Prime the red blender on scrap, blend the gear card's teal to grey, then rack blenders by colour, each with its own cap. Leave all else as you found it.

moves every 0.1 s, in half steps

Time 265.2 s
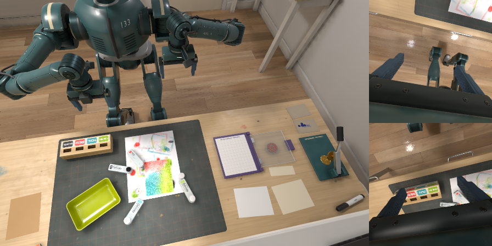C561 R421667355500600499599500516110e353644361 L500652385501600500402501483110e554631424

hold
R500494500 L500494500
R500480500e500482500 L500480500e500482500
R500464500e500464500 L500464500e500464500
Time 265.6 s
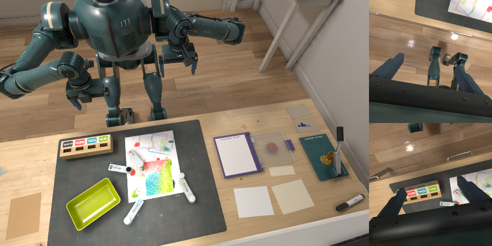C561 R421664355500600499599500516110e353643361 L500649385500600500402500483110e553630424

R500450500e500452500 L500452500e500452500
R500448500e500450500 L500448500e498452499
R500456500e500458500 L500454500e498458499
R500464500e500464500 L500464500e500464500
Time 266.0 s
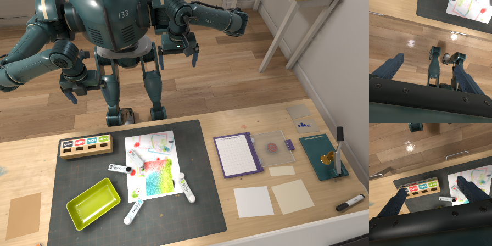C561 R421655355500600499599500516110e353633361 L500640385500600500402500483110e553620424

R500476500e497470500 L500476500e503468503
R500488500
hold
hold
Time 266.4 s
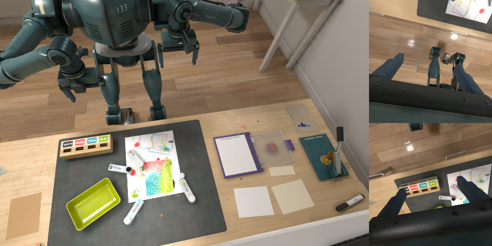C561 R421652355500600499599500516110e352629361 L500637385501600500402501483110e554616424

hold
hold
hold
B501502500
B503506500
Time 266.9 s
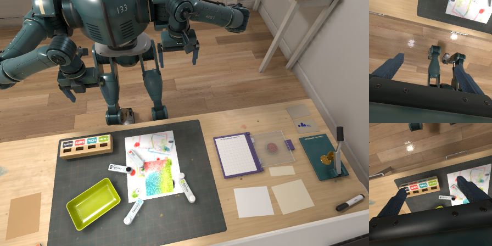C561 R421652355500600499599500516110e353629361 L500637385501600500402501483110e554616424

B505510500
B507513500
B509515500
B510518501
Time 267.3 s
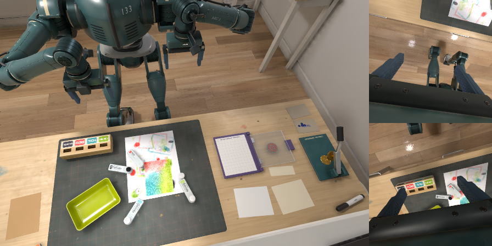C561 R425652353500600499599500516110e358629359 L504637384501600500402501483110e559616422

B511522501
B513525500
B515528500
B516530501
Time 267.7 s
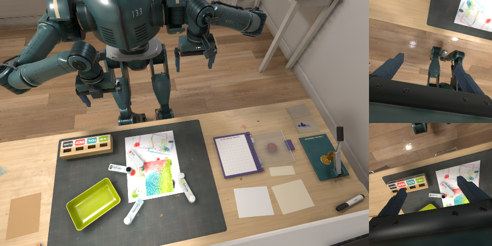C561 R437652349500600499599500516110e369629356 L516637380501600500402501483110e570616419

B517532501
B518534500
B519536500
B520538501
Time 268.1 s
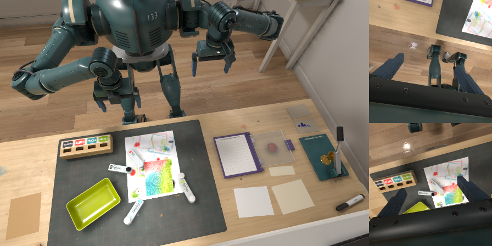C561 R452652344500600499599500517110e384629351 L531637375501600500402501482110e585616414

B521539501
B522540501
B522540501
B522541501
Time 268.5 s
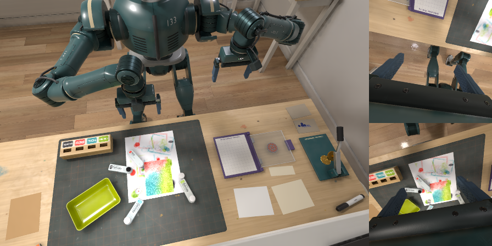C561 R468652339500600499599500517110e402629344 L547637370501600500402501482110e603616409

B522541500
B522541500
B521541501
B521540501
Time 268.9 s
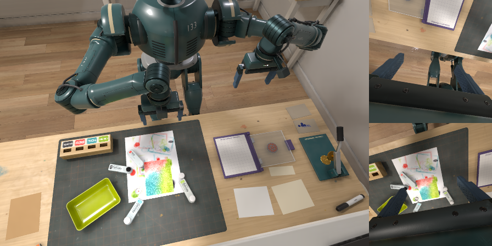C561 R489652332500600499599500517110e421629338 L568637363501600500402500482110e621616403

B521539501
B520538500
B519536500
B519535501
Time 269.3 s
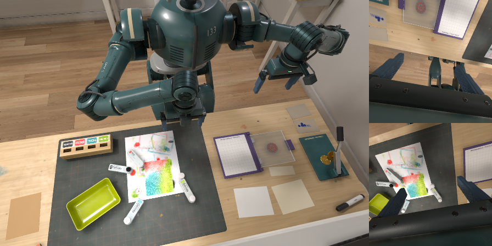C561 R507652327500600499599500517110e438629333 L585637358500600500402500482110e639616398

B518532501
B516531501
B515528500
B513525500
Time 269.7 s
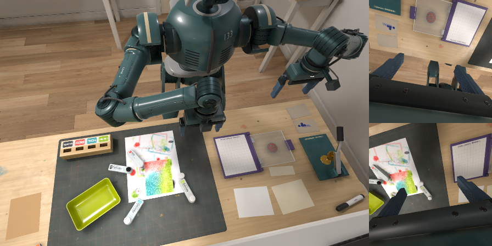C561 R521652322500600499598500517110e452629328 L599637354500600500402500482110e653616393

B512522500
B510519501
B509516501
B507513500
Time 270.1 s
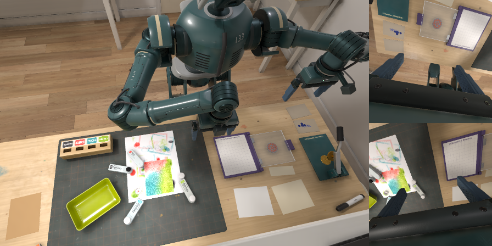C561 R529652319500600499598500517110e461629325 L607637351500600500402500481110e661616391

B505510500
B503507500
hold
hold
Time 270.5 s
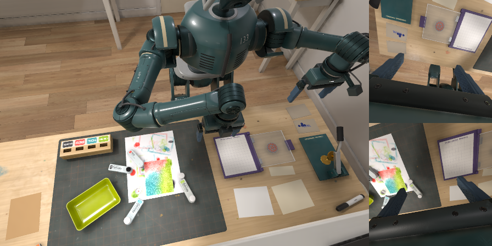C561 R533652318500600499598500517110e465629324 L612637350500600500402500481110e665616390

hold
R472512500502528501460e461482509
R443524497504558501460e422466522 Le500496503
R426532496504574498460e404458535
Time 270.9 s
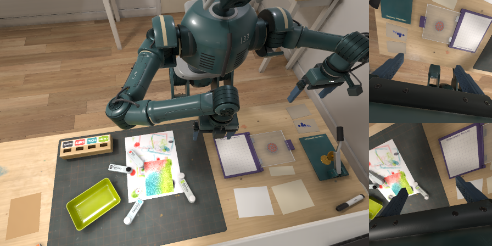C561 R529653318499600500600501505104e457626326 L612637350500600500402500481110e665616390

R424534497504576498460e406464542
R426532496506576499460e419484542
R426532496507576498460e425504544
R426536496505576497465
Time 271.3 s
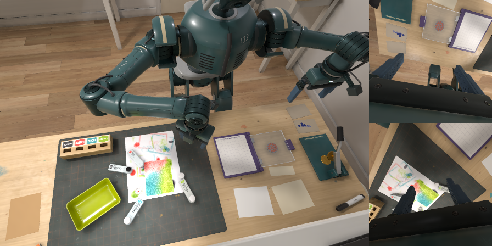C561 R512661317502600503585500447064e439622335 L611637350500600500402500481110e665616390

R426536496503576497500
R426536496503576497500
R427536494503576497500
R427536494503576497500
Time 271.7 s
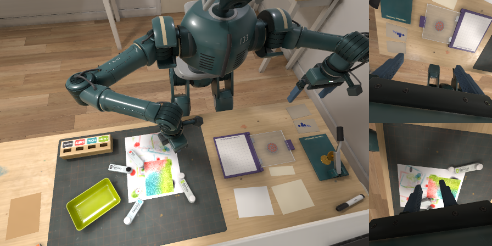C561 R496669316507600503544499410038e425626347 L611637350500600500402500481110e665616390

R428538493503576497500
R427540491501576496500
R427540491501576496500
R425542493500576497500
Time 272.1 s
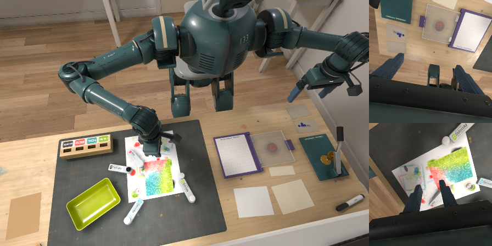C561 R481677314511599499491500400038e415629360 L611637350500600500402500481110e665616390

R427544491500576497500
R427550491498574496500
R431552489497572497500
R442554491497560497500
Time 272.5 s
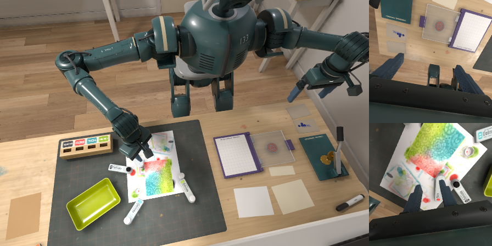C561 R466687312512599492441500419038e409629373 L611637350500600500402500481110e665616390

R461548491498542499500
R478532495500522500500
R491512498499508502500
hold
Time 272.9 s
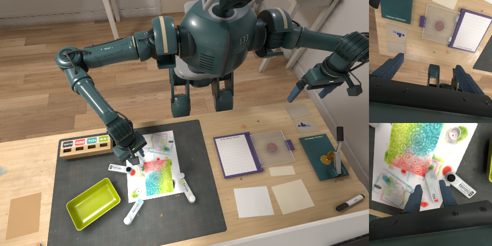C561 R461694311510599489426500433038e408629376 L611637350500600500402500481110e665616390

hold
R505520494
R507542488498500499500
R509550489
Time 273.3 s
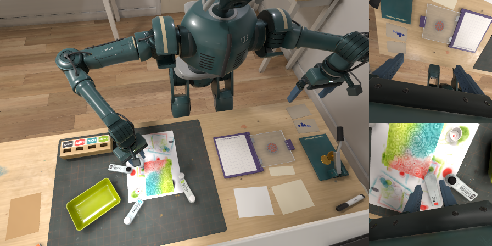C561 R461698310510599488426500433038e408630374 L611637350501600500402500481110e665616390

R505540494
R503522497
hold
hold
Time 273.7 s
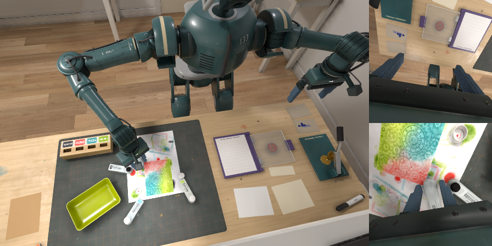C561 R462703309511599488426500433038e409632372 L611637350501600500402500481110e665616390

hold
R500500500500500500475
hold
hold
hold
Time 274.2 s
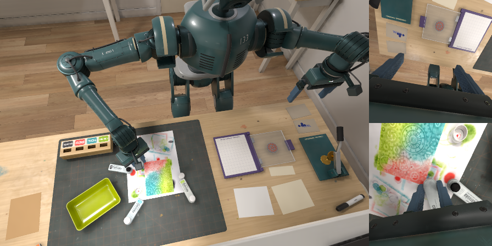C561 R462703309511599488426500433027e409632372 L611637350501600500402500481110e665616390

hold
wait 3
R513470500502512501500
R524444494505526504500
R520446475509546505500
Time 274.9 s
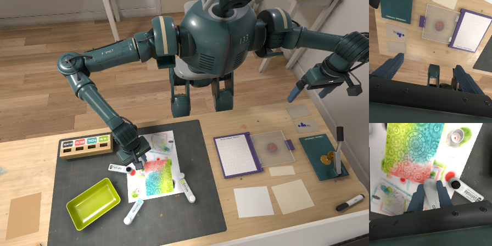C561 R464700309510599488422500437027e410631371 L611637350501600500402501481110e665616390

R507470457513564506500
R498496446515576507500e533508439
R493514445515576507500e535506438 Le500504497
R488532451512560505500
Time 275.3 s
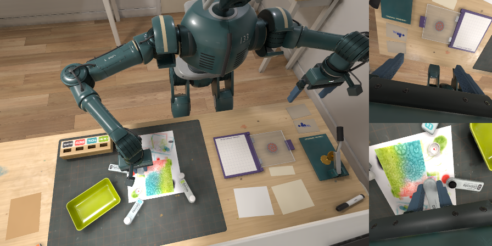C561 R465695299501600496401500485027e416633359 L611637350501600500402500481110e665616390

R485540459507542501500
R491530477503522500500
R496512492
hold
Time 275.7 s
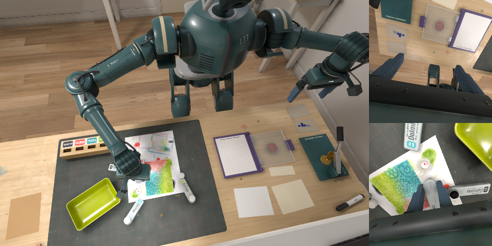C561 R463701293500600500400500505027e419635354 L611637350501600500402501481110e665616390

hold
R500510500
R502518501
R502522501
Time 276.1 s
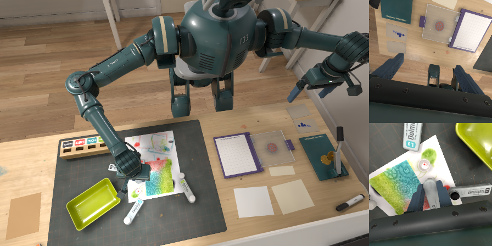C561 R463703293500600499400500505027e419636354 L611637350501600500402500481110e665616390

R500520500
hold
R500512500
hold
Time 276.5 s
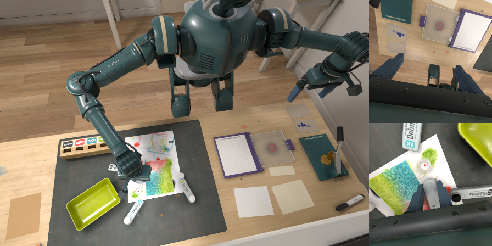C561 R463704293500600499400500505027e419636354 L611637350500600500402500481110e665616390

hold
hold
hold
hold
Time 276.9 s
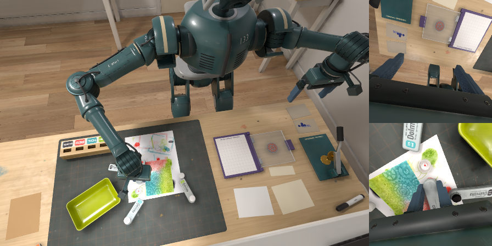C561 R463704293500600499400500505027e419636354 L612637350500600500402500481110e665616390

hold
hold
R507480495502510501500
R519450487502522501500
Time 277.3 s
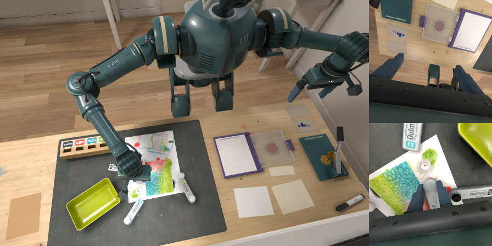C561 R464703293500600499400500507027e420636354 L611637350501600500402500481110e665616390

R535442467500544500500
R545452455500566500500
R549482447502578501500
R542508449502578501500
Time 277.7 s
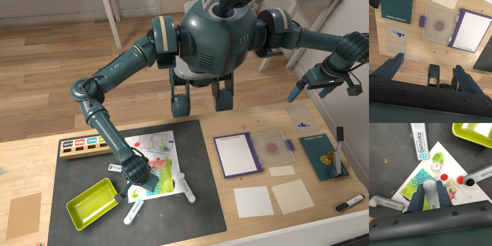C561 R471694286500600499408500540027e427635345 L611637350501600500402500481110e665616390

R521536463499564502500
R499548479497544500500
R492536491497522500500
R497514497500508500500
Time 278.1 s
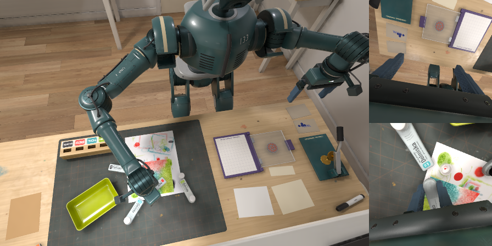C561 R474701279499600499432500574027e432639341 L611637350501600500402501481110e665616390

hold
hold
R500508503
R499516507498500499500
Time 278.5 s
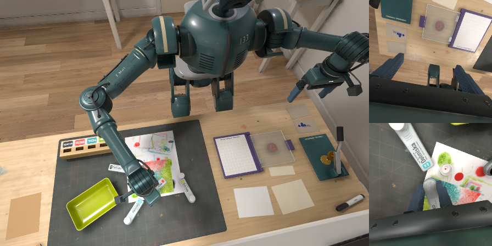C561 R474702279499600500433500574027e432639341 L611637350501600500402500481110e665616390

R494514523
R490504541
R484504554
R484504557
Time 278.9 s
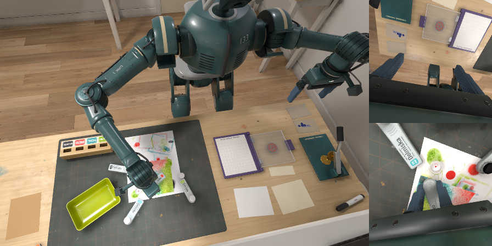C561 R473703286500600498433501574027e426639346 L611637350500600500402500481110e665616390

R487504557
R495504550
R507504519e497496503
R521504484e519496477
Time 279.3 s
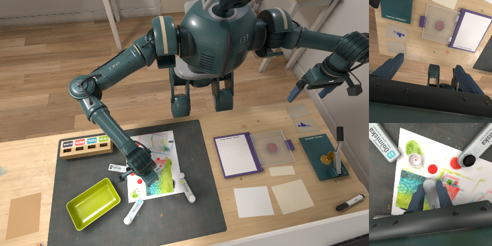C561 R471703294499600498433501574027e422638351 L611637350501600500402500481110e665616390

R524504458e533502463
R519502448
R513502446
R514504449
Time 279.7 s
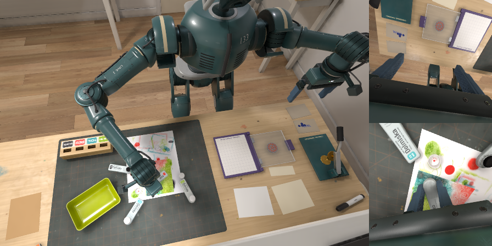C561 R475703285500600499433500574027e429638344 L611637350501600500402500481110e665616390

R522504464
R528502485
R513502513
R491504536
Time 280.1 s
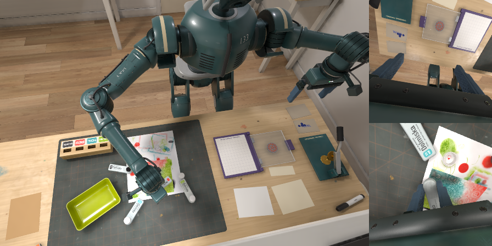C561 R480703281499600499433500574027e432639341 L611637350501600500402500481110e665616390

R481504552
R486504558
R484504557
R481504554
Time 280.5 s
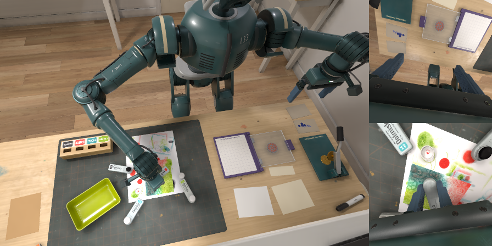C561 R476703292500600498433501574027e425638348 L611637350500600500402500481110e665616390

R491504552
R508504540
R521504509
R523504475
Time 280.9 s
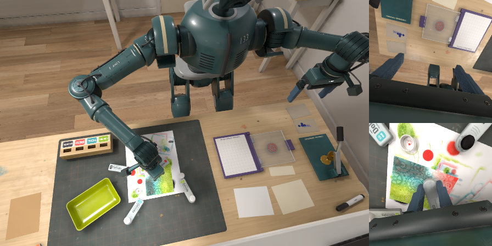C561 R476703299499600498433501574027e422638352 L611637350500600500402500481110e665616390

R515502450
R507502441
R507504441
R513504443
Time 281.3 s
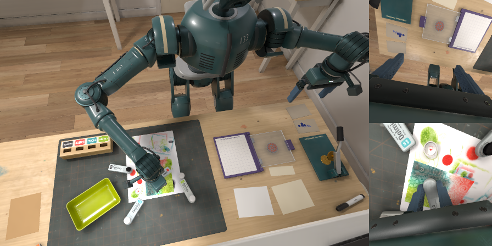C561 R479703289500600499433500574027e428639345 L611637350501600500402500481110e665616390

R525502451
R531504463
R518504497e510496490
R501504530
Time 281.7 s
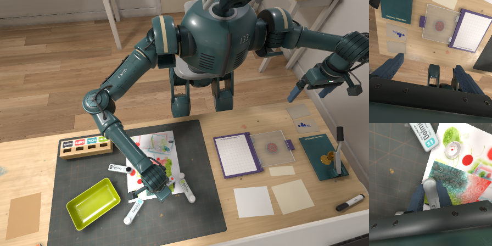C561 R483703282500600499433500574027e434640340 L611637350501600500402500481110e665616390

R491502552
R490504556
R494504557
R496504559
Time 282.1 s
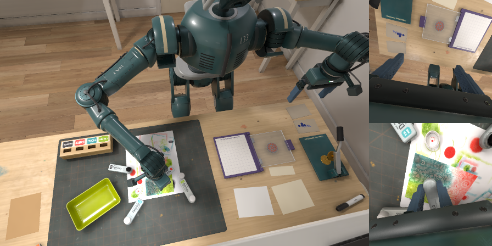C561 R482703293500600498433501574027e427639346 L611637350500600500402500481110e665616390

R488504555
R477502546
R481490529
R492472509
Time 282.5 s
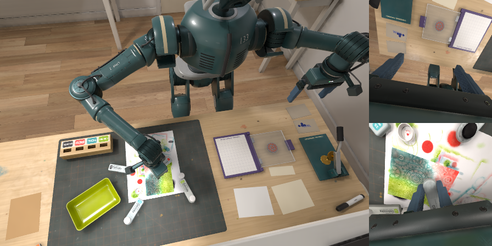C561 R479703302500600498433501574027e422638352 L611637350500600500402500481110e665616390

R506442487
R514426473
R512446479
hold
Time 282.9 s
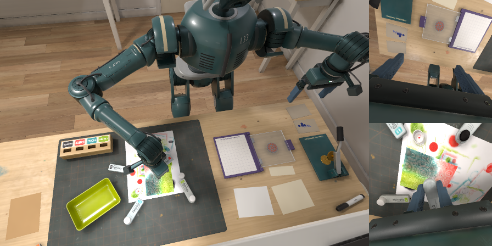C561 R481691299500600499433501574027e423635349 L611637350501600500402500481110e665616390

hold
hold
R500500500
hold
R498506490
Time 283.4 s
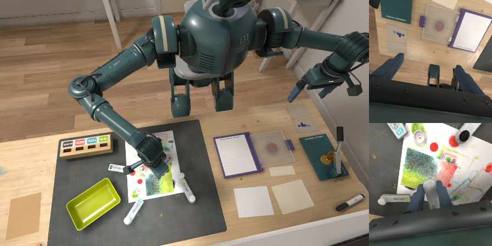C561 R480691299500600499433501574027e423635349 L611637350501600500402500481110e665616390

R493518471
R483532458
R471540453
R462540458
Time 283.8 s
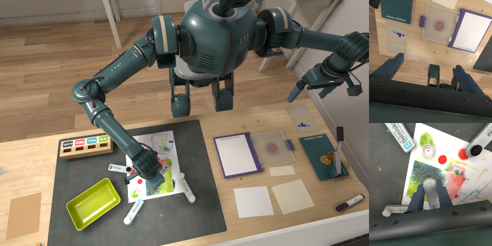C561 R476697290500600499433500574027e426637347 L611637350501600500402500481110e665616390

R463536467
R472524477
R488512490
hold
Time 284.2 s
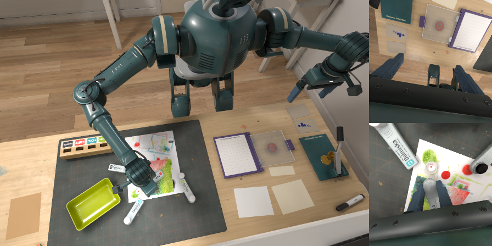C561 R472702286500600499433500574027e426638347 L611637350501600500402500481110e665616390

hold
hold
hold
R500506500
R501512506
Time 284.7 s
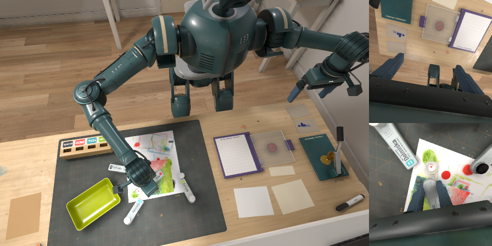C561 R472703286500600499433500574027e426638347 L611637350501600500402500481110e665616390

R496510523
R494504542
R496502551501500498500e472490531
R503502549e478488523
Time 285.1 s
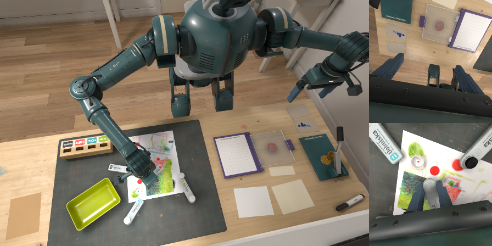C561 R471703294500600498433501574027e422638351 L611637350500600500402500481110e665616390

R519502531
R534502510
R528502482
R513502459
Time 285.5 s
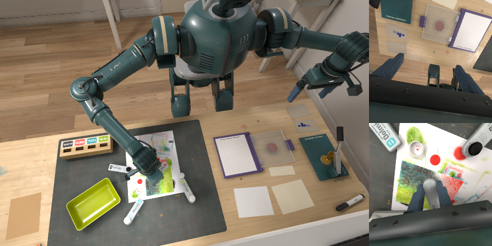C561 R476703296500600499433501574027e423638350 L611637350501600500402500481110e665616390

R503502446
R501502446
R484502456
R471502466
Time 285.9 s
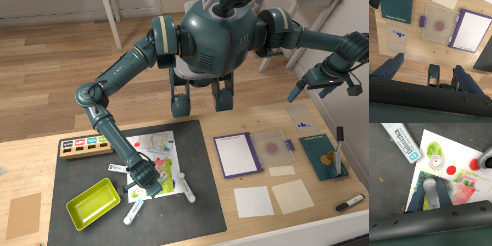C561 R474703285500600500433500574027e428639345 L611637350501600500402500481110e665616390

R478502464
R498502462
R519502477
R534502497
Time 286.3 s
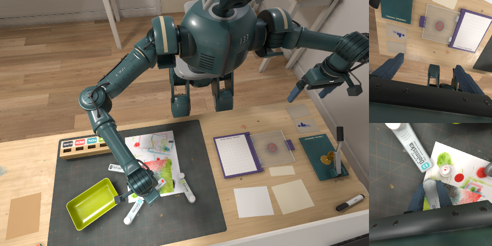C561 R475703279500600499433500574027e431639342 L611637350501600500402500481110e665616390

R545502506
R547502505
R546502510
R541500513
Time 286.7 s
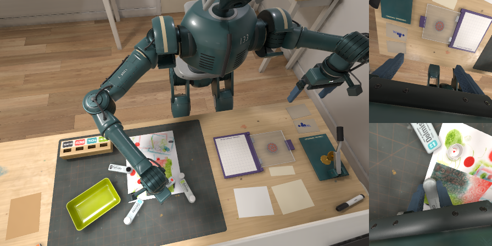C561 R484703281500600499433501574027e435640339 L611637350501600500402500481110e665616390

R527488512
R511474506
R503460515
R502456533
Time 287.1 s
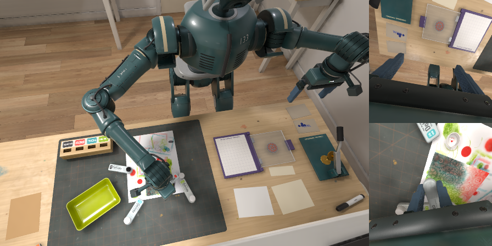C561 R487698284500600499433501574027e435638339 L611637350501600500402500481110e665616390

R502454541
R504456539
R502474525
hold
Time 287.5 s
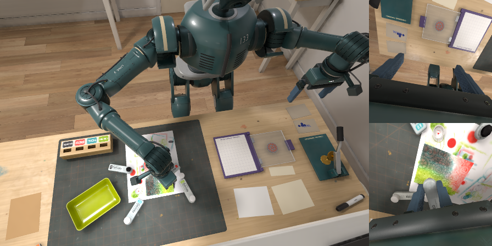C561 R487690291500600499433501574027e430636342 L611637350500600500402500481110e665616390

hold
R500500500
R497500503
R483508517
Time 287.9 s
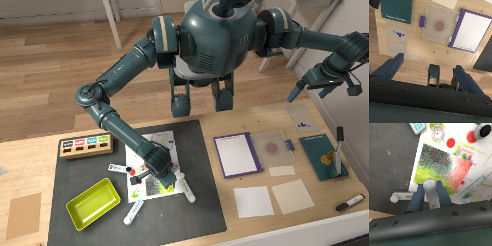C561 R487690291500600499433501574027e430636342 L611637350501600500402500481110e665616390

R470518533
R461528543
R463538542
R470544533500502500500
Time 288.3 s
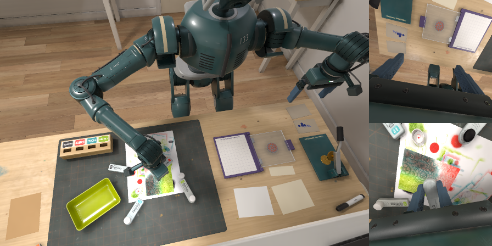C561 R479697299500600499433501574027e423636349 L611637350500600500402500481110e665616390

R483542520
R492526509
hold
hold
hold
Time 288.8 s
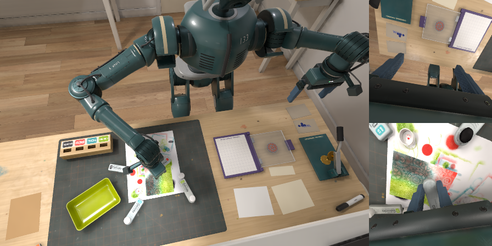C561 R478702301500600499434501575027e421638352 L611637350501600500402500481110e665616390

R501508498500498500500e504496495
R504514495
R511512480
R518504466
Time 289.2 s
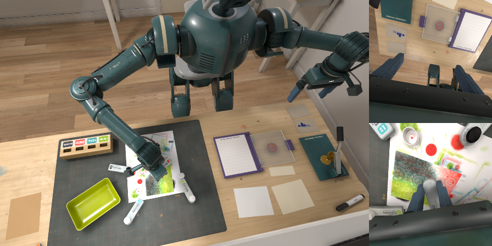C561 R479703299500600499433501574027e423638351 L611637350501600500402500481110e665616390

R515502453
R508504447
R499504445
R496500448
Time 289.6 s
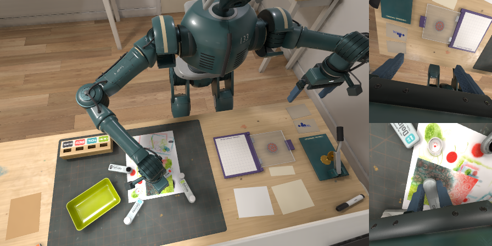C561 R481703290500600499433501574027e429639344 L611637350501600500402500481110e665616390

R497490466
R500476487
R508460512
R517454530
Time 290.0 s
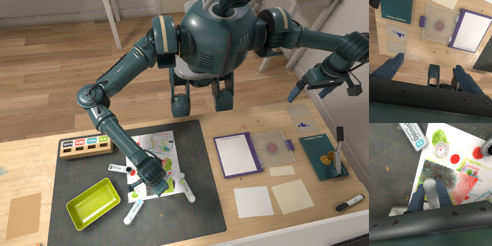C561 R481699286500600499433501574027e430638343 L611637350501600500402501481110e665616390

R523454538
R522456536
R515472523
R505490509
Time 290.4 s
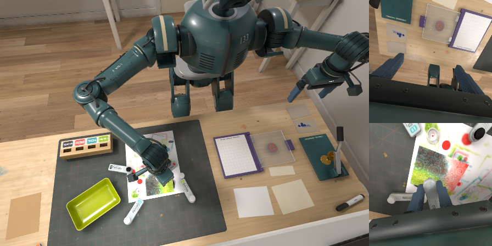C561 R485690293500600498433501574027e428635344 L611637350501600500402500481110e665616390

hold
hold
R473500488500492500500
R445502473500486500500
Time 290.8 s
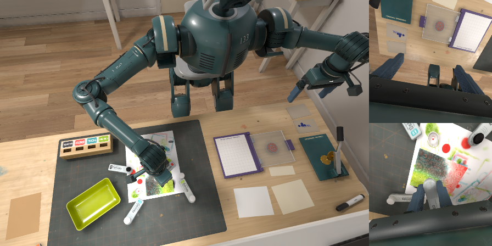C561 R483690292500600499431501573027e428635345 L611637350500600500402500481110e665616390

R423506462500484500500
R420508462499482502500
R429514467497484500500
R446518474497488500500
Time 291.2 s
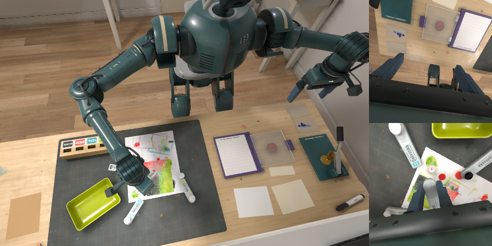C561 R468692285500600498423501564027e424635348 L611637350501600500402500481110e665616390

R470514486500492500500
R489506494
hold
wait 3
R503498500
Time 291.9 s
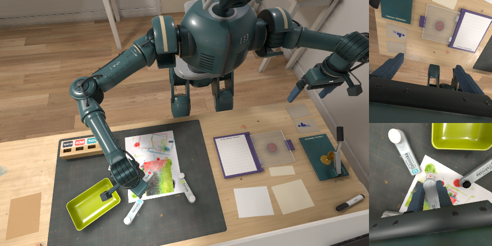C561 R464694283500600499421501561027e424635348 L611637350501600500402500481110e665616390

hold
hold
hold
R500516500500502500500e500498500
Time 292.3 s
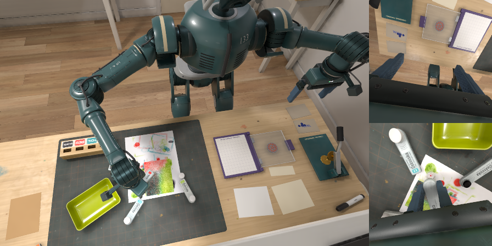C561 R464694283500600499421501561027e424635348 L611637350501600500402500481110e665616390

R498530499
R497532500
R499524502
R499520502
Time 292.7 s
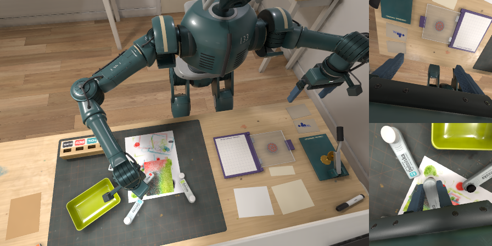C561 R464700283500600499421501562027e425636348 L611637350501600500402500481110e665616390

R500520500
R500520500
R500516500
R500510500
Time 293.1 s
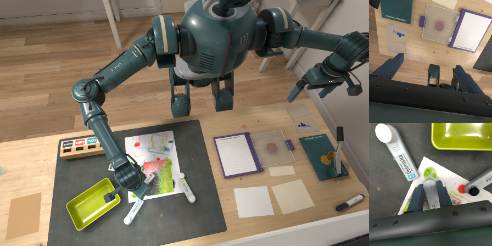C561 R464703283500600498421501562027e425637348 L611637350500600500402500481110e665616390

hold
hold
R500482500
R500460500
R500460500
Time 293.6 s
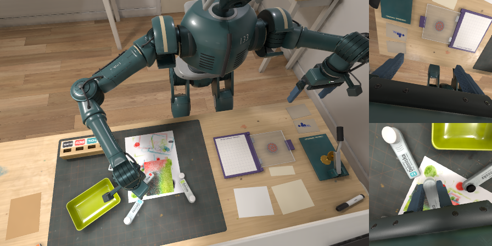C561 R464698283500600498421501562027e425636348 L611637350501600500402501481110e665616390

hold
hold
hold
hold
R483480514493492505500
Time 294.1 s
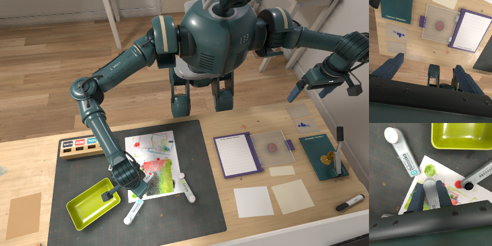C561 R464697283500600499421501562027e424636348 L611637350501600500402500481110e665616390

R463460529488484508500
R439450546480474512500
R429456555477468515500
R422464560472466515500
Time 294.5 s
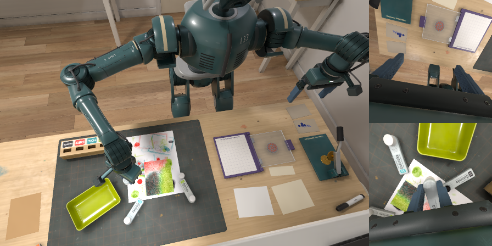C561 R453688291493599485412501548027e414631362 L611637350500600500402500481110e665616390

R421468561467468514500
R419472560463468513500
R420472559460468514500e468468661
R423474558457470511500e489470667
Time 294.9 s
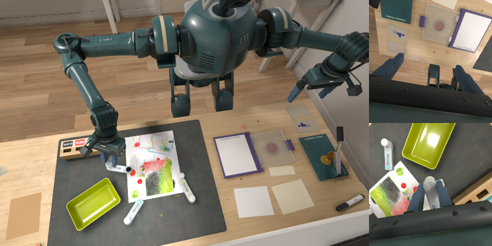C561 R436682303490590458403501526027e404625392 L611637350500600500402500481110e665616390

R427474557452472507500
R430474554448476506500
R434476552449478505500
R441478547451480503500
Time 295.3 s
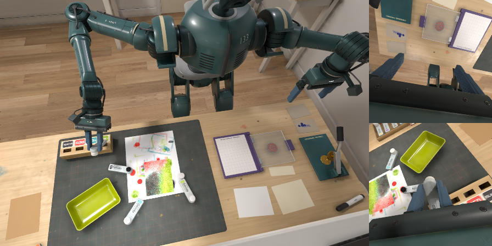C561 R422677315496570428400501507027e409619426 L611637350500600500402500481110e665616390

R444480542453482500500
R447480539453486500500
R448478538455488501500e518426497
R451480537454486499500e508460491
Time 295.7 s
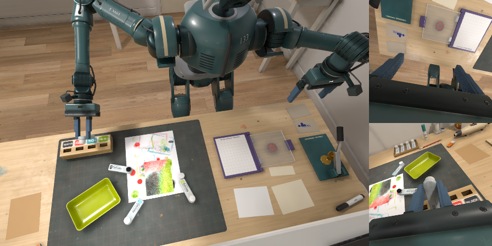C561 R411674323505543410400501495027e415606435 L611637350501600500402500481110e665616390

R450482542451484496500e496500492
R449486546448484494500
R453496544450486492500
R464504538458488494500
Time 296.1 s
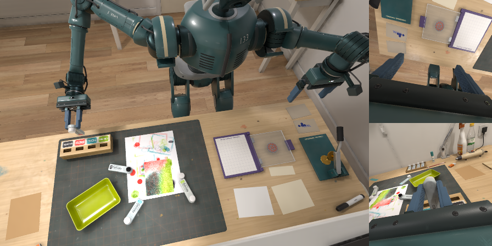C561 R400671333516510402401501484027e413610433 L611637350500600500402500481110e665616390

R479504522475494495500
R494500508491498498500
hold
hold
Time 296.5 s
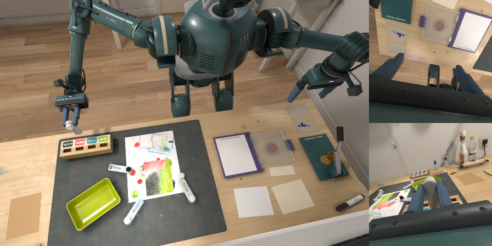C561 R398672336520499402402501480027e412615432 L611637350501600500402500481110e665616390

hold
R499500494
R504502477
R506506455
R509508445502498501500
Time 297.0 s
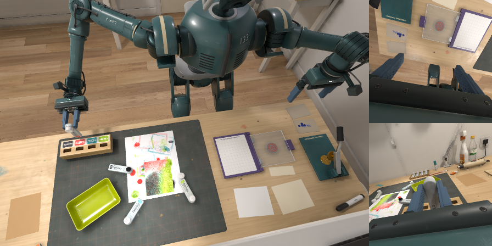C561 R398672331520499402402501480027e410616429 L611637350501600500402500481110e665616390

R508508447e486522470
R507512454
R507518464
R504524480
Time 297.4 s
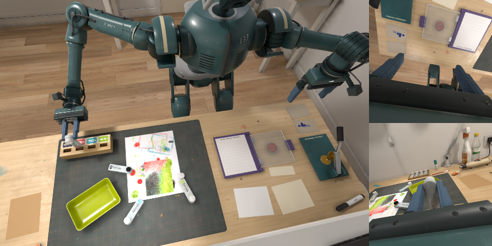C561 R400675321520500402402501480027e408620423 L611637350501600500402500481110e665616390

R501522493500500500500
hold
hold
hold
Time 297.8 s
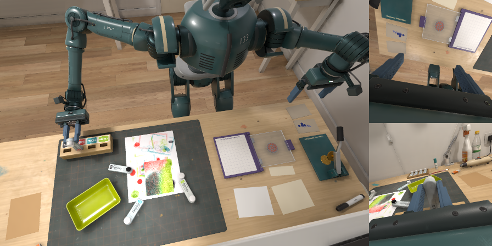C561 R400678320520500402402500479027e407622421 L611637350501600500402500481110e665616390

hold
hold
R499502502
R497502500
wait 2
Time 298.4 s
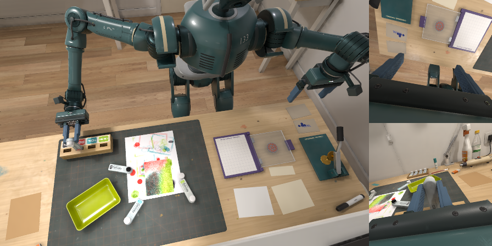C561 R400678320521500402402501479027e407622421 L611637350501600500402500481110e665616390

hold
R500522500
R500542500
R500542500
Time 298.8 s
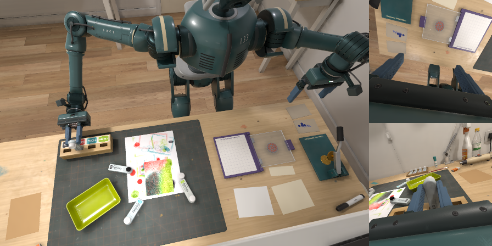C561 R400683320521499402402501479027e406624418 L611637350501600500402500481110e665616390

R500524500
R499510502
hold
hold
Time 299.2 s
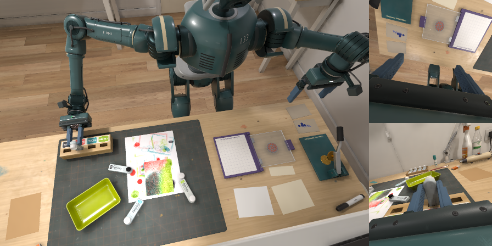C561 R400685320521499402402501479027e406625416 L611637350500600500402500481110e665616390

R500502500502500501515
R500502500502500501512
hold
R500500500
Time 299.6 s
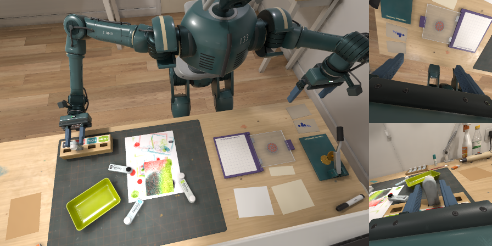C561 R400686320521500402402500479039e406625416 L611637350501600500402500481110e665616390

hold
hold
R496492530504496501500e507488526
R498484558512494502500
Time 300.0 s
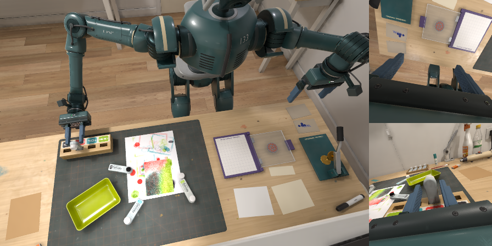C561 R399685324522502403402500478039e406624418 L611637350501600500402501481110e665616390

R530486561522490505500
R572492539530484507500
R597498508534484510500e517438520
R607500487531486510500e514454511
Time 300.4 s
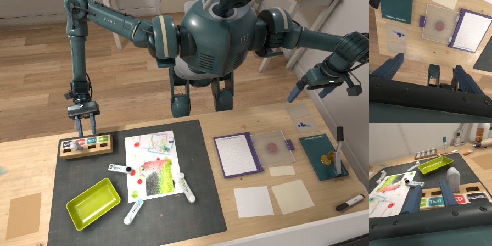C561 R414683330530524408405500469039e410611425 L611637350501600500402501481110e665616390

R610500474529486511500e509468502
R608502470529488511500
R605504467531490510500
R603504463532490511500
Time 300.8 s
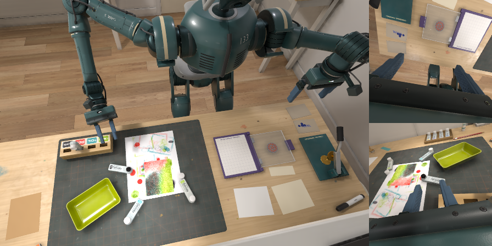C561 R436684324534545418408500462039e411607424 L611637350501600500402501481110e665616390

R602506462534492512500
R602508462534492515500
R602508462536494517500e473552429
R599510462540496518500e474552393
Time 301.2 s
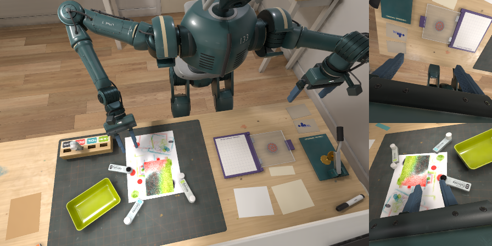C561 R455685317532564431409500458039e406614414 L611637350501600500402501481110e665616390

R594512461542498519500e483556364
R593512463542498519500e498568345
R593514463543500520500
R593514463543502523500
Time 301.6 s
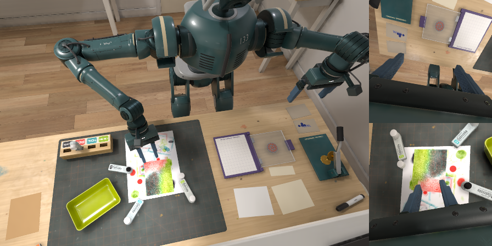C561 R477687308521588456409501457039e406627383 L611637350501600500402501481110e665616390

R593516463543504523500
R593516463543504520500e595544335
R592520464542504519500e606528356
R586524468540504518500
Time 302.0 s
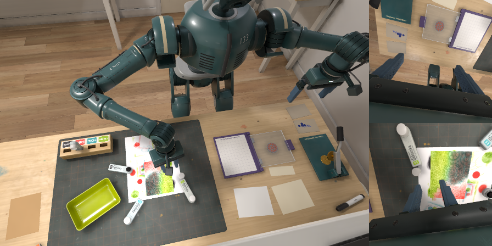C561 R496691300507599485408500461039e423637349 L611637350501600500402501481110e665616390

R570532475534504515500
R551532482524504512500
R526524490513502506500
hold
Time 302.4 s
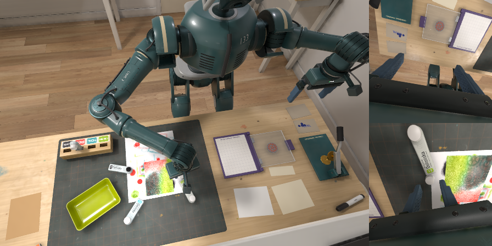C561 R505696297500600501407500463039e440641336 L611637350501600500402501481110e665616390

hold
hold
R502522501498500499500
R503542503497500497500
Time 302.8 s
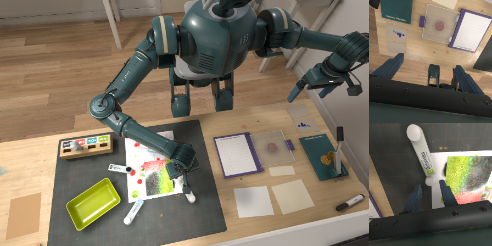C561 R506699297500600500407500463039e440641336 L611637350501600500402500481110e665616390

R502548501
R500538500
R501522498
R500508500
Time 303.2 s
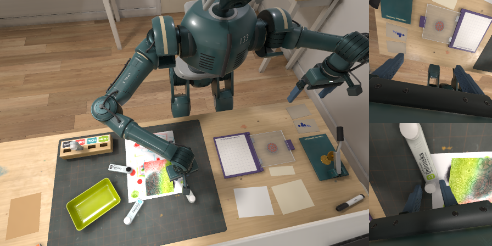C561 R506706297501600499407501463039e440645337 L611637350501600500402500481110e665616390

hold
hold
R500500500500500500473
hold
hold
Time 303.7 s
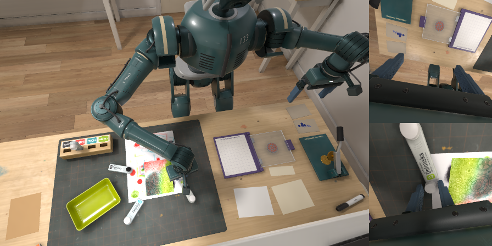C561 R506706297501600499407501463031e440645337 L611637350501600500402500481110e665616390

hold
hold
hold
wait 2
R486476517500492500500
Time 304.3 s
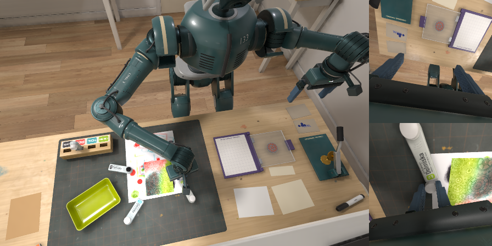C561 R506706297501600499407501463023e440645337 L611637350501600500402500481110e665616390

R468454533500482500500
R439444533500466500500
R416454526500452500500
R398464517500442500500
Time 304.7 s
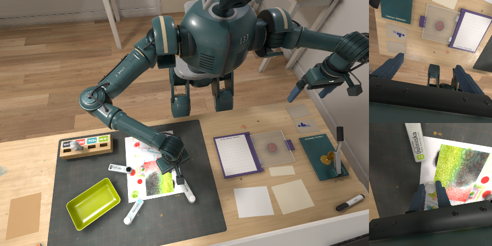C561 R494696303501600499418500443023e429639344 L611637350500600500402500481110e665616390

R391474509500440500500
R390482505503438500500
R390490505502438501500
R391498500500438500500
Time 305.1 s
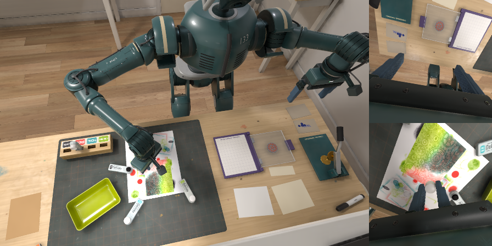C561 R472692305501600500450500413023e417634358 L611637350500600500402500481110e665616390

R394504496500440500500
R414514491500452500500
R436522489499464502500
R465518492499480502500
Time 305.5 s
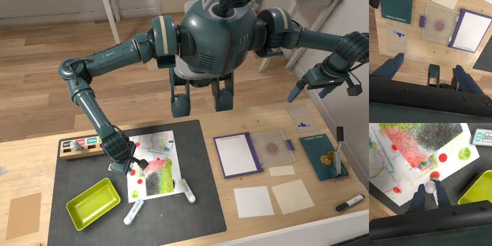C561 R453694303501600500482500402023e412633366 L611637350500600500402500481110e665616390

R487508497
hold
hold
R498512499
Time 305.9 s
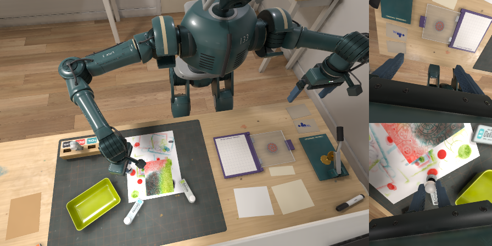C561 R452695303501600500486500401023e411633367 L611637350501600500402500481110e665616390

R497522497501502498500
R497524497
R500518500
R500516500
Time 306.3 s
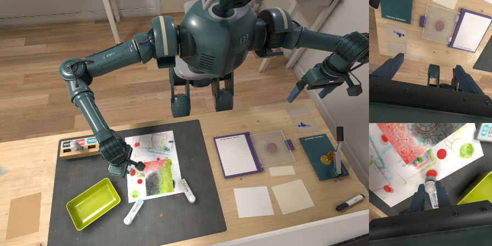C561 R451700303501600500485501401023e412633367 L611637350501600500402500481110e665616390

R501518498
R500520500
R500518500
R500510500
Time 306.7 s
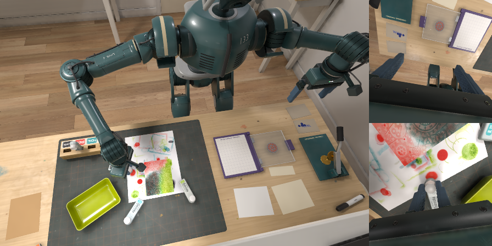C561 R451703302501600500485500401023e412634366 L611637350500600500402500481110e665616390

hold
hold
R500498500
R500490500
R500488500
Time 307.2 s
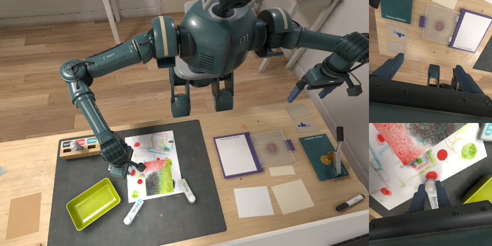C561 R451702302501600500485501401023e412634366 L611637350501600500402501481110e665616390

hold
hold
hold
R500506500
R500510500
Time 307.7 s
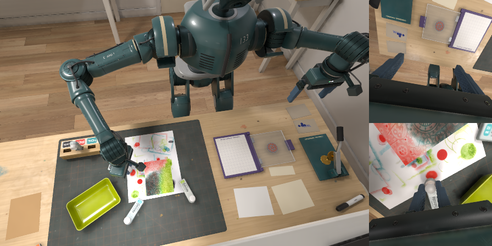C561 R451701302501600500485500401023e412634366 L611637350501600500402500481110e665616390

R500510500
hold
hold
R500500500500500500518
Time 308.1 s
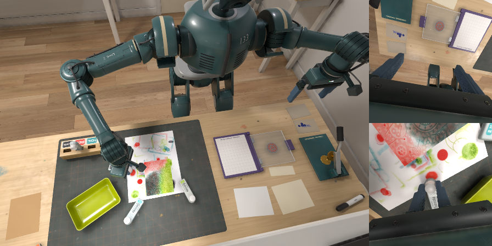C561 R451703302501600500485501401023e412634366 L611637350501600500402500481110e665616390

hold
hold
hold
R498502499
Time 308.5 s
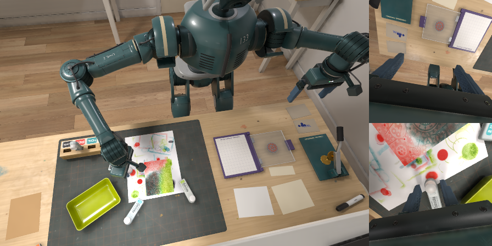C561 R451703302501600500485501401041e412634366 L611637350501600500402500481110e665616390

R493508499
R486514501500498500500
R482518503
R481518505
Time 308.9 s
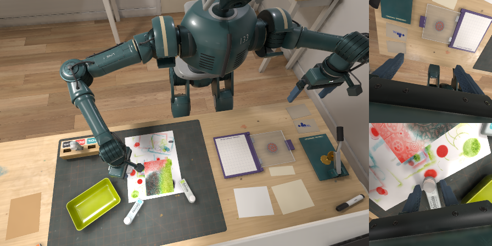C561 R450704302501600500486501401041e412634367 L611637350501600500402500481110e665616390

hold
hold
hold
R498500499
hold
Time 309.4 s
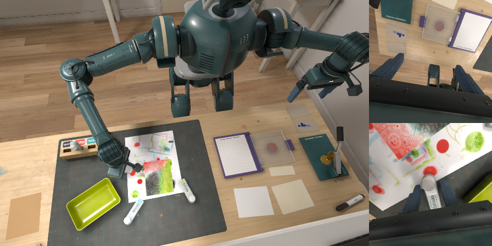C561 R448706303501600500486501401041e411634368 L611637350501600500402500481110e665616390

R500500500500500500471
hold
hold
hold
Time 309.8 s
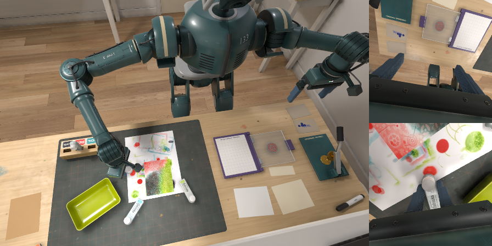C561 R448706303501600500486501401028e411634368 L611637350501600500402500481110e665616390

hold
hold
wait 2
R498468506497500487500
R494436513495500475500
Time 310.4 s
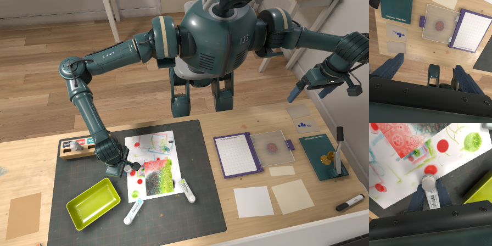C561 R448705303504600500486501401027e411634369 L611637350501600500402500481110e665616390

R488416521493500458500
R484420526492500447500
R477430528492500444500
R471440528490502443500
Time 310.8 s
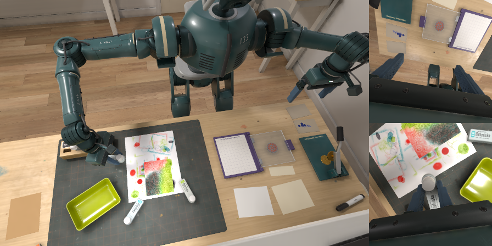C561 R443687309541591494486500401027e405626384 L611637350500600500402500481110e665616390

R469448529492504441500
R465454530492506441500e492490553
R462458533490508443500
R459460534487512443500
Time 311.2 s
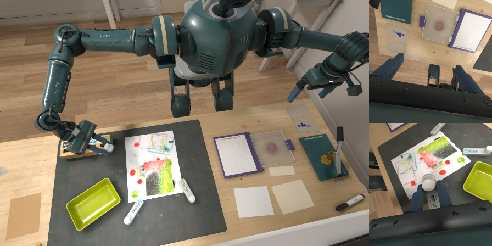C561 R436678316574566486482500402027e404623396 L611637350500600500402500481110e665616390

R454462537488518446500
R449464536485524449500
R442468535484530453500
R438474534483536458500
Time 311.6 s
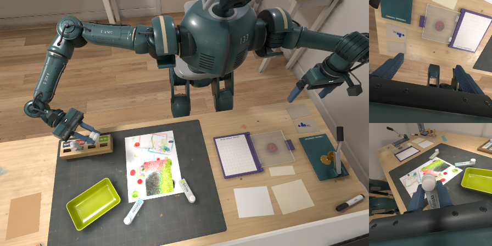C561 R426671323587538469467500406027e404622405 L611637350500600500402500481110e665616390

R435480532484542466500
R433484530485548472500
R431488526485550477500
R430494525487554481500
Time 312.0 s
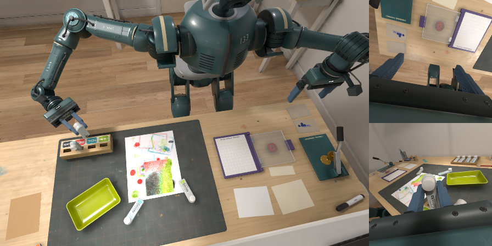C561 R410668329575513435435500424027e406622417 L611637350500600500402500481110e665616390

R429500519487556487500
R430504515489556491500
R428512508492556494500
R426522501494556495500
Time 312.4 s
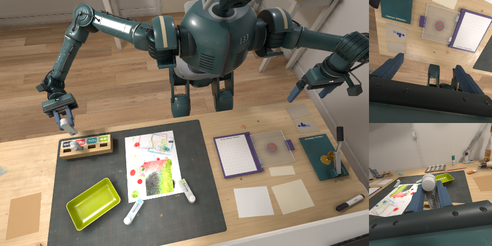C561 R397668332548504412412500452027e410626431 L611637350500600500402500481110e665616390

R431534495494550498500
R442540491496540499500
R467530493498522499500
hold
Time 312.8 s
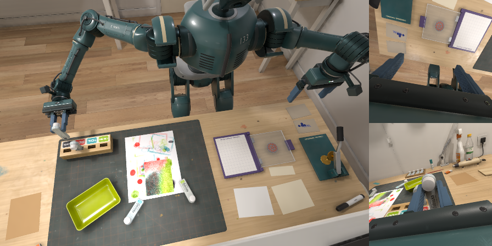C561 R386675330522500402402500478027e412634435 L611637350501600500402500481110e665616390

R498500499500502500500
hold
hold
R506500474
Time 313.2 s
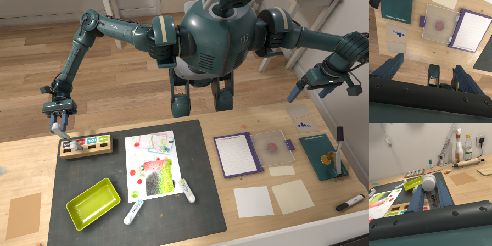C561 R386675330521500402402500479027e412634435 L611637350501600500402500481110e665616390

R512504448
R513510438498498499500
R510516451
R506520471
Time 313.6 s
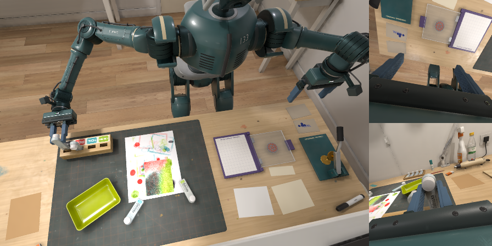C561 R388677320522499402402501478027e410638428 L611637350501600500402500481110e665616390

R503520490
R500514500
hold
hold
hold
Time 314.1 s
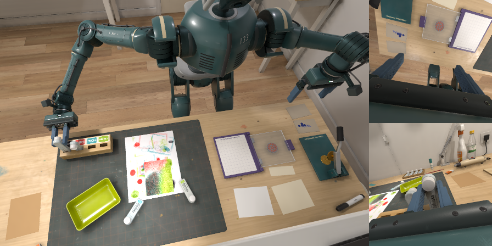C561 R388680318522499402402501478027e410640426 L611637350501600500402500481110e665616390

R502522501
R502542501
R500542500
R500526500
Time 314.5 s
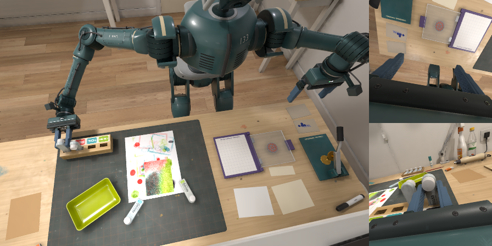C561 R388686318522498402402501478027e410643424 L611637350501600500402501481110e665616390

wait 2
R500502500
hold
R500502500500500500515
R500502500500500500512
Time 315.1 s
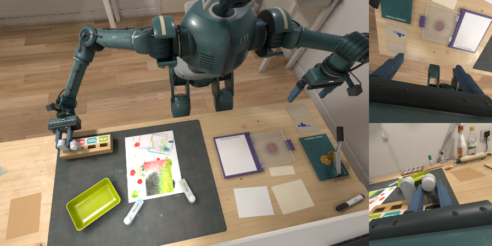C561 R388687318522498402402500478028e410644424 L611637350500600500402500481110e665616390

hold
hold
R500500500
hold
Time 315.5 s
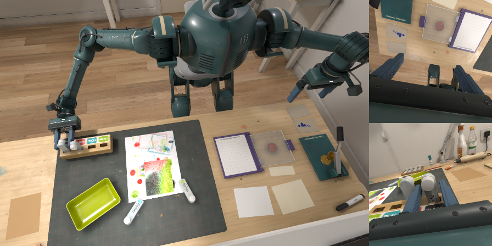C561 R388687318522498402402500478039e410644424 L611637350501600500402500481110e665616390

hold
hold
hold
R495480525504502501500
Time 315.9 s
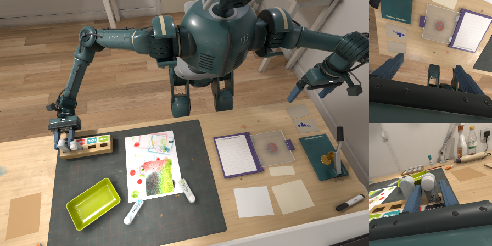C561 R388687318522498402402500478039e410644424 L611637350501600500402500481110e665616390

R490456546509504502500
R496436549517508504500
R510430526527510505500
R534446481536514507500
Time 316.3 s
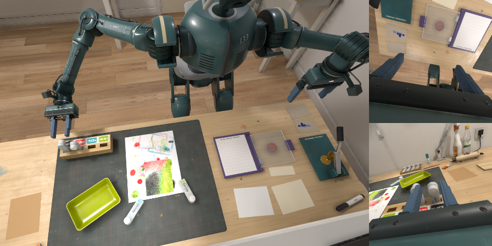C561 R388676326516511402401501483039e412630435 L611637350501600500402501481110e665616390

R553470442540516505500
R562492422540516505500
R563502420540516502500
R565506421540516502500
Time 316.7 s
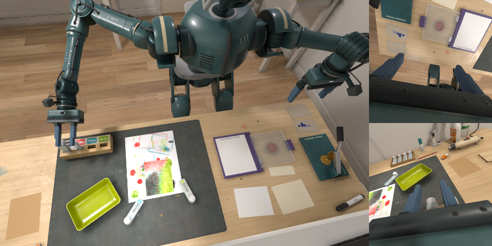C561 R398673314506535407400500493039e410616429 L611637350501600500402501481110e665616390

R565508421540518502500e480438395
R567512423541520500500e485450384
R570516425544520497500e487480380
R573518428547520497500e486528382
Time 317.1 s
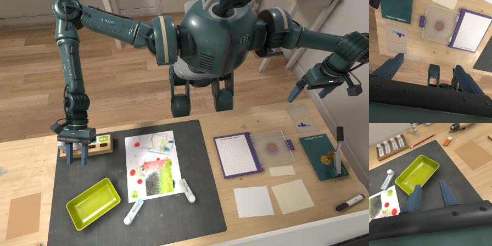C561 R414675296493564423400500509039e407606406 L611637350501600500402501481110e665616390

R573520431546520494500e486584382
R576520433546522491500
R573520433545522490500
R574526436545522490500
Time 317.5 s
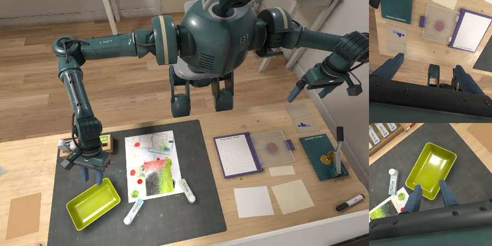C561 R430679282488586450403501524039e407629379 L611637350501600500402501481110e665616390

R575530435543522489500
R576532433541522488500
R575534435540522486500
R574540439536520485500
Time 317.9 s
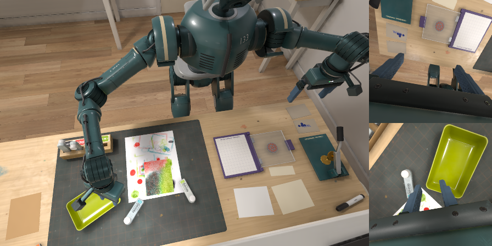C561 R445686269492598480408501539039e425647350 L611637350501600500402501481110e665616390

R569544445531516487500
R556548458523514491500
R540544471515510494500
R518528484505506497500
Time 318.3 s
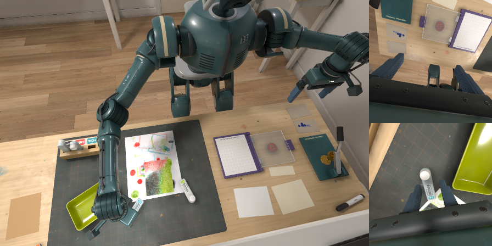C561 R458695260500600500412500548039e445648335 L611637350501600500402501481110e665616390

R505510494501502498500
R498502499
hold
R498504499
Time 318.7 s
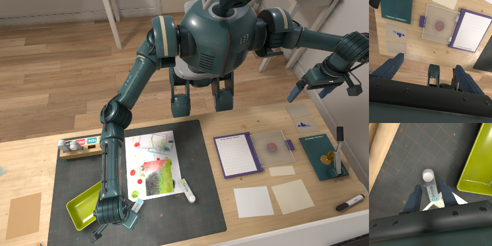C561 R459697259500600500413500549039e447648334 L611637350501600500402500481110e665616390

R500522497497502500500
R503544497
R504550498
R501540498
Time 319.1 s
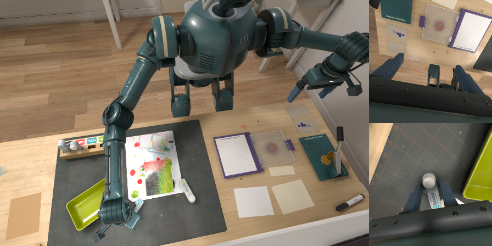C561 R459705259500600499413501550039e448650334 L611637350501600500402500481110e665616390

R500522500
hold
hold
hold
R500500500499500502474
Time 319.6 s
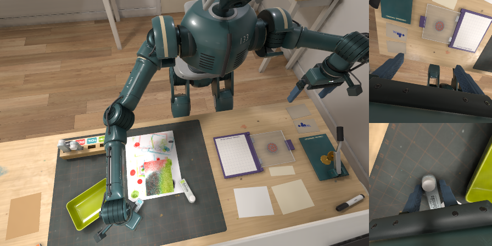C561 R459707259500600499413501549039e448652334 L611637350501600500402500481110e665616390

hold
hold
hold
hold
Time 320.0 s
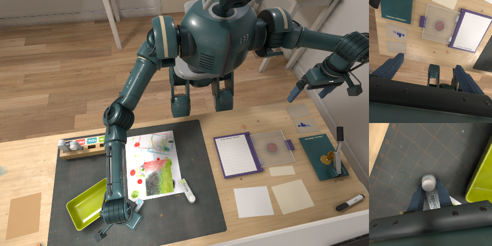C561 R459707259500600499413500549027e448652334 L611637350501600500402500481110e665616390

hold
R491470511491500505500
R482442522480500512500
R472432537469498519500
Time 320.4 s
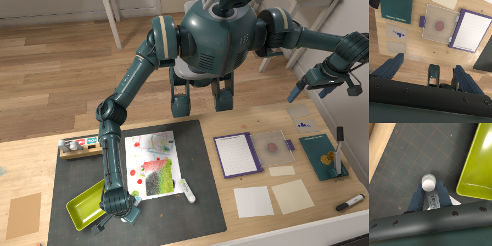C561 R456699262494599489413500549027e441652339 L611637350500600500402500481110e665616390

R467442546465498520500
R458450554460498524500
R449454562454496524500
R445458569450494526500
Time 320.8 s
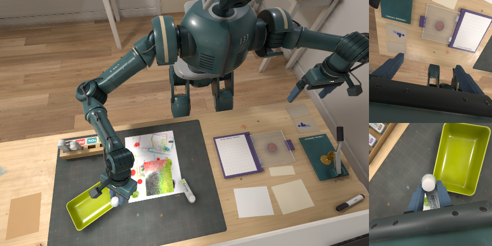C561 R449690271480591463412500548027e421649356 L611637350500600500402500481110e665616390

R443460572449492528500
R443462575450488526500
R442462579448484525500
R445466579452482520500e473354608
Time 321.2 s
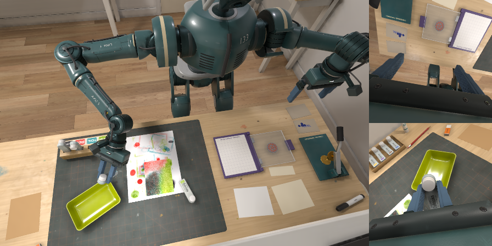C561 R435681289469561427408500539027e406628381 L611637350500600500402500481110e665616390

R450470576458480517500e497370588
R453472570461480512500e509402577
R457476568465478510500e513426573
R459478565467476509500
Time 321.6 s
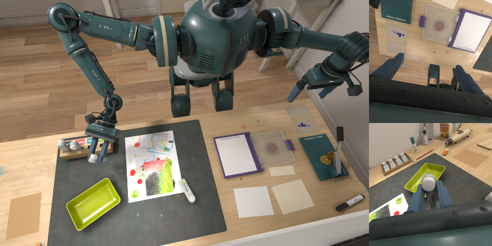C561 R426676304477537410403500524027e407606399 L611637350500600500402500481110e665616390

R461480563469476506500
R462482562471474504500
R465484562473474504500
R464488566472470503500e510484526
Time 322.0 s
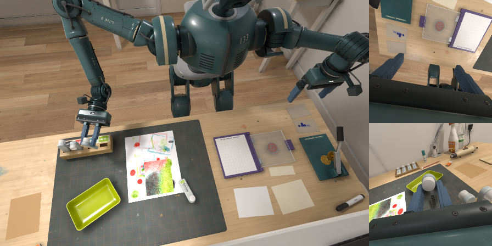C561 R418672317494518402400500507027e409600411 L611637350500600500402500481110e665616390

R462490575472466500500e506490505
R461498579473462498500
R465508570476466498500
R475514552483474499500
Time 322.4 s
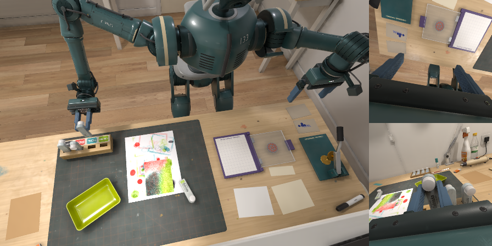C561 R410673331515502401401500485027e409600411 L611637350500600500402500481110e665616390

R490510525490486500500
R498502506
hold
hold
hold
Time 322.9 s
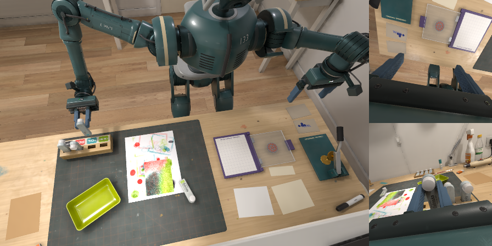C561 R409674334521498402402500479027e408603409 L611637350501600500402500481110e665616390

R509506474501500498500
R514514449
R517522442503500497500
R513526453
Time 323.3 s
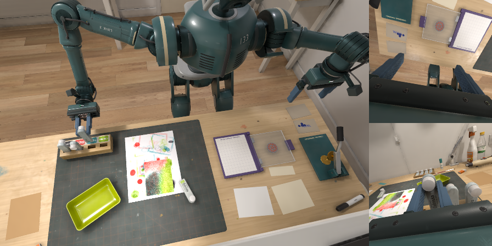C561 R411676326521499402402501479027e407606406 L611637350501600500402500481110e665616390

R508526475
R502522491
R500512500
hold
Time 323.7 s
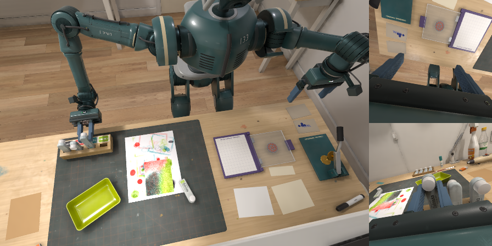C561 R412681323521499402402502479027e406610403 L611637350501600500402500481110e665616390

hold
R500524500
R500544500
R500542500
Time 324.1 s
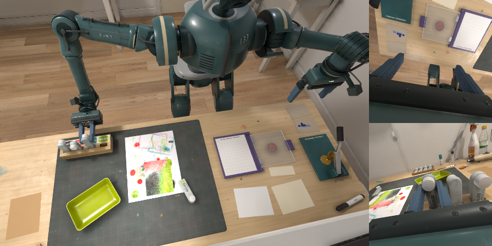C561 R412685323521499402402502479027e405614400 L611637350501600500402500481110e665616390

R499524502
hold
R500504500
hold
hold
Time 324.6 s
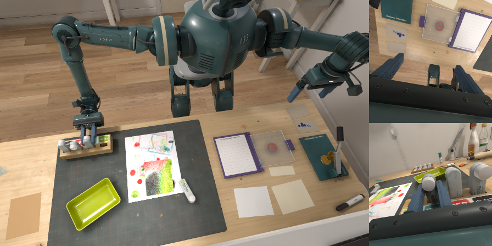C561 R412688323521499402402502479027e405616398 L611637350500600500402500481110e665616390

R500502500502500501514
R500502500502500501512
hold
hold
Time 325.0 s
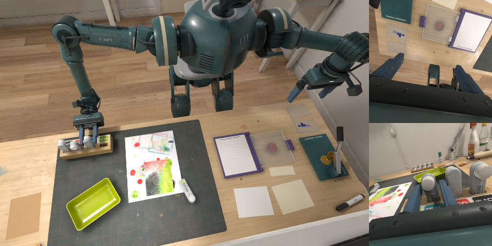C561 R412688323521499402402501479039e405616398 L611637350501600500402500481110e665616390

hold
hold
R494492532501502498500
R493486562504506501500
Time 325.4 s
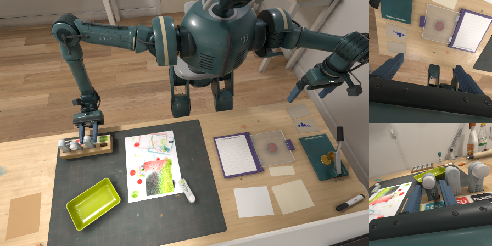C561 R412688327520500402402502480039e405615399 L611637350501600500402501481110e665616390

R510490573510512503500e508460535
R537498559514518501500e509464533
R564506517517518501500e506476524
R583510475519516502500
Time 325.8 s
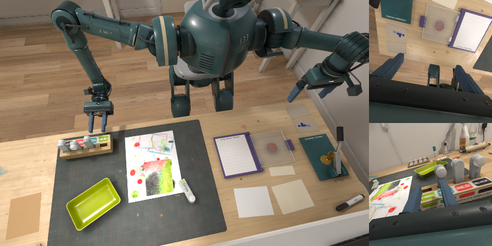C561 R421687335508511401400502492039e406608405 L611637350501600500402501481110e665616390

R592510449522514502500
R592512442523510501500
R591512437526506500500
R589514433526504500500
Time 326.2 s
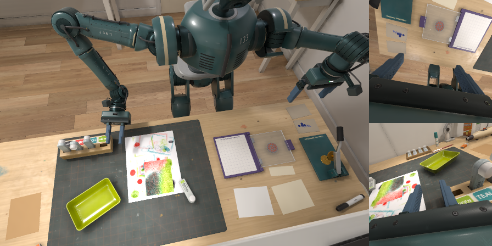C561 R439689323501527404400501499039e405611403 L611637350501600500402501481110e665616390

R589516433530502501500
R588516435533500501500
R586516436536496501500
R588516438538492501500
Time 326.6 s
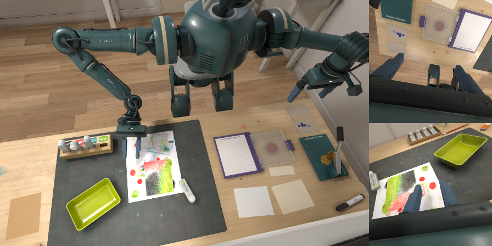C561 R458692309502548412400500498039e404621392 L611637350501600500402501481110e665616390

R585516441541488500500
R584514445543486502500
R585514448546484504500
R590512450547480505500e544552394
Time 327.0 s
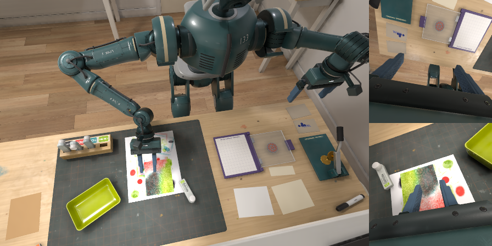C561 R476694297508572431401500488039e408634376 L611637350501600500402501481110e665616390

R593510450550476508500
R594506453552474509500
R593506457552474512500
R591502459551472514500
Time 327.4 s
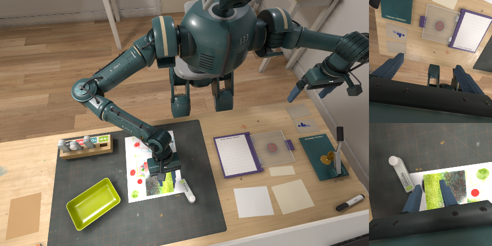C561 R495696287511592463404500471039e422641352 L611637350501600500402501481110e665616390

R588500459548472517500
R586496459546472517500
R573502465538476516500
R558508470531482516500
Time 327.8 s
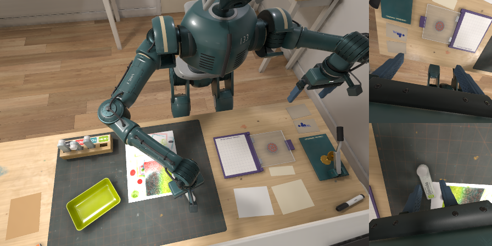C561 R511696280503600495412500453039e448641332 L611637350501600500402501481110e665616390

R531510481518488510500
R512504492
hold
hold
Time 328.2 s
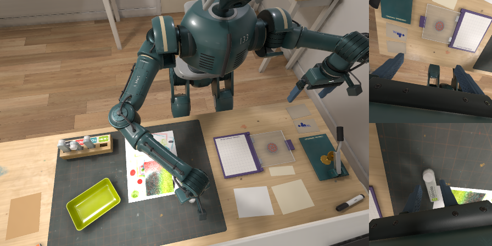C561 R514697278500600500413500450039e457641328 L611637350501600500402501482110e665616390

R502522501
R502544504498502499500
R500552503
R500540500
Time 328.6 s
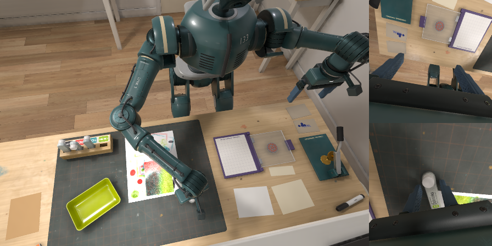C561 R514704279501600500413500451039e457644328 L611637350501600500402500481110e665616390

R500522500
hold
hold
hold
R500500500500500500474
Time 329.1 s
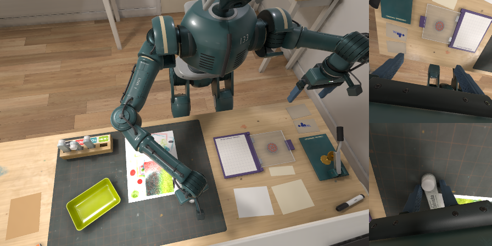C561 R514706279501600500413501451039e457646329 L611637350501600500402500481110e665616390

hold
hold
hold
hold
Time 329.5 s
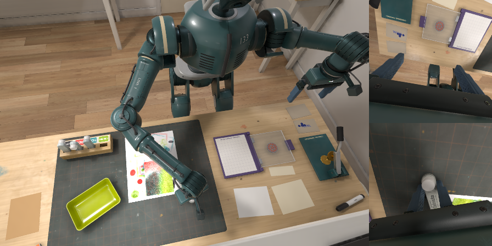C561 R514706279501600500413501451027e457646329 L611637350501600500402500481110e665616390

hold
R483478504487506494500
R464456512472512487500e415480531
R447448521461516481500
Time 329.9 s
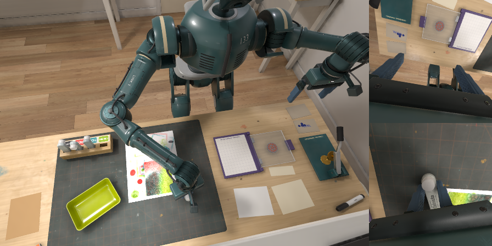C561 R510700280506599486410499456027e448644332 L611637350500600500402500481110e665616390

R440456526455518479500
R437464529453518479500
R436466530451518480500
R434468533450516482500
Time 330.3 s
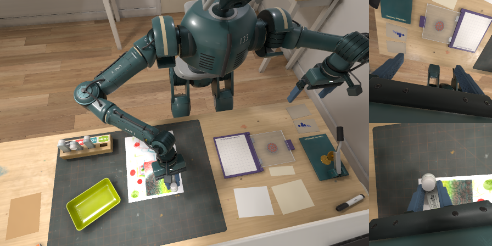C561 R498693285515588456406500466027e425641349 L611637350500600500402500481110e665616390

R429468535447516482500
R424470538447516485500
R420470540449518486500
R422470542452516489500
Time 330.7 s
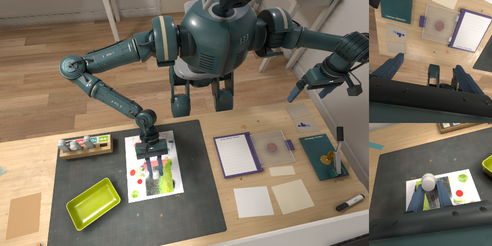C561 R482687293517564425402501478027e409635372 L611637350500600500402500481110e665616390

R426472540455512491500
R424472541457510493500
R421472546458508494500
R418470552460508492500
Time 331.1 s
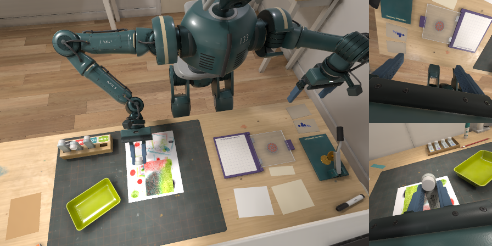C561 R464681304514535407401501486027e405623390 L611637350500600500402500481110e665616390

R414470556464506493500
R413472558465502495500
R413474561470500496500e509452562
R415478565475498495500
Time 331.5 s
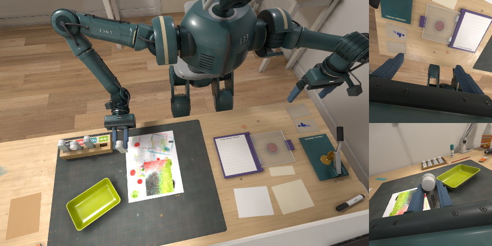C561 R446676316513513402401502487027e406611403 L611637350501600500402500481110e665616390

R415478565480496496500
R417482566484494497500
R421490567486492499500
R426498564488492498500
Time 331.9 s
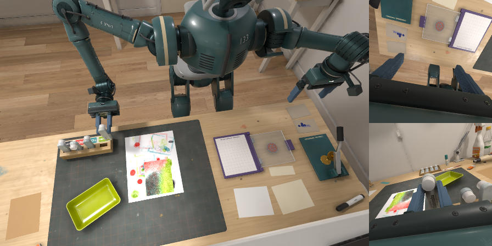C561 R429674330518502402402502482027e409602410 L611637350500600500402500481110e665616390

R441508552491492498500
R459512537496494499500
R482510519
hold
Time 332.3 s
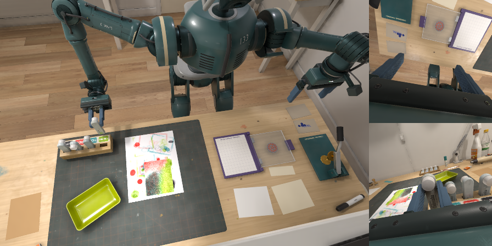C561 R422675337521500402402502479027e408602410 L611637350501600500402500481110e665616390

R500500500
hold
R502502488
R507504464
R512508445
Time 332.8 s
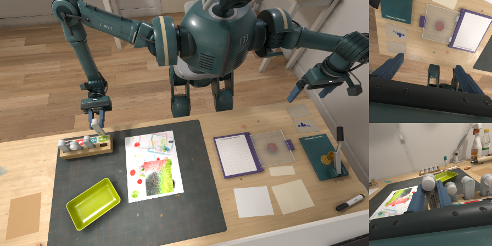C561 R422676334521499402402502479027e408603409 L611637350501600500402500481110e665616390

R512516445
R509522458502500501500
R505522478
R502518494
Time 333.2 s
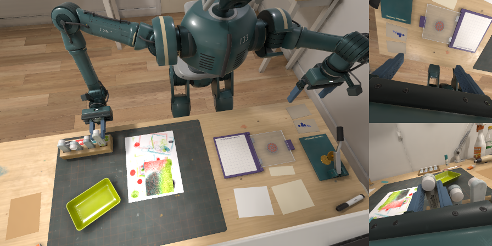C561 R424679325521500402402502479027e406609405 L611637350501600500402500481110e665616390

hold
hold
R500500500
hold
R500508500
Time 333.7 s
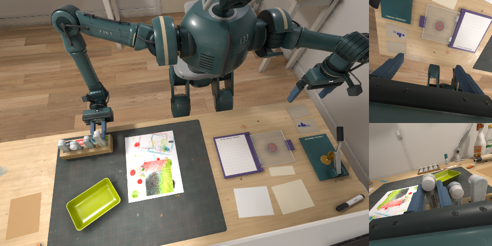C561 R424681325521500402402502479027e406610404 L611637350501600500402500481110e665616390

R500530500
R500542500
R500536500
R500520500
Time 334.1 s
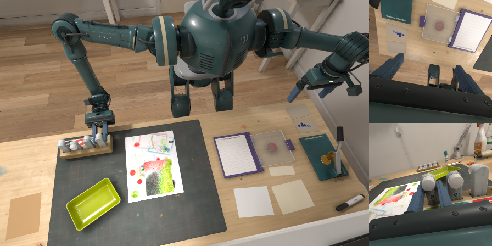C561 R424688325521500402402502479027e405615399 L611637350501600500402500481110e665616390

hold
hold
R500502500500500500514
R500502500500500500512
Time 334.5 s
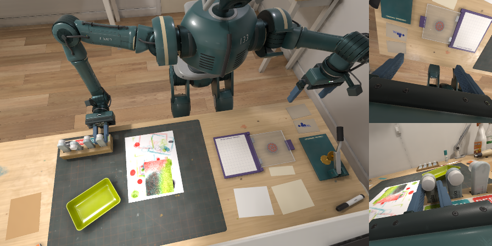C561 R424688325521500402402502479028e405616399 L611637350501600500402500481110e665616390

hold
hold
hold
hold
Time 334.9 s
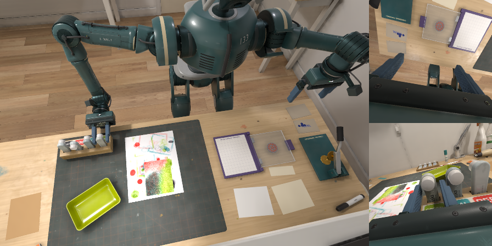C561 R424689325521500402402502479039e405616399 L611637350501600500402500481110e665616390

hold
hold
R494478526
R489454554
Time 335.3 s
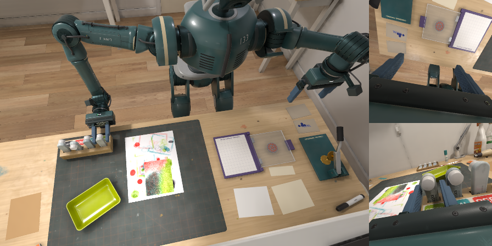C561 R424687327521500402402502479039e405614400 L611637350501600500402501481110e665616390

R487436575e518428557
R486428579e526424560
R487418575499500502500
R490416562
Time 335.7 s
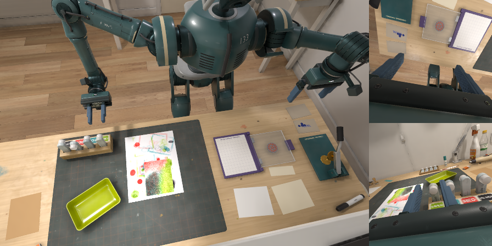C561 R421673343521500402402501479039e410598412 L611637350501600500402501481110e665616390

R499444530
R504482498
R505520473499500502500
R501538464
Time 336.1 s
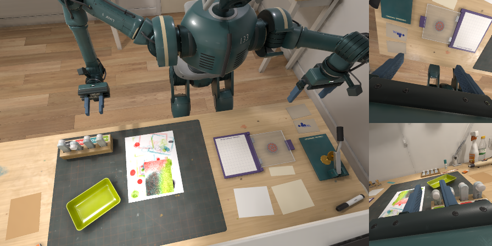C561 R421667344521500402402500479039e413593414 L611637350501600500402500481110e665616390

R499532473
hold
hold
hold
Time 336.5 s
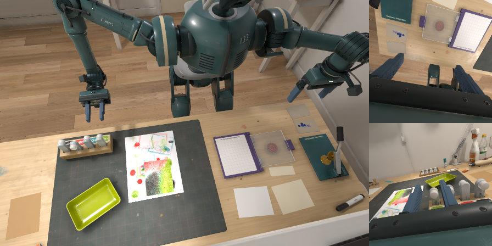C561 R421671341521500402402500479039e411597412 L611637350500600500402500481110e665616390

hold
hold
hold
hold
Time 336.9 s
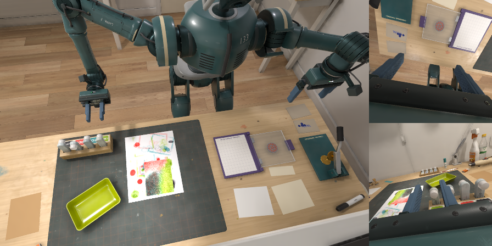C561 R421671341521500402402500479039e411597412 L611637350501600500402500481110e665616390

hold
hold
hold
hold
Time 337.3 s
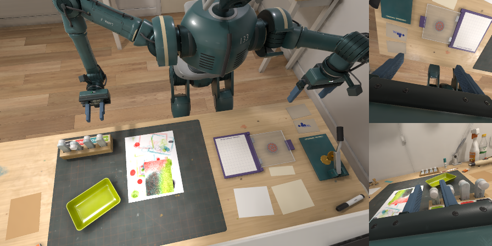C561 R421671341521500402402500479039e411597412 L611637350501600500402500481110e665616390

done
